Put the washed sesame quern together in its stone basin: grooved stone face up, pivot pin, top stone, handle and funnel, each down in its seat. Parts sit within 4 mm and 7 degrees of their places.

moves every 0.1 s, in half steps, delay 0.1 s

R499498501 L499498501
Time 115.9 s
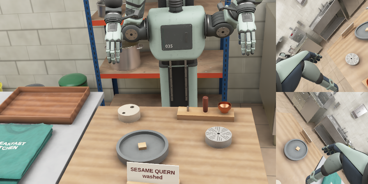C528 R475614543500600501491501400081t513490603i518589604m503590605r489590602e498556635 L585612538500600499509501600081t513510603i518411604m503411605r489410602e629572613

B504498497
R499500504 B515492491
B528485484
B537480478
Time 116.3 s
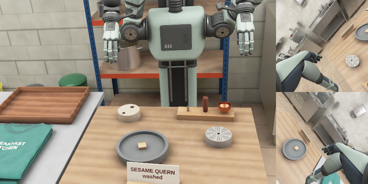C528 R471613541500600500489500401081t513490603i518589604m503590605r489590602e495556633 L582612535499600499511501599081t513510603i518411604m503411605r489410602e627572609

B541478475
B539479477
R503496506 L503496508 B531483482
B517490489
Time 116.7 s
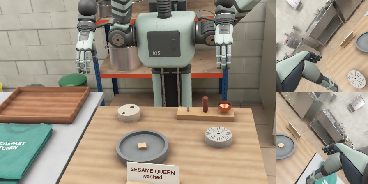C528 R449615527501600501482501402081t513490603i518589604m503590605r489590602e482556620 L559613513500600500518500598081t513510603i518411604m503411605r489410602e611572587

hold
hold
hold
hold
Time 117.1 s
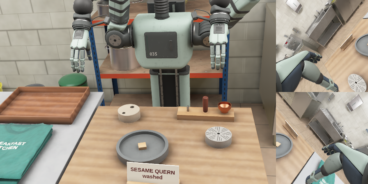C528 R447613529500600500481500402081t513490603i518589604m503590605r489590602e479556618 L557611513499600499519501598081t513510603i518411604m503411605r489410602e608572583

hold
hold
hold
hold
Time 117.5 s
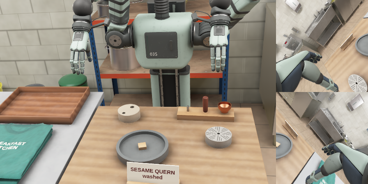C528 R447615527500600501481501402081t513490603i518589604m503590605r489590602e479556617 L556613511500600500519500598081t513510603i518411604m503411605r489410602e607572582

hold
hold
Rt500499500i500501500
Rt500495498i500506497m500503498r500501499
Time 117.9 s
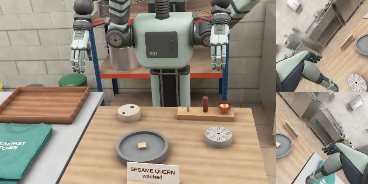C528 R447614528500600501481501402081t513490603i518589604m503590605r489590602e479556617 L557612512500600499519501598081t513510603i518411604m503411605r489410602e607572582

Rt498488494i500512494m500510495r500507496
Rt499483489i500517489m500514491r500513493
Rt499484488i500517488m500515490r500515491
Rr500514490
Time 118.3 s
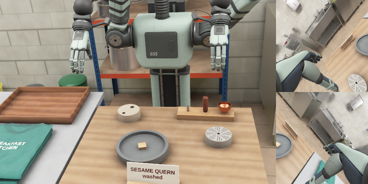C528 R447614528500600501481501402081t511477597i518600599m503600599r489598598e479556617 L556612512500600500519501598081t513510603i518411604m503411605r489410602e607572582

Rt501495494i500507492m500508493
Rm500505496r500506494
Rt501499499r500503497
hold
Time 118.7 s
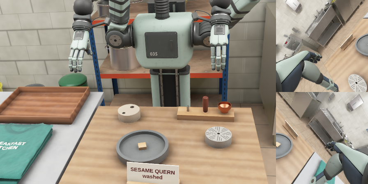C528 R447614528500600501481501402081t512469589i518609590m503610591r489610589e479556617 L556612512500600500519501598081t513510603i518411604m503411605r489410602e607572582

Li501500500r500506501
Lm501500500r500528499
Li502500500r501552479
Lm502500500r502549457
Lr501530458
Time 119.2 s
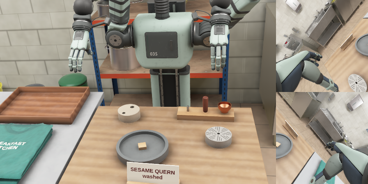C528 R447614528500600501481501402081t512469589i518610589m503611591r489611588e479556617 L557612512500600500519501598081t513510603i519411604m504411605r491437601e607572582

Lr500506474
Lr501500489
hold
R506504503500498500500t500503503i500497503m500497503r500497503 L502504507500506500500t500497501i500506501m500503500
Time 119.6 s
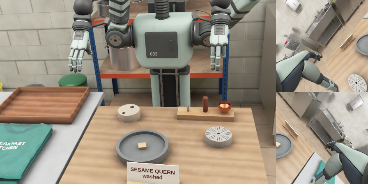C528 R447614528500600501481501402081t512469589i518610589m503611591r489611588e479556617 L556612512500600500519501598081t513511603i520411604m505411605r491466559e607572582

R520510502500494500500t500504504i500495504m500495504r500495504 L505514518500518500500t500494501i500509501m500507500
R540520499499488499500t500504504m500495504r500495504 L510522527500528500500t500491501i500512501m500510500
R564532497499482499500t500503503i500495504m500494504r500495504 L515528531500534500500t500489501i500511500m500511500
R578542497497478500500t500502502i500496503r500496504 L513532532500536500500t500489500i500511500m500511500
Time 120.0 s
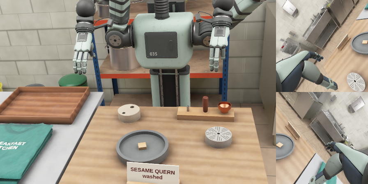C528 R451617527501600500485501401081t512472592i518606593m503607594r489607591e480556617 L558615515500600500530500595074t513505604i520420605m505417605r492466556e613575583

R583548497497476500500t500502501i500497503m500497502e518506495 L513532532500536500500t500489500i500511500m500511500
R585550495499476499500t500502501i500498502e501502496 L512530534500536500500t500490500i500511500m500511500
R585548495499476499500t500502501i500501500r500499500e484498493 L509530534500536500500t500489500i500511500m500512500
R585548495499476499500t500504502i500497501m500498501e476498488 L509530534500538500500t500489500i500505500m500512500
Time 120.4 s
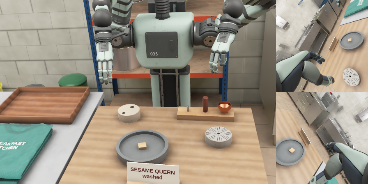C528 R470627526501600499503499400081t513474594i518602596m503602597r489603595e484557617 L561623522500600499555501583048t513492605i520433606m505430605r492466556e623584586

R586548497499474499500t500499500i500499501m500500501e473502479 L512532534500538500500t500490500i500505500m500505500
R586548497499474499500t500501500i500498501e473506471 L512532534500536500500t500497500i500503500m500505500
R585548495496476499500i500501500e472510462 L511530532500536500500t500497500e526542502
R585548495496476499500e472516454 L511530532501536501500t500495499i500503499m500504499r500500499e521544498
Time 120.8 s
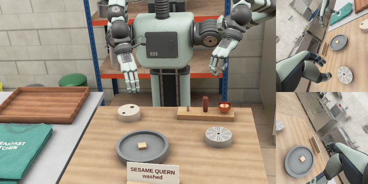C528 R489638524502600499522498402081t513476596i517601597m503602598r489603594e478557613 L564630528500600499576501565029t513482605i520441606m505440605r492466556e631593589

R586548497499474499500e479522447 L512530534501536501500t500499500i500501500m500501500
R588548495499474499500e490528444 L512530534500536500500t500499500
R586548497499476499500t501499500e503534445 L512532534500536500500
R586548497497476497500e512538445 L512532534500536500500
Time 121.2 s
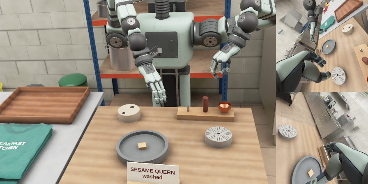C528 R509649523503600497540496408081t512479596i517602597m503602598r489603594e474562602 L567637535499600499591501541025t513480605i520443605m505442605r492466555e635601590

R585546495496474499500e516542443 L511530532500538500500
R585546495497474500500e520548444 L511530532501538499500r500500501
R586548497499474499500e522554446 L511532532501536499500
R586550497497474497500e519562443 L511532532500536500500
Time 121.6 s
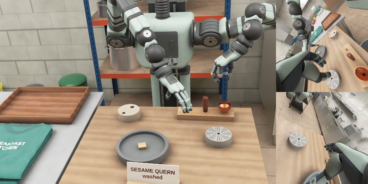C528 R528659521504600496557495418081t513477596i517602597m503602598r489603594e477571590 L570644542499600500599501514025t513480605i520442606m505442605r492466555e637606591

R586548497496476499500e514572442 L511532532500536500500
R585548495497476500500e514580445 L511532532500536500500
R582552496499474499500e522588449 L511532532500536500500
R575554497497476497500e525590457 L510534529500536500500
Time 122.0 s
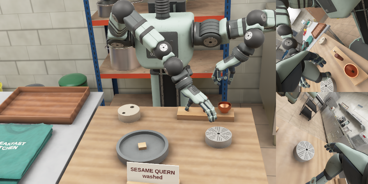C528 R548670520505600496571493430081t513477596i517602597m503602598r489603594e481586578 L573652548499600500599501486025t513480605i520442606m505442605r492466556e638609591

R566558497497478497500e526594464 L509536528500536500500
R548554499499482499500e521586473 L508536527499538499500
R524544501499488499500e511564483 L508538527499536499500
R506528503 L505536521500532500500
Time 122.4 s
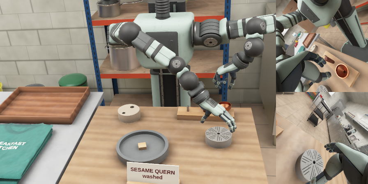C528 R562683518507600496582492443081t513477596i517602597m503602598r489603594e486605570 L575660554500600500591500459025t513480605i520442606m505442605r492466556e638609589

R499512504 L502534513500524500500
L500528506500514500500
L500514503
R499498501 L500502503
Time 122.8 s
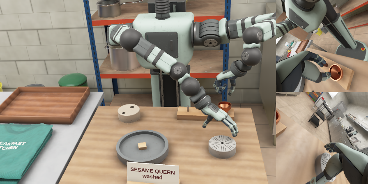C528 R563687519508600496583491445081t513477596i517602597m503602598r489603594e486609569 L576668557500600500582500443025t513480605i520442606m505442605r492466556e636608587

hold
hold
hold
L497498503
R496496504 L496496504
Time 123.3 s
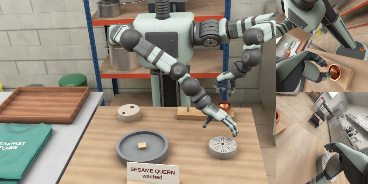C528 R563687518508600496583491445081t513477596i517602597m503602598r489603594e486609569 L576668557500600500582500443025t513480605i520442606m505442605r492466556e636608587

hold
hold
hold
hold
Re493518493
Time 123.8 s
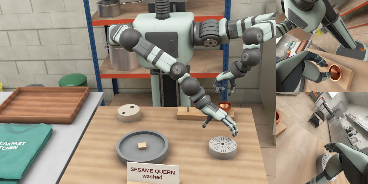C528 R563687519508600496583491445081t513477596i517602597m503602598r489603594e486608569 L576668557500600500582500443025t513480605i520442606m505442605r492466556e636608587

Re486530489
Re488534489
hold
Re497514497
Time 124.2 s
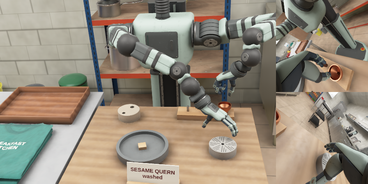C528 R563687519508600496583491445081t513477596i517602597m503602598r489603594e483613568 L576668557500600500582500443025t513480605i520442606m505442605r492466556e636608587

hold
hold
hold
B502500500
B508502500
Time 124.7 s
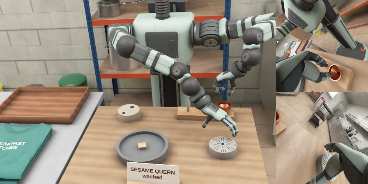C528 R563687519508600496583491445081t513477596i517602597m503602598r489603594e482614567 L576668557500600500582500443025t513480605i520442606m505442605r492466556e636608587

B515503500
B516503500
hold
hold
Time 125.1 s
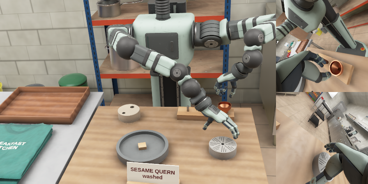C528 R563687513508600496583492445081t513477596i517602597m503602598r489603594e482614562 L576668552500600500582500443025t513480605i520442606m505442605r492466556e636608581

hold
hold
hold
R497504494500500500500
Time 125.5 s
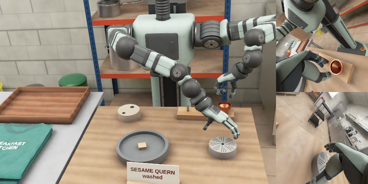C528 R563686514508600495583491445081t513477596i517602597m503602598r489603594e482614562 L576667553499600499582500443025t513480605i520442606m505442605r492466556e636608582

hold
hold
hold
R499486496500504500500 L489496512
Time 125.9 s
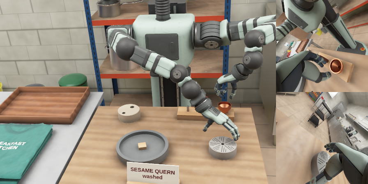C528 R563687513507600496583491445081t513477596i517602597m503602598r489603594e482614562 L576668551500600500582500443025t513480605i520442606m505442605r492466556e636608581

R500476480500508500500 L478494517
R499478460500514500500 L468496525499500499500
R499490449500516500500 L464500529
R498508462500512500500 L475510523
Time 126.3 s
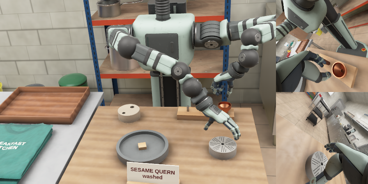C528 R563684508507600495580492440081t513477596i517602597m503602598r489603594e485614563 L572667555500600500582500443025t513480605i520442606m505442605r492466556e636608581

R498520484500506500500 L489518512
R500516497 L496514504
hold
R497498503
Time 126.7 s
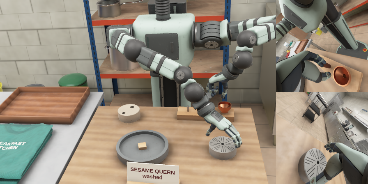C528 R563687502507600496576492436081t513477596i517602597m503602598r489603594e489618563 L569670557500600500582500443025t513480605i520442606m505442605r492466556e636609581

hold
R497498503
R497508503499502499500
R497518503
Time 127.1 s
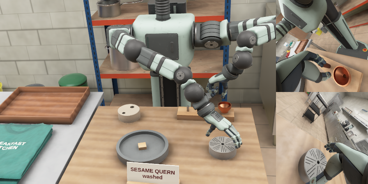C528 R563687502507600495576492436081t513477596i517602597m503602598r489603594e489618563 L569670557500600500582500443025t513480605i520442606m505442605r492466556e636609581

R497522506
R499520504499500501500
R499512504
hold
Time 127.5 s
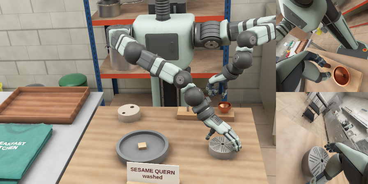C528 R563691503507600494575491435081t513477596i517602597m503602598r489603594e489620563 L569670557500600500582500443025t513480605i520442606m505442605r492466556e636609581

hold
hold
Rt500504502i500495503m500495502r500497502
Rt500505503i500493504m500494503r500495503
R499498501m500494503r500495503
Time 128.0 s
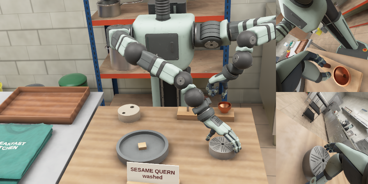C528 R563692503506600494576491435081t513479597i517600598m503600599r489601595e489620563 L569670557500600500582500443025t513480605i520442606m505442605r492466556e636609581

Ri500494503m500495503r500496503
Ri500496503m500496503r500496503
Rt500501501i501500500m500496503r500496503
Rt500502501i500501499m500495503r500495503
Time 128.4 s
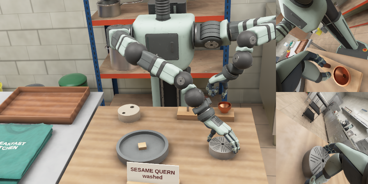C528 R563692502506600494576491435081t513483599i517595601m503595603r490596599e490621563 L569670557500600500582500443025t513480605i520442606m505442605r492466556e636609581

Rt500503502i500500499m500499500r500494503
Rt500504502m500501499r500494502
Rt500504502r500494501
Rt500505501i500492503m500497501r500495500
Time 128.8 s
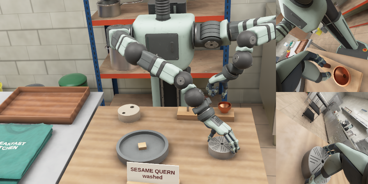C528 R563692503506600494576491435081t513485601i518594602m503594603r489589602e490621563 L569670557500600499582500443025t513480605i520442606m505442605r492466556e636609581

R497500503t500516504i500486505m500493502r500498501
Rt500526504i500480505m500489502r500495501
Rt500530504i499481505m500491501r500495501
Rt500530504r501496501 L496492501
Ri499482504m500491501r501495501 L492478503
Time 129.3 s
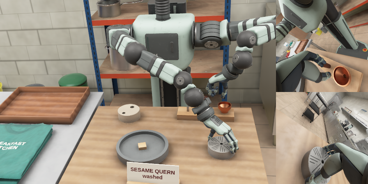C528 R563692503507600494575491435081t513487602i518591604m503590604r489588602e489620563 L569670557500600499582500443025t513480605i520442606m505442605r492466556e636609581

Rt499528503i499480505 L475468506
Rt499527503 L449466512
L427474516
R499498504 L413488519
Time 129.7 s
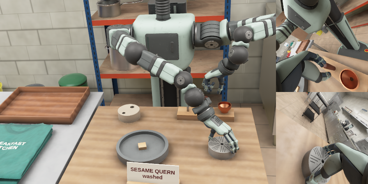C528 R563692503506600494576492435081t513488602i518592603m503592604r489589602e490620563 L563664558500600499582499443025t513480605i520442606m505442605r492466556e634605580

R499496504 L413510519
R499492504t498525503m501488502r502492502 L420532517
R499488501 L435550515
R499484501 L459562511499500501500e465518453
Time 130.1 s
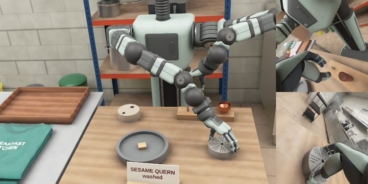C528 R563691503506600495576492435081t514489603i518593603m503592604r489590602e490620563 L545666562501600500582499443025t513480605i520442606m505442605r492466556e625599569

R497476503 L480560506
R494472503499498499500t496525502r502493502 L493546504
R483468506499496499500e477486495 L497526506
R466462506499494499500e463484489 L499510504
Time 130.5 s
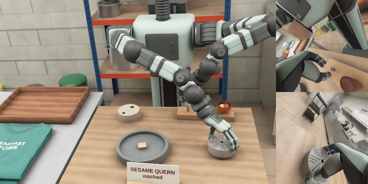C528 R562688503506600495576492436081t514489603i518593603m503592605r489590602e488618563 L539679563500600500582500443025t513480605i520442606m505442605r492466556e619602561

R446464507500490500500e442476491
R428468509500488500500e431472492
R417472509500486500500e421472496
R413474510500486500500t495523502m501487501r502492502
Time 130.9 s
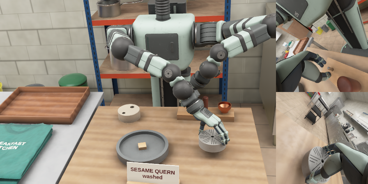C528 R552682504507600495580491441081t514490603i518593603m503593605r489590602e475612561 L539680563500600499582500443025t513480605i520442606m505442605r492466556e619603561

R408478512500486500500
R408478512500484500500
R407480510500484500500
R407482510500486500500
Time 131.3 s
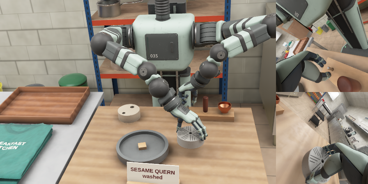C528 R532678505508600496586491450081t513490603i519593603m504593605r489591602e457607563 L539680563500600499582500443025t513480605i520442606m505442605r492466556e619603561

R407482510500486500500
R407482513500486500500
R407484510499486501500e441498524
R407488510499484501500e447500524
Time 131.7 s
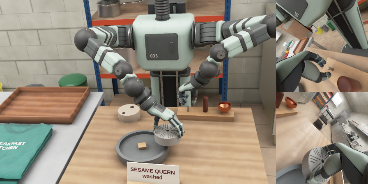C528 R512675507508600497591491460081t513490603i519593603m504593605r489591602e441603568 L539680563500600499582500443025t513480605i520442606m505442605r492466556e619603561

R413498510500486500500
R425508509500488500500
R448518508500490500500t496522502i497478505m501486501r503491502
R476522505
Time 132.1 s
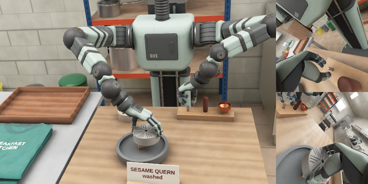C528 R493676509509600497595491470081t513490603i519593603m504593605r489591602e431604573 L539680563500600499582500443025t513480605i520442606m505442605r492466556e619603561

R492518503
hold
R500496503
hold
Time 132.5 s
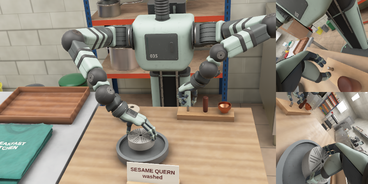C528 R490680510509600498596491472081t513489603i518593603m504593605r490590602e429606573 L539680563500600499582500443025t513480605i520442606m505442605r492466556e619603561

hold
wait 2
R503494503 L500500503
hold
hold
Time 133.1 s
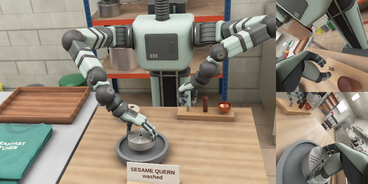C528 R490680510509600498596491472081t513489603i518593603m504593605r490590602e430606573 L539680563500600499582500443025t513480605i520442606m505442605r492466556e619603561

hold
R500496503t496521502r502490502 L501500504
R500500503500498500500 L500506506
R500502503 L500510506
R500504503501500501500 L500510506
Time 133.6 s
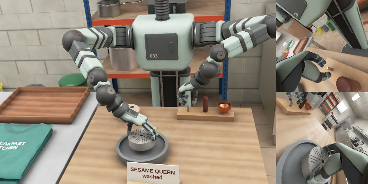C528 R490681510509600498596491473081t513489603i518593603m504593605r490590602e430606572 L539681563500600499582500443025t513480605i520442606m505442605r492466556e619603561

R500504503 L499510504
R500504503 L499510504
R500504503 L500508503
R499508504 L500508503
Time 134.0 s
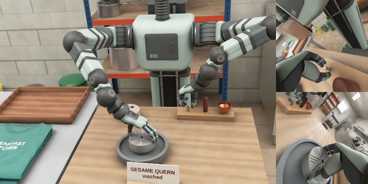C528 R490683510508600499596492472081t513489603i518593603m504593605r490590602e431607572 L539683564500600499582500443025t513480605i520442606m505442605r492466556e618604560

R499494504 L499496501
hold
Rt496520502r503489502
hold
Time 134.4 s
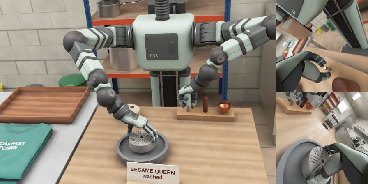C528 R490683510508600499596492472081t513489603i518593603m504593604r490590602e431607572 L539684564500600499582500443025t513480605i520442606m505442605r492466556e618604560

hold
hold
R500494503500504500500 L500500503
R500492503500514500500 L500504503
R500492503499524499500 L500506503
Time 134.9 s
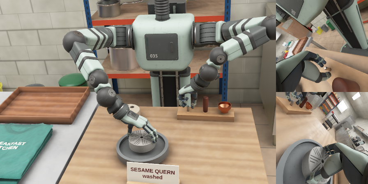C528 R490683510508600499595492471081t513489603i518592603m504592604r490590602e431607572 L539684564500600499582500443025t513480605i520442606m505442605r492466556e618604560

R501492501499532499500 L500506503499500499500
R501492501499536499500 L499508504
R501492501499536499500 L499508504
R500494503500536500500 L500504503
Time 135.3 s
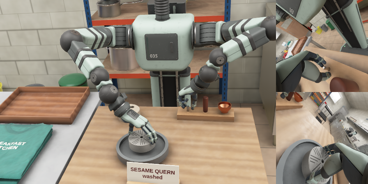C528 R491682509508600497587491451081t513489603i518592603m504592604r490590602e427606574 L539685564500600499582499443025t513480605i520442606m505442605r492466556e618605559

R503494503500536500500
R503494503499536499500
R501494501499534499500
R501494501500534500500e504504496 L500500503
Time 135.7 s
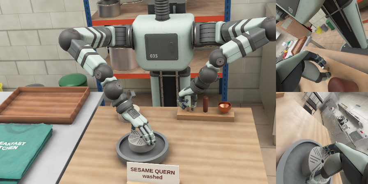C528 R491682509507600495570491429081t513489603i518592603m504592604r490590602e426605575 L539686564500600499582499443025t513480605i520442606m505442605r492466556e618605559

R501494501500536500500
R500498503500528500500
R501502504499512501500
R500506503 L500498503
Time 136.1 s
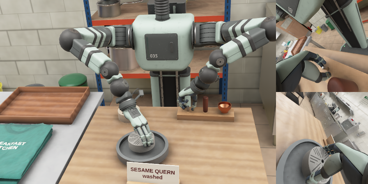C528 R491683509506600493550491414081t513489603i518592603m504592605r490590602e427605575 L539686564500600499582499443025t513480605i520442606m505442605r492466556e618605559

R500506503500500500500
R500506503
R500506503t497519502m501485502r502489503
R499506501
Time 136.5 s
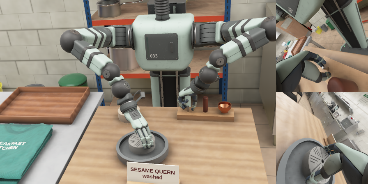C528 R491685509506600493549491413081t513489603i518592603m504592604r490590602e428607574 L539686564500600499582499443025t513480605i520442606m505442605r492466556e618605559

R499504501
R500494503
R499494504
hold
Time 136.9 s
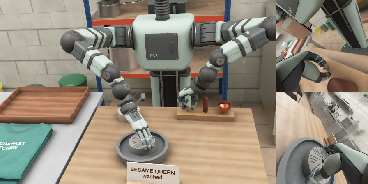C528 R491686509505600493549492413081t513489603i518592603m504592605r490590603e428607574 L540686564500600499582499443025t513480605i520442606m505442605r492466556e618605559

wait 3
Rt497517502i498482504m501488501r501491502 Lt500498500i500502500m500501500
R500500503t498507502i499493503m500495501r501496501 Lt500495500i500505500m500505500
Rt500499500i500501500m500501500r500501500 Lt500494500i500506500
Lt500495500i500506500m500505500
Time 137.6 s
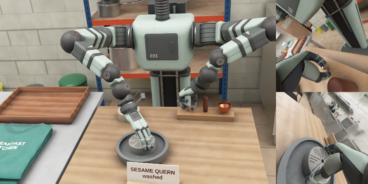C528 R492686509505600493549491413081t514489603i518592603m503592605r490590603e428607574 L540686564500600499582499443022t513478605i520444606m505443605r492466556e618605559

R497498503i500501499m500501499r500501499 Lt500495500i500506500m500505500
Rt500502501i500503499m500501499r500501499 Lt500495500i500506500m500505500
Rt500501500i500505497m500503498r500503498 Lt500495500i500506500m500505500
R500496503t500498499i500507495m500506496r500506496 Lt500495500i500506500m500505500
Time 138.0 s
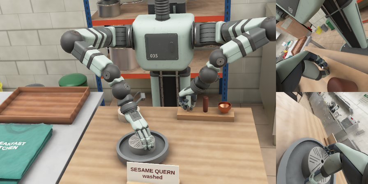C528 R491686509505600493549491413081t513485602i518594602m503594604r490592602e428607574 L540686564500600499582499443009t513472605i520451606m505450605r492466556e618605559

R500482503t499492495i499509493m500507494r500509494 Lt500495500i500505500m500506500
R500470503500502500500t500490494i500510492m500509493 Lt500498499i500502499m500501499
R499462507500510500500t500493495m500506495r500507495 Lt500495498i499503498m500502498r500500498
R496462516500516500500t498498498i500502498m500502499 Li499501499
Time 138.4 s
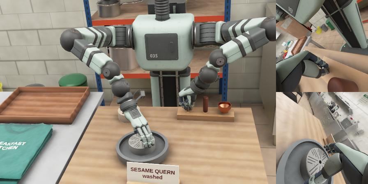C528 R491682509505600493548491413081t513479598i518601597m503601599r490600597e428605574 L539686564500600499582499443003t513470605i520456606m505453606r492466556e618605559

R493468527500526500500t499500499i500498501m500499501r500501499 Lt501491498i500502499m500504499r500500497
R491478538500534500500i500497503m500498502 L499496501t501492498m500505499
R490486545500536500500i500497502m500498501 L499486501
R488492547500536500500 L499472501i500499500r500499498
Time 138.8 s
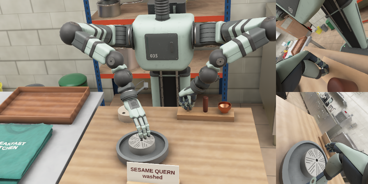C528 R490676514504600492531491405081t512477596i518603596m503603598r490603594e428598577 L539686564500600499582499443001t512469605i520459605m506453606r492466553e618605559

R488496547501538501500 L496462499500496500500
R490498548501538501500e535480489 L490458490500492500500
R491500547500538500500 L474458469500486500500
R488500547500538500500 L454462447500480500500
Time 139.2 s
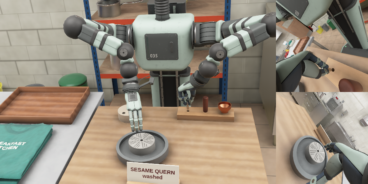C528 R488675524501600492504492400081t512477596i518601597m503602598r490602594e434593576 L539679563500600499584499445000t512469605i519460605m506453606r492465551e619602561

R487500546500538500500 L441470435500478500500
R487502546500538500500e574458499 L436476431500476500500
R488502547500538500500e586446508 L436480428500474500500
R490500548500538500500e588450515 L436482428497474500500
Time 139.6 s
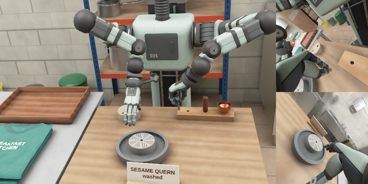C528 R485675534499600491476491403081t512477596i518601597m503602598r490602594e447586574 L527672549501600499591499460000t512469605i519460605m506453606r492465551e609597556

R490502548500538500500e585458518 L436484428497474500500
R487504548500538500500e581464522 L435486426499474501500
R485504547501538499500e564478517 L435486426499474501500
R488502547503538500500e556486517 L435486426500476500500
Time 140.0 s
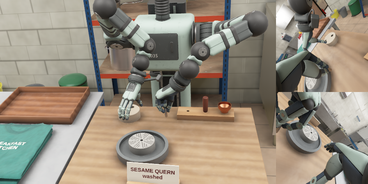C528 R483676544496600492450491414081t512477596i518601597m503602598r490602594e466576579 L513668533501600499598499478000t512469605i519460605m506453606r492465551e596596550

R488504547501536501500e556488517 L435488426499476499500t502493498
R488504547500536500500 L436494428497474500500
R488506547500538500500 L439502433499476501500
R490508545500538500500 L448514442499478501500
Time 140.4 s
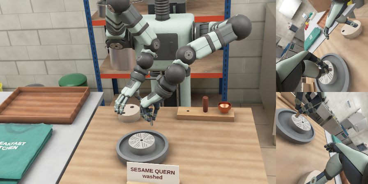C528 R480676554494600494428492431081t512477596i518601597m503602598r490602594e478573582 L498666516501600499600499497000t513469605i519460605m506453606r492465551e581597546

R490510545500536500500 L468524464497486500500
R490512545500536500500 L487528488497492500500
R491516544500536500500e504522482 L499518499
R492520540500536500500e498530473
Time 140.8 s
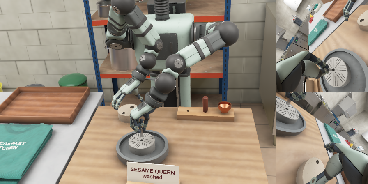C528 R478679564492600496411491454081t512477596i518601597m503602598r490602594e482575581 L491671507501600499600499509000t513469605i519460605m506453606r492465551e572601543

R493528524500528500500
R496530513500518500500
R497520506
R500506503
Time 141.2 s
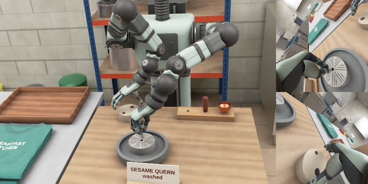C528 R476685569492600497404491474081t512477596i518601597m503602598r490602594e483582576 L491672507501600499600499509000t513469605i519460605m506453606r492465551e572602543

R500498503500500500500
R500498503
hold
R503502500 L499502504499500499500
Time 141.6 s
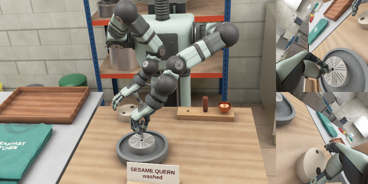C528 R477685570491600498404491475081t512477596i518601597m503602598r490602594e484582576 L491672507501600499600499509000t513469605i519460605m506453606r492465551e572602543

R504504499503500500500 L496504507496500499500
R503506500e496512490 L495506509496500499500
R501508501e493516485 L496506507496500499500
R499508501e496514487 L497508506
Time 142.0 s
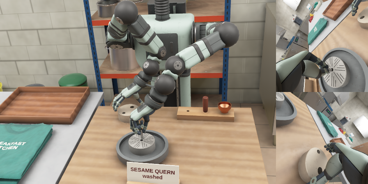C528 R477686569491600499404491475081t512477596i518601597m503602598r490602594e484584575 L490673508502600496600499509000t513469605i519460605m506453606r492465551e571602543

R499508501 L497508503
R500510503 L499510501
R500508503 L500508503e499514496
R500508503 L500508503
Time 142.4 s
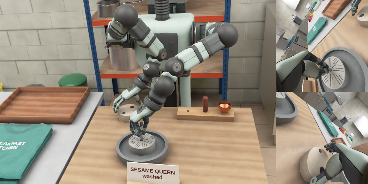C528 R477688569491600499404491475081t512477596i518601597m503602598r490602594e484586573 L490675508502600495600498509000t513469605i519460605m506453606r492465551e571602543

R501508501 L500508503
L500510503
L500510503
L500508503
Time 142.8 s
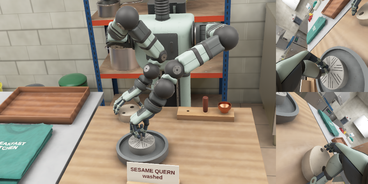C528 R477690569491600499404492475081t512477596i518601597m503602598r490602594e485588572 L490677508502600496600499509000t513469605i519460605m506453606r492465551e571604542

L500508503
L500508503
L500508503
hold
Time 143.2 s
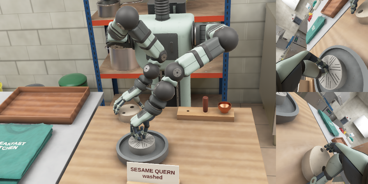C528 R477690569491600499404491475081t512477596i518601597m503602598r490602594e485587572 L490679508502600495600498509000t513469605i519460605m506453606r492465551e571605542

L500498503
hold
hold
hold
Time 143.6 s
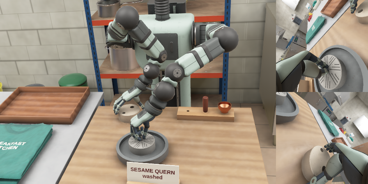C528 R477690569491600499404491475081t512477596i518601597m503602598r490602594e485587572 L490680508502600495600498509000t513469605i519459605m506453606r492465551e571606542

hold
hold
Rt500501501i500499501m500498501r500498501 Lt501495499m499504498
Rt500504503i500495503m500495503r500495503 Lt500498499m500501499
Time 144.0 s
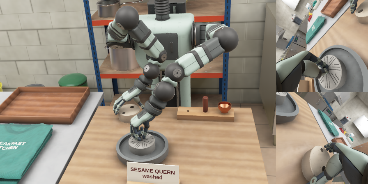C528 R477690569491600499404491475081t512477596i518601597m503602598r490602594e485587572 L490680508502600495600498509000t513469605i519459605m506453606r492465551e571606542

Lt500501500m500499500
Rt500504502i500495503m500495503r500496503
Rt500503502i500496503m500496503r500496503 Lt500501500m500499500
Rt500503502m500496503r500496503 Lt500501500i500498501m500499500
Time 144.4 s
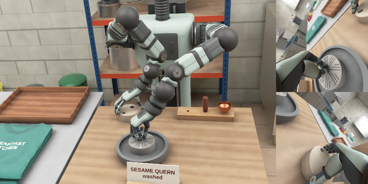C528 R477690569491600499404491475081t512480598i518596600m503597601r490598597e485587572 L490680508502600495600498509002t513470605i519460605m506451606r492465551e571606542

Ri500501500m500501500r500495503 Lt500503500i500495501m500497500
Rt500502501i500500499r500495503 Lt500506500i500488500m500494499r500500501
Rt500504502r500494502 Lt500509500i500484500m500492499r500501503
Rt500506503r500499500 Lt500510499i500486500m500491499
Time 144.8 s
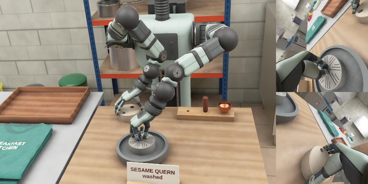C528 R477690569491600499404491475081t512483600i518596601m503597602r490594601e485587573 L490680508502600496600498509008t512473605i519456606m506448606r492465551e571606542

Ri500501500 Lt500511500i500486500m500491500r500501503
Rt501505502i500502499 Lt500510500i501489500m500491500
Rt501512503i500496501m500495501r500498501 Lt500506500m500494500
Rt501522504i500490503m500492502r500497501 Lt500502500
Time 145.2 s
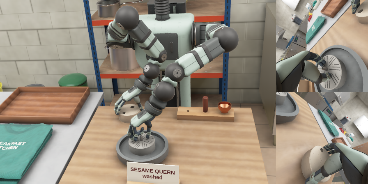C528 R478690569491600499404492475081t512486602i518597600m503597602r489594600e485587573 L490680508502600495600498509034t512485605i519438605m506437606r492467555e571606542

Rt501531503i499485504m500489502r500495502 Li500499500
Rt500528503r501494502
L499496501
R499498501r501493502 L499484501
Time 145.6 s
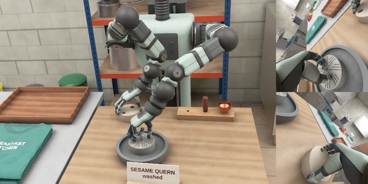C528 R477690569491600499404492475081t513492603i518594600m503595602r489593601e485587573 L490680508502600496600498509040t512487605i520435605m506434605r492467555e571606542

R499496501 L500470503
R500492503r501494502 L504462507500504500500
R500488503 L513460512500506500500
R500484503 L536460529500508500500
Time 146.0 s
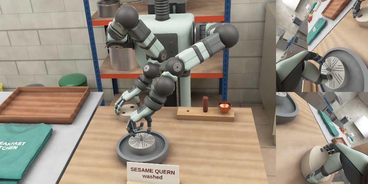C528 R477689569492600499404492475081t514492604i518594600m503595602r489593601e484587573 L491673509502600496600499507040t512487605i520435605m506434605r492467555e572602543

R500480503500498500500t497526502r502493502 L558464547501512499500
R501474499500488500500 L570472557501516499500
R501466493499476501500 L576480562501518501500
R504468484499470501500 L578486563501516501500e584496525
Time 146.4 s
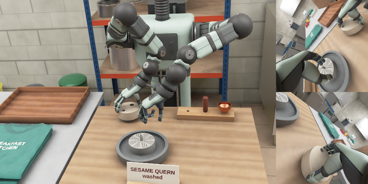C528 R477686568492600499405492469081t513492604i518594600m503595602r489593601e483584574 L503667518502600496600498497040t512487605i520435605m506434605r492467555e584596547

R507472479501466501500 L576490562503516500500
R507474476501464501500e493472521 L575490561503516500500
R505474474500464500500e495470528 L575490564503516500500
R504476473500464500500e488474524 L576490565501518499500
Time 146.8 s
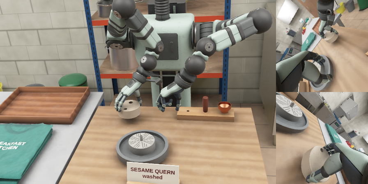C528 R479680563492600497417492445081t513492604i518594600m503595602r489593601e482578579 L521664532500600497599499485040t512487605i520435605m506434605r492467555e603595553

R505478472500464500500e478482515 L576490565501518499500
R505480472499464499500e470486508 L575490564503516500500
R505480472499464499500e463490506 L576492562503516500500
R506480470500464500500e458490507 L576494562501516499500
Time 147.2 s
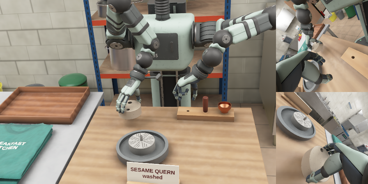C528 R480677556494600494435492424081t513492604i518594600m503595602r489593601e478573582 L538663545500600498596500473040t512487605i520435605m506434605r492467555e619596565

R506482470500464500500 L573500562501516499500
R506482470500464500500t497527502m501490502 L568508557503516500500
R506482470500464500500 L558518550503514500500
R506482470500464500500 L535526530501510499500
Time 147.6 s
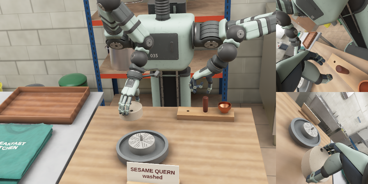C528 R482674549495600493458492409081t512492603i518594600m503595602r489593601e468571583 L554664558499600499592500461040t512487605i520435605m506434605r492467555e633604578

R505484469500464500500 L513528512
R505484469500464500500 L501518504
R506482470500464500500
R508482472499464499500
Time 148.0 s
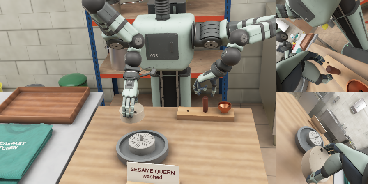C528 R483671541497600493484493402081t512492603i518594601m503595602r489593601e453572584 L557669560500600499591500458040t512487605i520435605m506434605r492467555e636608581

R508482472499464499500
R506482470499464501500
R506482470499462501500
R506482470500462500500
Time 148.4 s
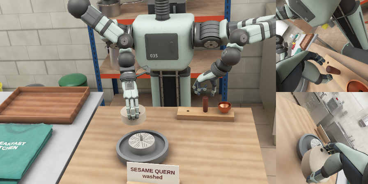C528 R485669534500600492511492401081t512492603i518594601m503595602r489593601e438576586 L557669560500600499591500458040t512487605i520435605m506434605r492467555e636608581

R506482470500464500500
R508482469499464501500
R508484469499464501500
R508484469499464499500e474530495
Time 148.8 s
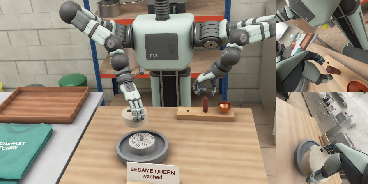C528 R487666527502600493538493408081t512492603i518594601m503595602r489593601e429581588 L557669560500600499591500459040t512487605i520435605m506434605r492467555e636608581

R506484470499464499500e480528492
R505484469499462499500e494520489
R506486467497462500500
R508490469499464501500
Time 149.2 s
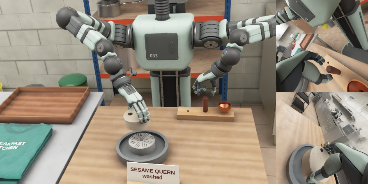C528 R488664519505600493562492422081t512492603i518594601m503595602r489593601e425587587 L557669560500600499591500458040t512487605i520435605m506434605r492467555e636608581

R508490469500464500500t499527503
R506496470499464499500
R507504473497466500500
R504514484499476501500
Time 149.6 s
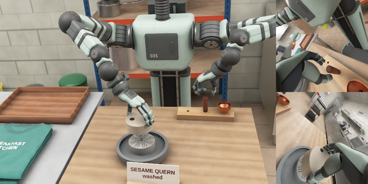C528 R490665512506600495581492442081t512491603i518593601m503595602r489593601e428590582 L557669560500600499591500459040t512487605i520435605m506434605r492467555e636608581

R501518496500486500500
R499510501
R499500504499498499500
Rt500527503i499488504
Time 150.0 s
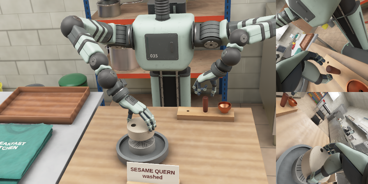C528 R490668510507600495586492450081t512491604i518593601m503595602r489593601e430593578 L557669560500600499591500459040t512487605i520435605m506434605r492467555e636608581

hold
L500500503
R499498501499500501500 L500504503500502500500
R499502501497500503500 L500506503
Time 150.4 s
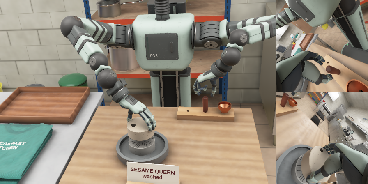C528 R490669510507600495586492451081t513491604i518594601m503595602r489593601e430594578 L557669560500600499591500458040t512487605i520435605m506434605r492467555e636608581

R499504504496500501500 L499508504
R499504504 L500508506
R497504503 L500508506499500499500
R500504503 L500508503
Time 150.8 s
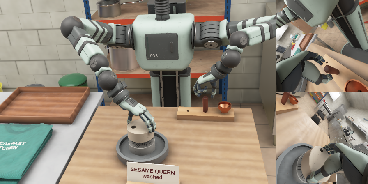C528 R490671510506600493587492451081t513491604i518594601m503595602r489593601e430594578 L557671560500600499591500458040t512487605i520435605m506434605r492467555e636609580

R500506503 L499508501
R500504503 L499508501
R500504503 L499508504
R499504504 L499508504
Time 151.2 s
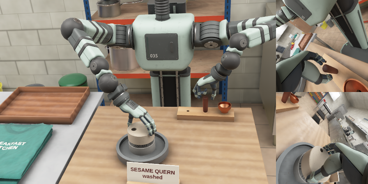C528 R490673510506600493587492451081t513491604i518594601m503595602r489593601e430595577 L557673560500600499591499458040t512487605i520435605m506434605r492467555e635609580

R497504503 L499508504
R497504503 L500508503
R500504503 L500510503
R500504503499500501500 L500508503
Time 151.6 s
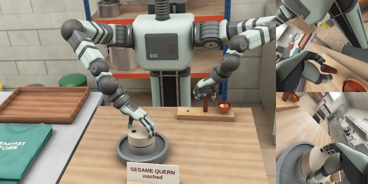C528 R490676510506600493587492451081t513491604i518594601m503595602r489593601e430597577 L557675560500600499591499458040t512487605i520435605m506434605r492467555e635610579

R499504504 L500504503
R499504504
R499494504
hold
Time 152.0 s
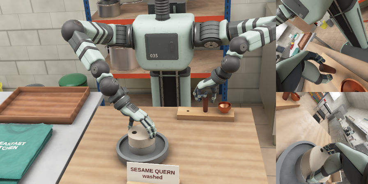C528 R490676510505600493587492451081t513491604i518594601m503595602r489593601e430597576 L557676560500600499591499458040t512487605i520435605m506434605r492467555e635610579

R499494501
hold
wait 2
R500500503t498520503i499491503m500493502r502495501 Lt500498500i500502500m499502500
Rt499507501i500497501m500498500r501498500 Lt500494500i500505500m499505500
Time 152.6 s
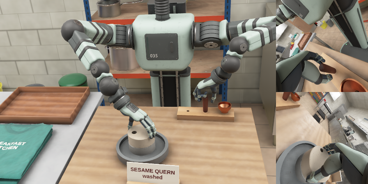C528 R490676510505600493587492451081t513491604i518594601m503595602r489593601e430597576 L557676560500600499591499458040t512487605i520435605m506434605r492467555e635610579

Rt500499500i500501500m500501500r500501500 Li500505500m500505500
Rm500501499r500501500 Lt500495500i500505500m500505500
R497498503t500500499i500501499m500501499r500501500 Lt500495500i500505500m500505500
R497498503t500501500i500501499m500501499r500501499 Lt500495500i500505500m500505500
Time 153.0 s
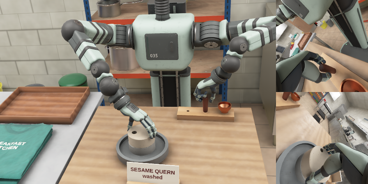C528 R490676510505600493587492451081t512488603i518596601m503597602r489594601e430597576 L557676560500600499591499458028t512481605i520440605m505440605r492467555e635610579

Rt500498498i500503497m500503497r500503498 Lt500495500i500505500m500505500
R499494504t500491495i500508494m500506495r500506495 Lt500495500i500505500m500506500
R499482504t500489494i500507495m500505496r500507495 Lt500495500i500505500m500506500
R497470503i500504498m500503499 Lt500499500i500506500m500501500
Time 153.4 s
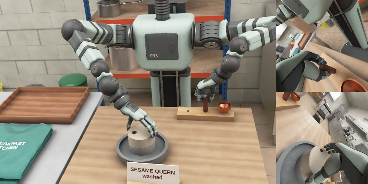C528 R490676510505600493587492451081t513484600i518600597m503600598r489598598e430597576 L557676560500600499591499458018t513476605i520446606m505445606r492467555e635610579

R496460504499500496500t499495497 Lt500497499i500501500m500502499
R487452507497498492500t500498499i499498502 L500496503t501492498i499502499m500503498
R462444516494496483500 L499484501t501487496i499503498m500506497r500500498
R438438527490494476500 L497468503t501486496i499505498
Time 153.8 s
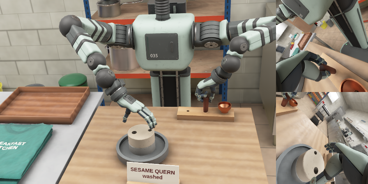C528 R488666511510599491587487452081t512478596i518602596m503602598r489602595e428593580 L558676560500600499591499458017t513476605i520447606m505446605r492467555e635610579

R419442536488494472500 L494460503i499506498m500506498r500500497
R409452540488494469500 L490456499500498500500
R410468539490492471500 L474452478500494500500r500500498
R417486534491492475500 L454450458500490500500r500500498
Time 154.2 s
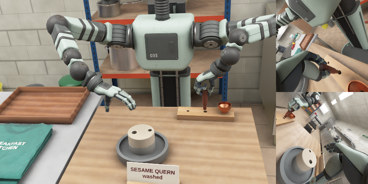C528 R471655518531593483583464458081t513477597i517601597m503602598r489602595e411596595 L556667560500600499591499459016t513475605i520447605m506446605r492467552e635608580

R445510519494496483500 L437456445497488500500
R478528509497498492500 L428462436497488500500m499507497r500500498
R497522503499498496500e494522497 L424468432499488501500
L424472432499486501500r500499498
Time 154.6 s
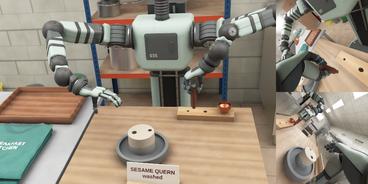C528 R462657521542589480580454462081t513477597i517601597m503602598r489602595e403604604 L541658547501600498594499467015t513475605i520447605m505446605r492466550e625596571

L425472434499486501500
R501496504 L422472434499488501500
L422472434497488503500
L424474432496486501500m500506498r500499499e420492459
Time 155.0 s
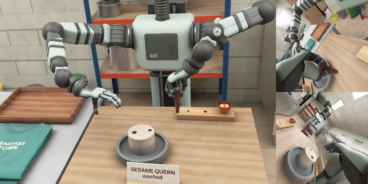C528 R462657521542588480580453462081t513477597i517601597m503602598r489602595e402605604 L524652531500600498597499476015t513475605i520447605m505446605r492466548e608589560

L424476432497486500500e416496461
L424480432499486501500
L427488435499488501500
L434500442497490500500
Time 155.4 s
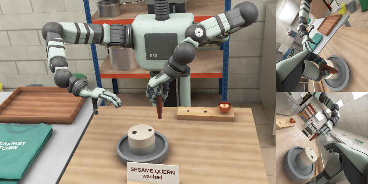C528 R462658521542588480580453462081t513477597i517601597m503602598r489602595e402605604 L507647516500600497599500486015t513475605i520447605m505446605r492465548e590588552

L458516463496492501500
L484528485
L500518497499498501500
L504506501
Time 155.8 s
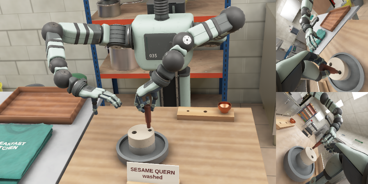C528 R462658521543588480580453462081t513477597i517601597m503602598r489602595e402605604 L498651509500600496600500491015t513475605i520447605m505446605r492465548e578590549

hold
L503498503
hold
Lt499488497r500499499
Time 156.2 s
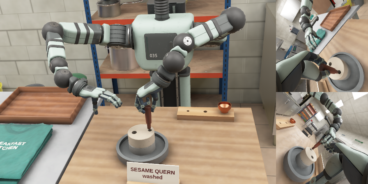C528 R462658521543588480580453462081t513477597i517601597m503602598r489602595e402605604 L498651509500600495600500491015t513475605i520447605m505446605r492465548e578590548

R504498501 L506498503
L507498501
R504498501
hold
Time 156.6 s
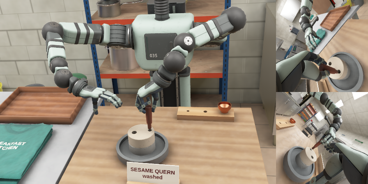C528 R462658521543588480580453462081t513477597i517601597m503602598r489602595e402605604 L499651509500600495600500491015t512475605i520448605m505446605r492464547e579590548

hold
hold
L503500503501500499500
L500504503504500499500
L499506501506500497500
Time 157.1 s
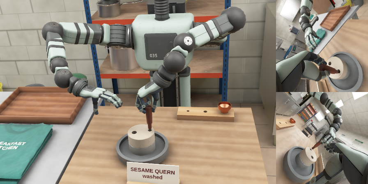C528 R462658521543588480580453462081t513477597i517601597m503602598r489602595e402605604 L499652509500600496600499491015t512475605i520448605m505446605r492464547e578590548

L500508500504500496500
L501506501503500497500t502488496
L501504504
L503502503
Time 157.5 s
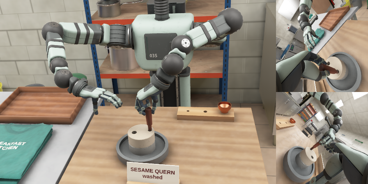C528 R462658521543588480580453462081t513477597i517601597m503602598r489602595e402605604 L498653509503600499600497491015t512475605i520447605m505446605r492464547e576591548

L503502503
L501504501
L501504501
hold
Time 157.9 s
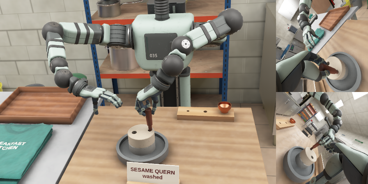C528 R462657521543588480580453462081t513477597i517601597m503602598r489602595e402605604 L498654509503600499600497491015t512475604i520447605m505446605r492464547e576591548

L504504501
L504506501
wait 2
L504502501
L504498501500500503500
L504498501
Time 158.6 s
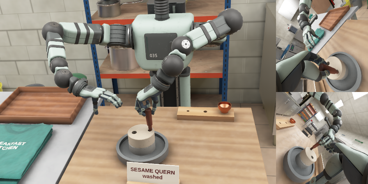C528 R462658521543588480580453462081t513477597i517601597m503602598r489602595e402605604 L498654509502600499600498491015t512475604i520447605m505446605r492464547e576592548

L506500503
R503498503 L503502503
L503504503
hold
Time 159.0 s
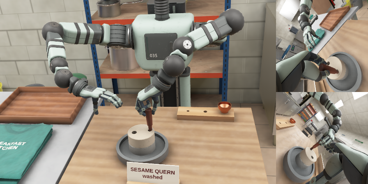C528 R462658521543588480580453462081t513477597i517601597m503602598r489602595e402605604 L499654509501600499600499491015t512475604i520447605m505446605r492464547e577592548

L504506501
L504508501
L504510501
L501500501500500500500t500489497
L504498501
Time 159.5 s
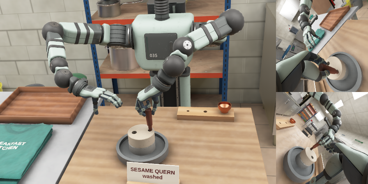C528 R462658521543588480580453462081t513477597i517601597m503602598r489602595e402605604 L499654509501600499600499491015t512474604i520447605m505446605r492464547e577592547

hold
hold
hold
hold
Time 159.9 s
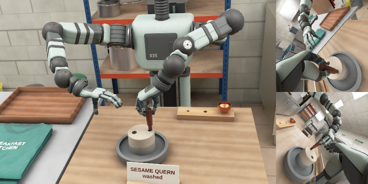C528 R462658521543588480580453462081t513477597i517601597m503602598r489602595e402605604 L499654509501600499600499491015t512475604i520448605m505446605r492464547e577592548

L501496501
L501492501
L500494503
hold
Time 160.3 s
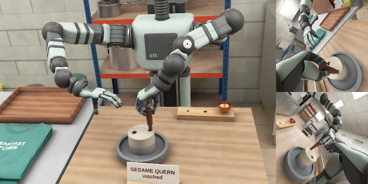C528 R462658521543588480580453462081t513477597i517601597m503602598r489602595e402605604 L499653508501600499600499491015t512475604i520448605m505446605r492464547e577591548

hold
L503502503
hold
hold
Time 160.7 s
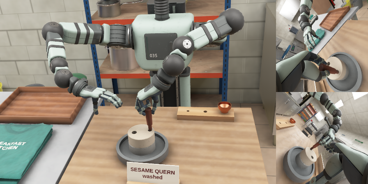C528 R462658521543588480580453462081t513477597i517601597m503602598r489602595e402605604 L499654509501600499600499491015t512475604i520448605m505446605r492464547e577591548

L501498501
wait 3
L500498503
L499500501
L501500501
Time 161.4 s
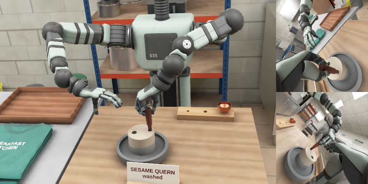C528 R462658521543588480580453462081t513477597i517601597m503602598r489602595e402605604 L498654509501600499600499491015t512475604i520448605m505446605r492464547e577592548

L503502503
L503502503
hold
L503502500
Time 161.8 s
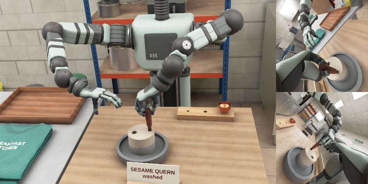C528 R462658521543588480580453462081t513477597i517601597m503602598r489602595e402605604 L498654509501600499600499491015t512475604i520448605m505446605r492464547e576592547

L501502501
L503502503
L503502503
hold
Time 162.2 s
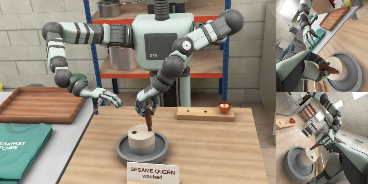C528 R462658521543588480580453462081t513477597i517601597m503602598r489602595e402605604 L498655509501600499600499491015t512475604i520448605m505446605r492464547e576592547

hold
Ri500501500
Rt515507503i501504498m500501499
Rt540532503i502508495m500509498r500504498
Rt553559492i504513490m500517495r498511494
Rt541579475i504515487m500522490r497514492
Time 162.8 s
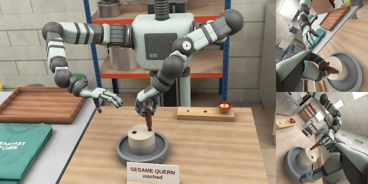C528 R462658521543588480580453462081t537491601i519606594m503607597r489604594e402605604 L498655509501600499600499491015t512475604i520448605m505446605r492464547e576592547

Rt506582464m500518489r497513491
Rt484560469i502507493
Rt477534483r499505496
Rt484512496r499503497
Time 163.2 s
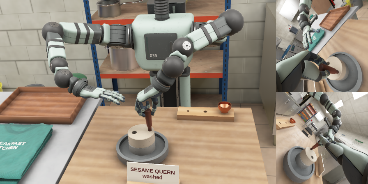C528 R462658521543588480580453462032t559579565i522620582m503628586r486618585e402605604 L498655509501600499600499491015t512475604i520448605m505446605r492464547e576592547

Rr499502498 Lt501492498i499505498m500505498
Rt495502500 Lt500497500i500502500m500502500
Rr500501499 L503502503t500501500i500499500m500499500
hold
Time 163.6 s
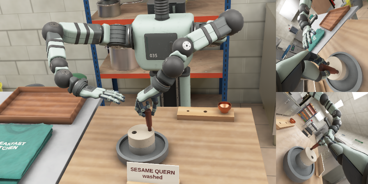C528 R462658521543588480580453462025t548587563i523620581m503628586r485621582e402605604 L498655509501600499600499491016t512476605i520447605m505446606r492464547e576592547

Li500499500m500499500
L501498501t500501500i500498500m500499500
Lt500503500i500496500m500497500
Lt500507500i500493500m500493500r500501502
Lt501510500i500490500m500491500r500502505
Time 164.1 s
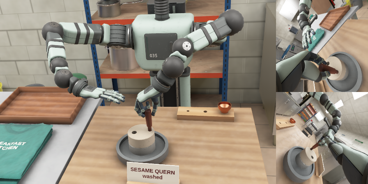C528 R462658521543588480580453462024t547587562i523620581m503628586r485622582e402605604 L498655509501600499600499491020t512478605i520445605m505444606r492464547e576592547

L501496501t501511500i500489500m500489500r500502506
L503494503t501511500i500488500m500489500r500502506
L503484503t500511500i500488500m500489500
L503470503t500512500i500488500m500489500r500500503
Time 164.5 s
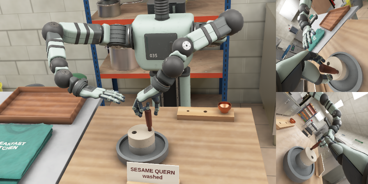C528 R462658521543588480580453462024t547587562i523620581m503628586r485622582e402605604 L498655509501600499600499491043t513489605i520433605m505432606r492466552e576592547

L503462503t500510500i500491500m500491500
R504498501 L509462505t500506500
R518498498 L533470521
R537498491 L562480537
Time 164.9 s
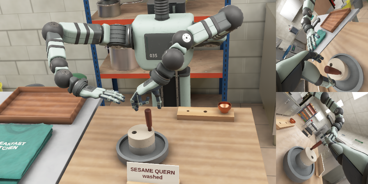C528 R462658521543588480580453462024t547587562i523620581m503628586r485622582e403605604 L499648509501600499600499491067t513501605i520421605m505421606r492466555e577588549

R560496483 L582494548501498501500
R582496479 L590508553
R591498474 L589518555e593514528
R593500473 L586520555
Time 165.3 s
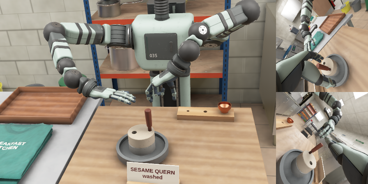C528 R474657517542588481580453462024t547587562i523620581m503628586r485622582e407604596 L514646518500600499600499492068t512501605i520420605m505420606r492466555e595586555

R593504473 L586522555
R591506474 L586522555
R584514476 L586520555
R572524480 L587520556
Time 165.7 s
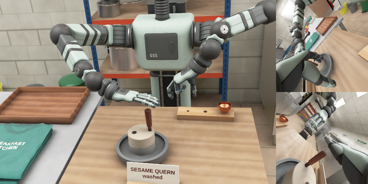C528 R494658511542589481580454462024t547587562i523620581m503628586r485622582e417603584 L533651530500600499600500492068t512501605i520420605m505420606r492466555e615590564

R542530488e528526468 L586522555
R515528495 L585522553
R500516503 L583524555
L582526556500502500500
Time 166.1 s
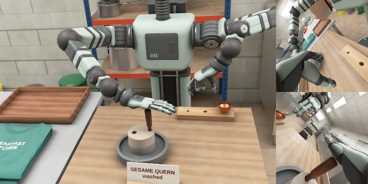C528 R505664507542589481580453462024t547587562i523620581m503628586r485622582e424607576 L553656541500600499600500492068t512501605i520420605m505420606r492466555e631600578

R497500503 L579534554
L575544549
R499500501501500499500 L562556540501500499500
L546564530e511570538
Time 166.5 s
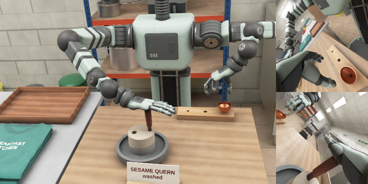C528 R505665507542588480580453462024t547587562i523620581m503628586r485622582e424607576 L570664552499600499600501491068t512501605i520420605m505420606r492466555e642620592

L527556518
L509540508
L500520503
hold
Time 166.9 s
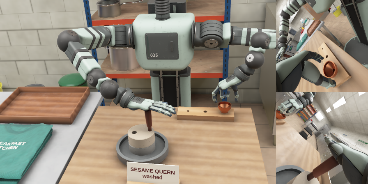C528 R505665507543588481580453462024t547587562i523620581m503628586r485622582e424607576 L577677556500600499600500491068t512501605i520420605m505420606r492466555e644632598

hold
hold
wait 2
R497498503 L494498503
R494498503
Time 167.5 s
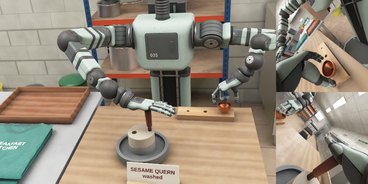C528 R505665507543588481580453462024t547587562i523620581m503628586r485622582e424607576 L577677556500600499600500491068t512501605i520420605m505420606r492466555e644632598

hold
hold
hold
R500500503 L499500501
R499504501 L497504503
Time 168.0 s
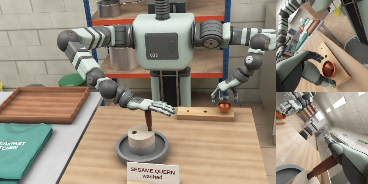C528 R504665508543588481580453462024t547587562i523620581m503628586r485622582e423607576 L577677556500600499600500491068t512501605i520420605m505420606r492466555e644631598

R496508501499502501500 L497508503
R496510501 L497510503
R497508503 L499508501
R497508503 L499508501
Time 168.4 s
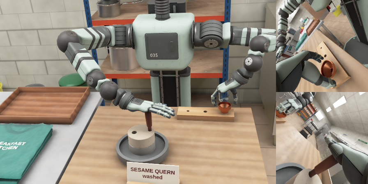C528 R504667507542589480580454461024t547587562i523620581m503628586r485622582e423608576 L576679556500600499600500491068t512501605i520420605m505420606r492466555e644632598

R497510503 L497508503
R497510503 L499508504
R497512503 L500508503
R497514503
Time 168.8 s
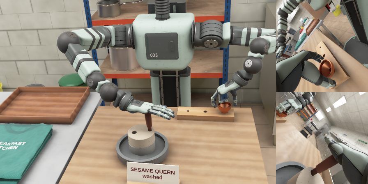C528 R504669507542588480580453462024t547587562i523620581m503628586r485622582e423609576 L576681556500600499600500491068t512501605i520420605m505420606r492466555e644632598

R497516503
R494516503
R494516503
R496516504
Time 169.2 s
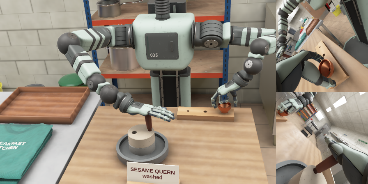C528 R504671508542588480580453462024t547587562i523620581m503628586r485622582e424610576 L576682556500600499600500491068t512501605i520420605m505420606r492466555e644632598

R497516503
R497516503
R496516501
R494516503
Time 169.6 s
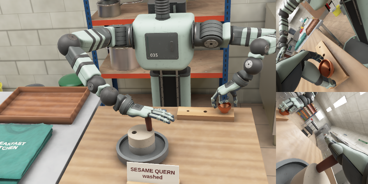C528 R503673508542588480580453462024t547587562i523620581m503628586r485622582e424611575 L576682556500600499600500491068t512501605i520420605m505420606r492466555e644632598

R494518503
R494524503
R494528503
R493532504
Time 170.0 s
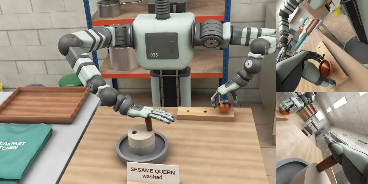C528 R504673508542588479580453462024t547587562i523620581m503628586r485622582e424612575 L576682557500600499600500491068t512501605i520420605m505420606r492466555e644632598

R492536503
R492540503
R492544503
R490548504
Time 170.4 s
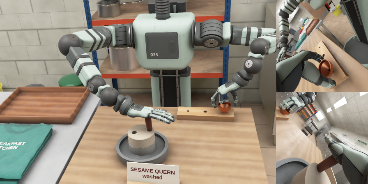C528 R504673508542588478580453463024t547587562i523620581m503628586r485622582e424612575 L577682557500600499600500491068t512501605i520420605m505420606r492466555e644632598

R490552504
R497502497501500499500
R496502499504500499500
hold
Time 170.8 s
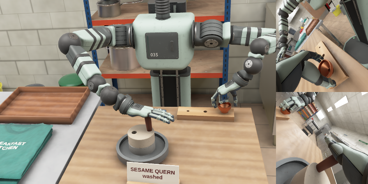C528 R503673508541589478581454463024t547587562i523620581m503628586r485622582e424611575 L576682557500600499600500491068t512501605i520420605m505420606r492466555e644632598

hold
hold
hold
hold
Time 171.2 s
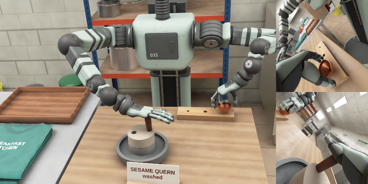C528 R503673508542588479580453462024t547587562i523620581m503628586r485622582e424611575 L576682556500600499600500491068t512501605i520420605m505420606r492466555e644632598

R496492504503500500500 Lt500498500i500503500m500503500
R493478504 L499500501t500496500i500504500m500504500
R482462507 Li500504500
R464450515 Lt500496500i500504500m500504500
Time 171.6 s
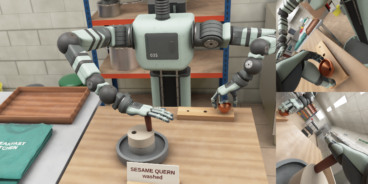C528 R502670508542589480580454462024t547587562i523620581m503628586r485622582e423609576 L576682556500600499600500491063t513499605i520423605m505423606r492466555e644632598

R442450522 Lt500496500i500504500m500505500
R426452528 Li500504500
R417458529 Lt500496500i500505500m501505500
R416462527 Lt500497500i500505500m501505500
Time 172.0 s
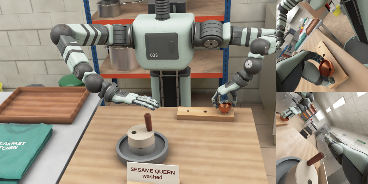C528 R489659513542589480580453462024t547587562i523620581m503628586r485622582e416603585 L576682556500600499600500491054t513495605i520428605m505428606r492466555e644632598

R414466529 Lt500497500i500505500m500505500
R414468531e460500559 Lt500496500i500505500m500502500
R414470531 Lt500499500i500501500m500501499
R414476529 L500498503t500495500i500502500m500503499r500500499
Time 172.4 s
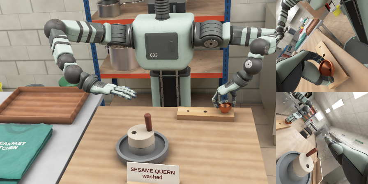C528 R470652519542588480580453462024t547587562i523620581m503628586r485622582e406601598 L576682556500600499600500491049t513493605i520432606m505431606r492466555e644632598

R420488526 L501486501t500492500i500503500m500505499r500500497
R431500523 L501472501
R458514515 L500462503t500491499i499504499
R483524506 L499456501500498500500m500505499r500500498
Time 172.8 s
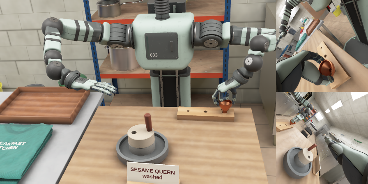C528 R454650524542588480580453462024t547587562i523620581m503628586r485622582e401602609 L576678556500600499600500491048t513492605i520432606m505432605r492466553e644631598

R497518503 L500442500500492497500r500500498
R500506503 L500424500501486496500i500504500r500500498
L496410501503484494500
L490400499503482494500r500500498
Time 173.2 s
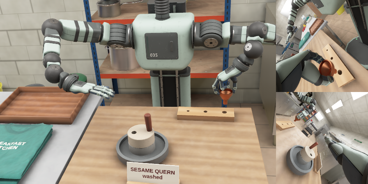C528 R453654524542589480580454462024t547587562i523620581m503628586r485622582e401603609 L576664556502600500600498499048t512492604i520432605m505432605r492466551e644628596

L479402491503482494500
L464408480503482494500e479416464
L446424470504480493500t501492500r500499498
L429442462503480494500
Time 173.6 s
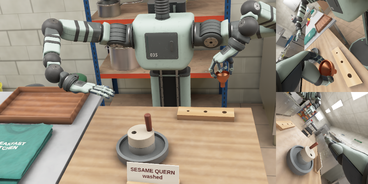C528 R453653524542589480580454462024t547587562i523620581m503628586r485622582e401603609 L570643553507600503599493512048t512492604i520432605m506432605r492466549e641613591

L418460455503480494500
L414478454503480494500
L411490454501482496500r500499499
L410498452501482496500
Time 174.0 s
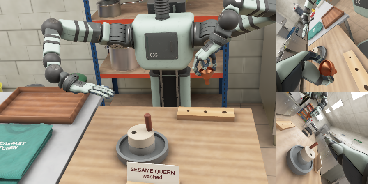C528 R453654524542589480580454462024t547587562i523620581m503628586r485622582e401603609 L552635543511599507596487527048t513492605i520432605m506432605r492465547e630594579

L411500451501480496500
L413500449501480496500
L411500451501480496500
L411500451500480494500
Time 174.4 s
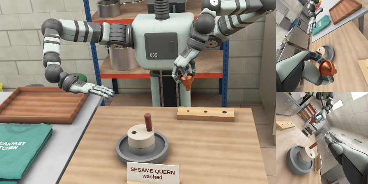C528 R453654524542589480580454462024t547587562i523620581m503628586r485622582e401603609 L532635532514599510590483540048t513492605i520432605m506432605r492464547e611582567

L411498451500482494500
L411498451503482494500
L413500452503480494500
L414502451500480494500
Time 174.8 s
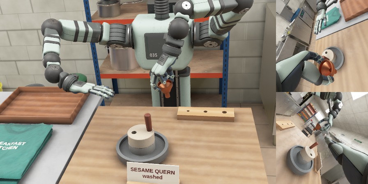C528 R453654524542589480580454462024t547587562i523620581m503628586r485622582e401603609 L512635521517597515583478552048t513492605i520432605m506432605r492464547e587577559

L416506452500480494500
L416514452501482496500
L420532456501482496500
L430550460501480496500
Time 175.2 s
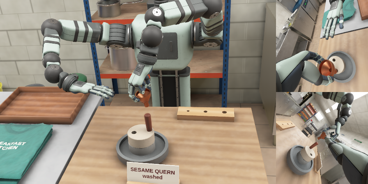C528 R453654524542589480580453462024t547587562i523620581m503628586r485622582e401603609 L492638510519596519573473563048t513492605i520432605m506432605r492464547e560578557

L450566471501482496500
L470572482501484496500
L489560492500488497500
L499542499499494499500
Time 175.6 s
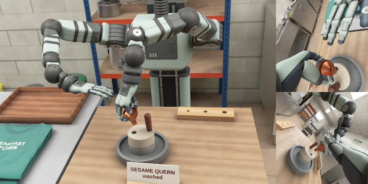C528 R453654524542588480580453462024t547587562i523620581m503628586r485622582e401603609 L482653505520595523563469571048t513492605i520432605m506432605r492464547e540590556

L503520503t499492500m500504500
L504506504
hold
hold
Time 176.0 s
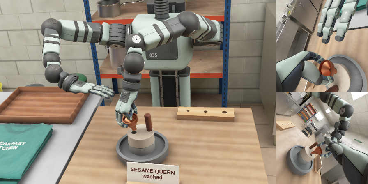C528 R453654524542589480580453462024t547587562i523620581m503628586r485622582e401603609 L482657504520595523562469573048t512492605i520432605m506432606r492464547e539593555

hold
hold
R504498501 L506498503
R507498501 L509498503
hold
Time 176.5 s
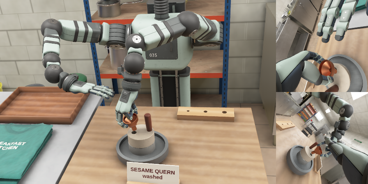C528 R453654524542588480580453462024t547587562i523620581m503628586r485622582e401603609 L482657504520595523562469573048t512492605i520432605m506432606r492464547e540592555

hold
Lt501492499
hold
L503500503
L501502501
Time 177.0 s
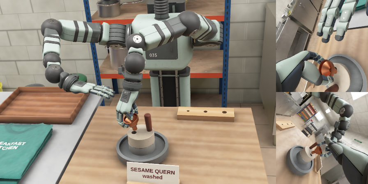C528 R453654524542588480580453462024t547587562i523620581m503628586r485622582e401603609 L482657504520595523562469573048t512492604i520432605m506432606r492464547e540592555

L500504500501500499500
L500504500500500497500
L500506500500498497500
L500506500500498497500
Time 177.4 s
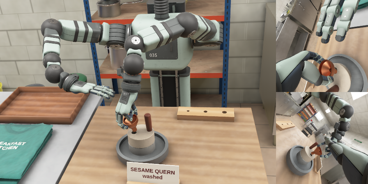C528 R453654524542588480580453462024t547587562i523620581m503628586r485622582e401603609 L482658504521595523561468573048t512492604i520432605m506432606r492464547e538593555

L500506500501500499500
L501504501501500499500e482520502
L503504503
L501504501
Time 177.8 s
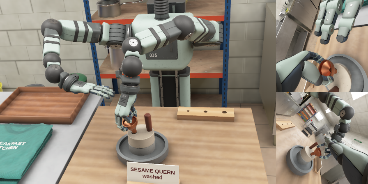C528 R453654524542588480580453462024t547587562i523620581m503628586r485622582e401603609 L481660503523594525560467573048t512492604i520432605m506432606r492464547e535596556

L501502499499500501500
L506502503490500507500
L510498510482500513500
L513494512481500517500
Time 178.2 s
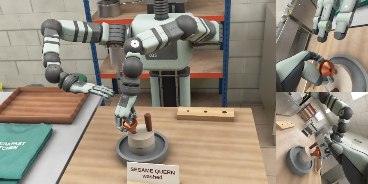C528 R453654524542588480580453462024t547587562i523620581m503628586r485622582e401603609 L481660503520596520561472574048t512492604i520432605m506432606r492464547e538596554

L513496512482500516500
L512500514483500514500
L509502514485500513500
L509504511487500510500
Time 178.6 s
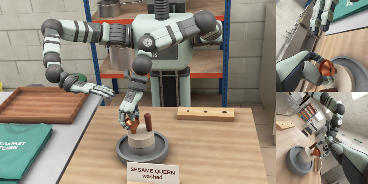C528 R453654524542588480580453462024t547587562i523620581m503628586r485622582e401603609 L483660505508599506563490577048t512492604i520432605m506432606r492464547e553592550

L507504510492500509500
L507506507
L504508504499500501500
L503510503
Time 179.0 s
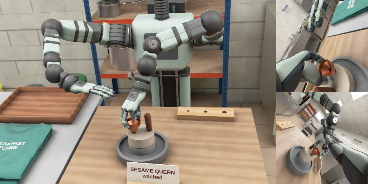C528 R453654524542588480580453462024t547587562i523620581m503628586r485622582e401603609 L484662506503600501564497577048t512492604i520432605m506432606r492464547e560592548

L503510503
L503510503t502492500
L503508503
L503508503e498514493
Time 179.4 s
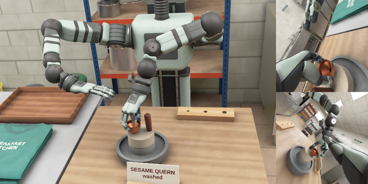C528 R453654524542588480580453462024t547587562i523620581m503628586r485622582e401603609 L484664506503600501564497577048t513492604i520432605m506432606r492464547e560593548

L503510503
L503510503
L503498503
hold
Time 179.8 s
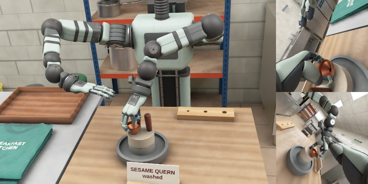C528 R453653524542589480580453462024t547587562i523620581m503628586r485622582e401603609 L484665506503600501564498577048t514492604i520432605m506432606r492464547e560594547

Lt499492500
hold
hold
hold
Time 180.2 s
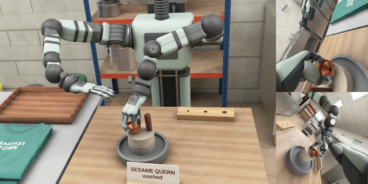C528 R453654524542588480580453462024t547587562i523620581m503628586r485622582e401603609 L484665506503600501564497577048t513492605i520432605m506432606r492464547e560594547

hold
L504502501t500497500i500502500m500502500
Lt500501500i500499500m500499500
L503500503
Lt500501500i500499500m500499500
L501498501t500501500i500499500m500499500
L501496501t500502500i500498500m500498500
L503494503t500505500i500493500m500494500r500501501
L503482503t500508500i500490500m500490500r500501504
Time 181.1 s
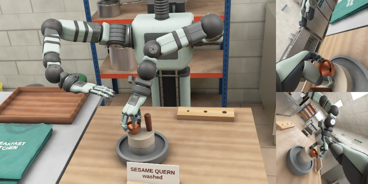C528 R453654524542589480580453462024t547587562i523620581m503628586r485622582e401603609 L484665506503600501564497577053t513495605i520430605m506429606r492464547e560594547

L504470501t500508500i500490500m500490500
L506456500t500505500r500501505
L513444501r500501505
L535436501
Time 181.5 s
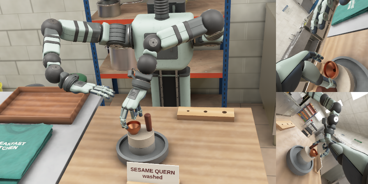C528 R453654524542588480580453462024t547587562i523620581m503628586r485622582e401603609 L484658506503600501564497577071t513503605i520419605m506419606r492466551e560591548

L559436502r500500503
L582454501
L593474501r500500501e584494505
L595486499
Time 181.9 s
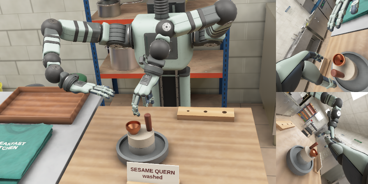C528 R453653524542588480580453462024t547587562i523620581m503628586r485622582e401603609 L498647506503600501564498577072t513503605i520419605m506419606r492466555e572584552

L588492501
L567494503
L544496503
L523498502
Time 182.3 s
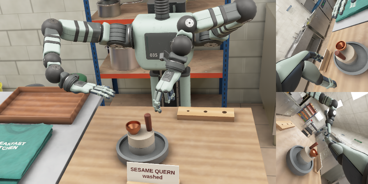C528 R454653524542589480580453462024t547587562i523620581m503628586r485622582e401603609 L515645506503600501564498577072t513503605i520419605m506419606r492466555e589584554

hold
hold
hold
hold
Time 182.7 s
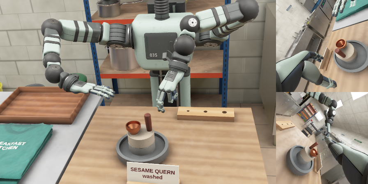C528 R453654524542588480580453462024t547587562i523620581m503628586r485622582e401603609 L516645506503600501564497577072t513503605i520419605m506419606r492466555e591584554

hold
L501498501
hold
hold
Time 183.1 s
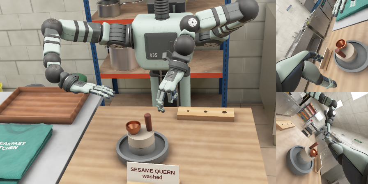C528 R453654524542589480580453462024t547587562i523620581m503628586r485622582e401603609 L516645506503600501564497577072t513503605i520419605m506419606r492466555e591584554

hold
hold
hold
hold
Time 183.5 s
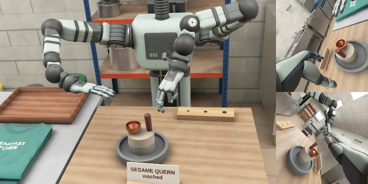C528 R453654524542589480580453462024t547587562i523620581m503628586r485622582e401603609 L516645506503600501564497577072t513503605i520419605m506419606r492466555e591584554

done
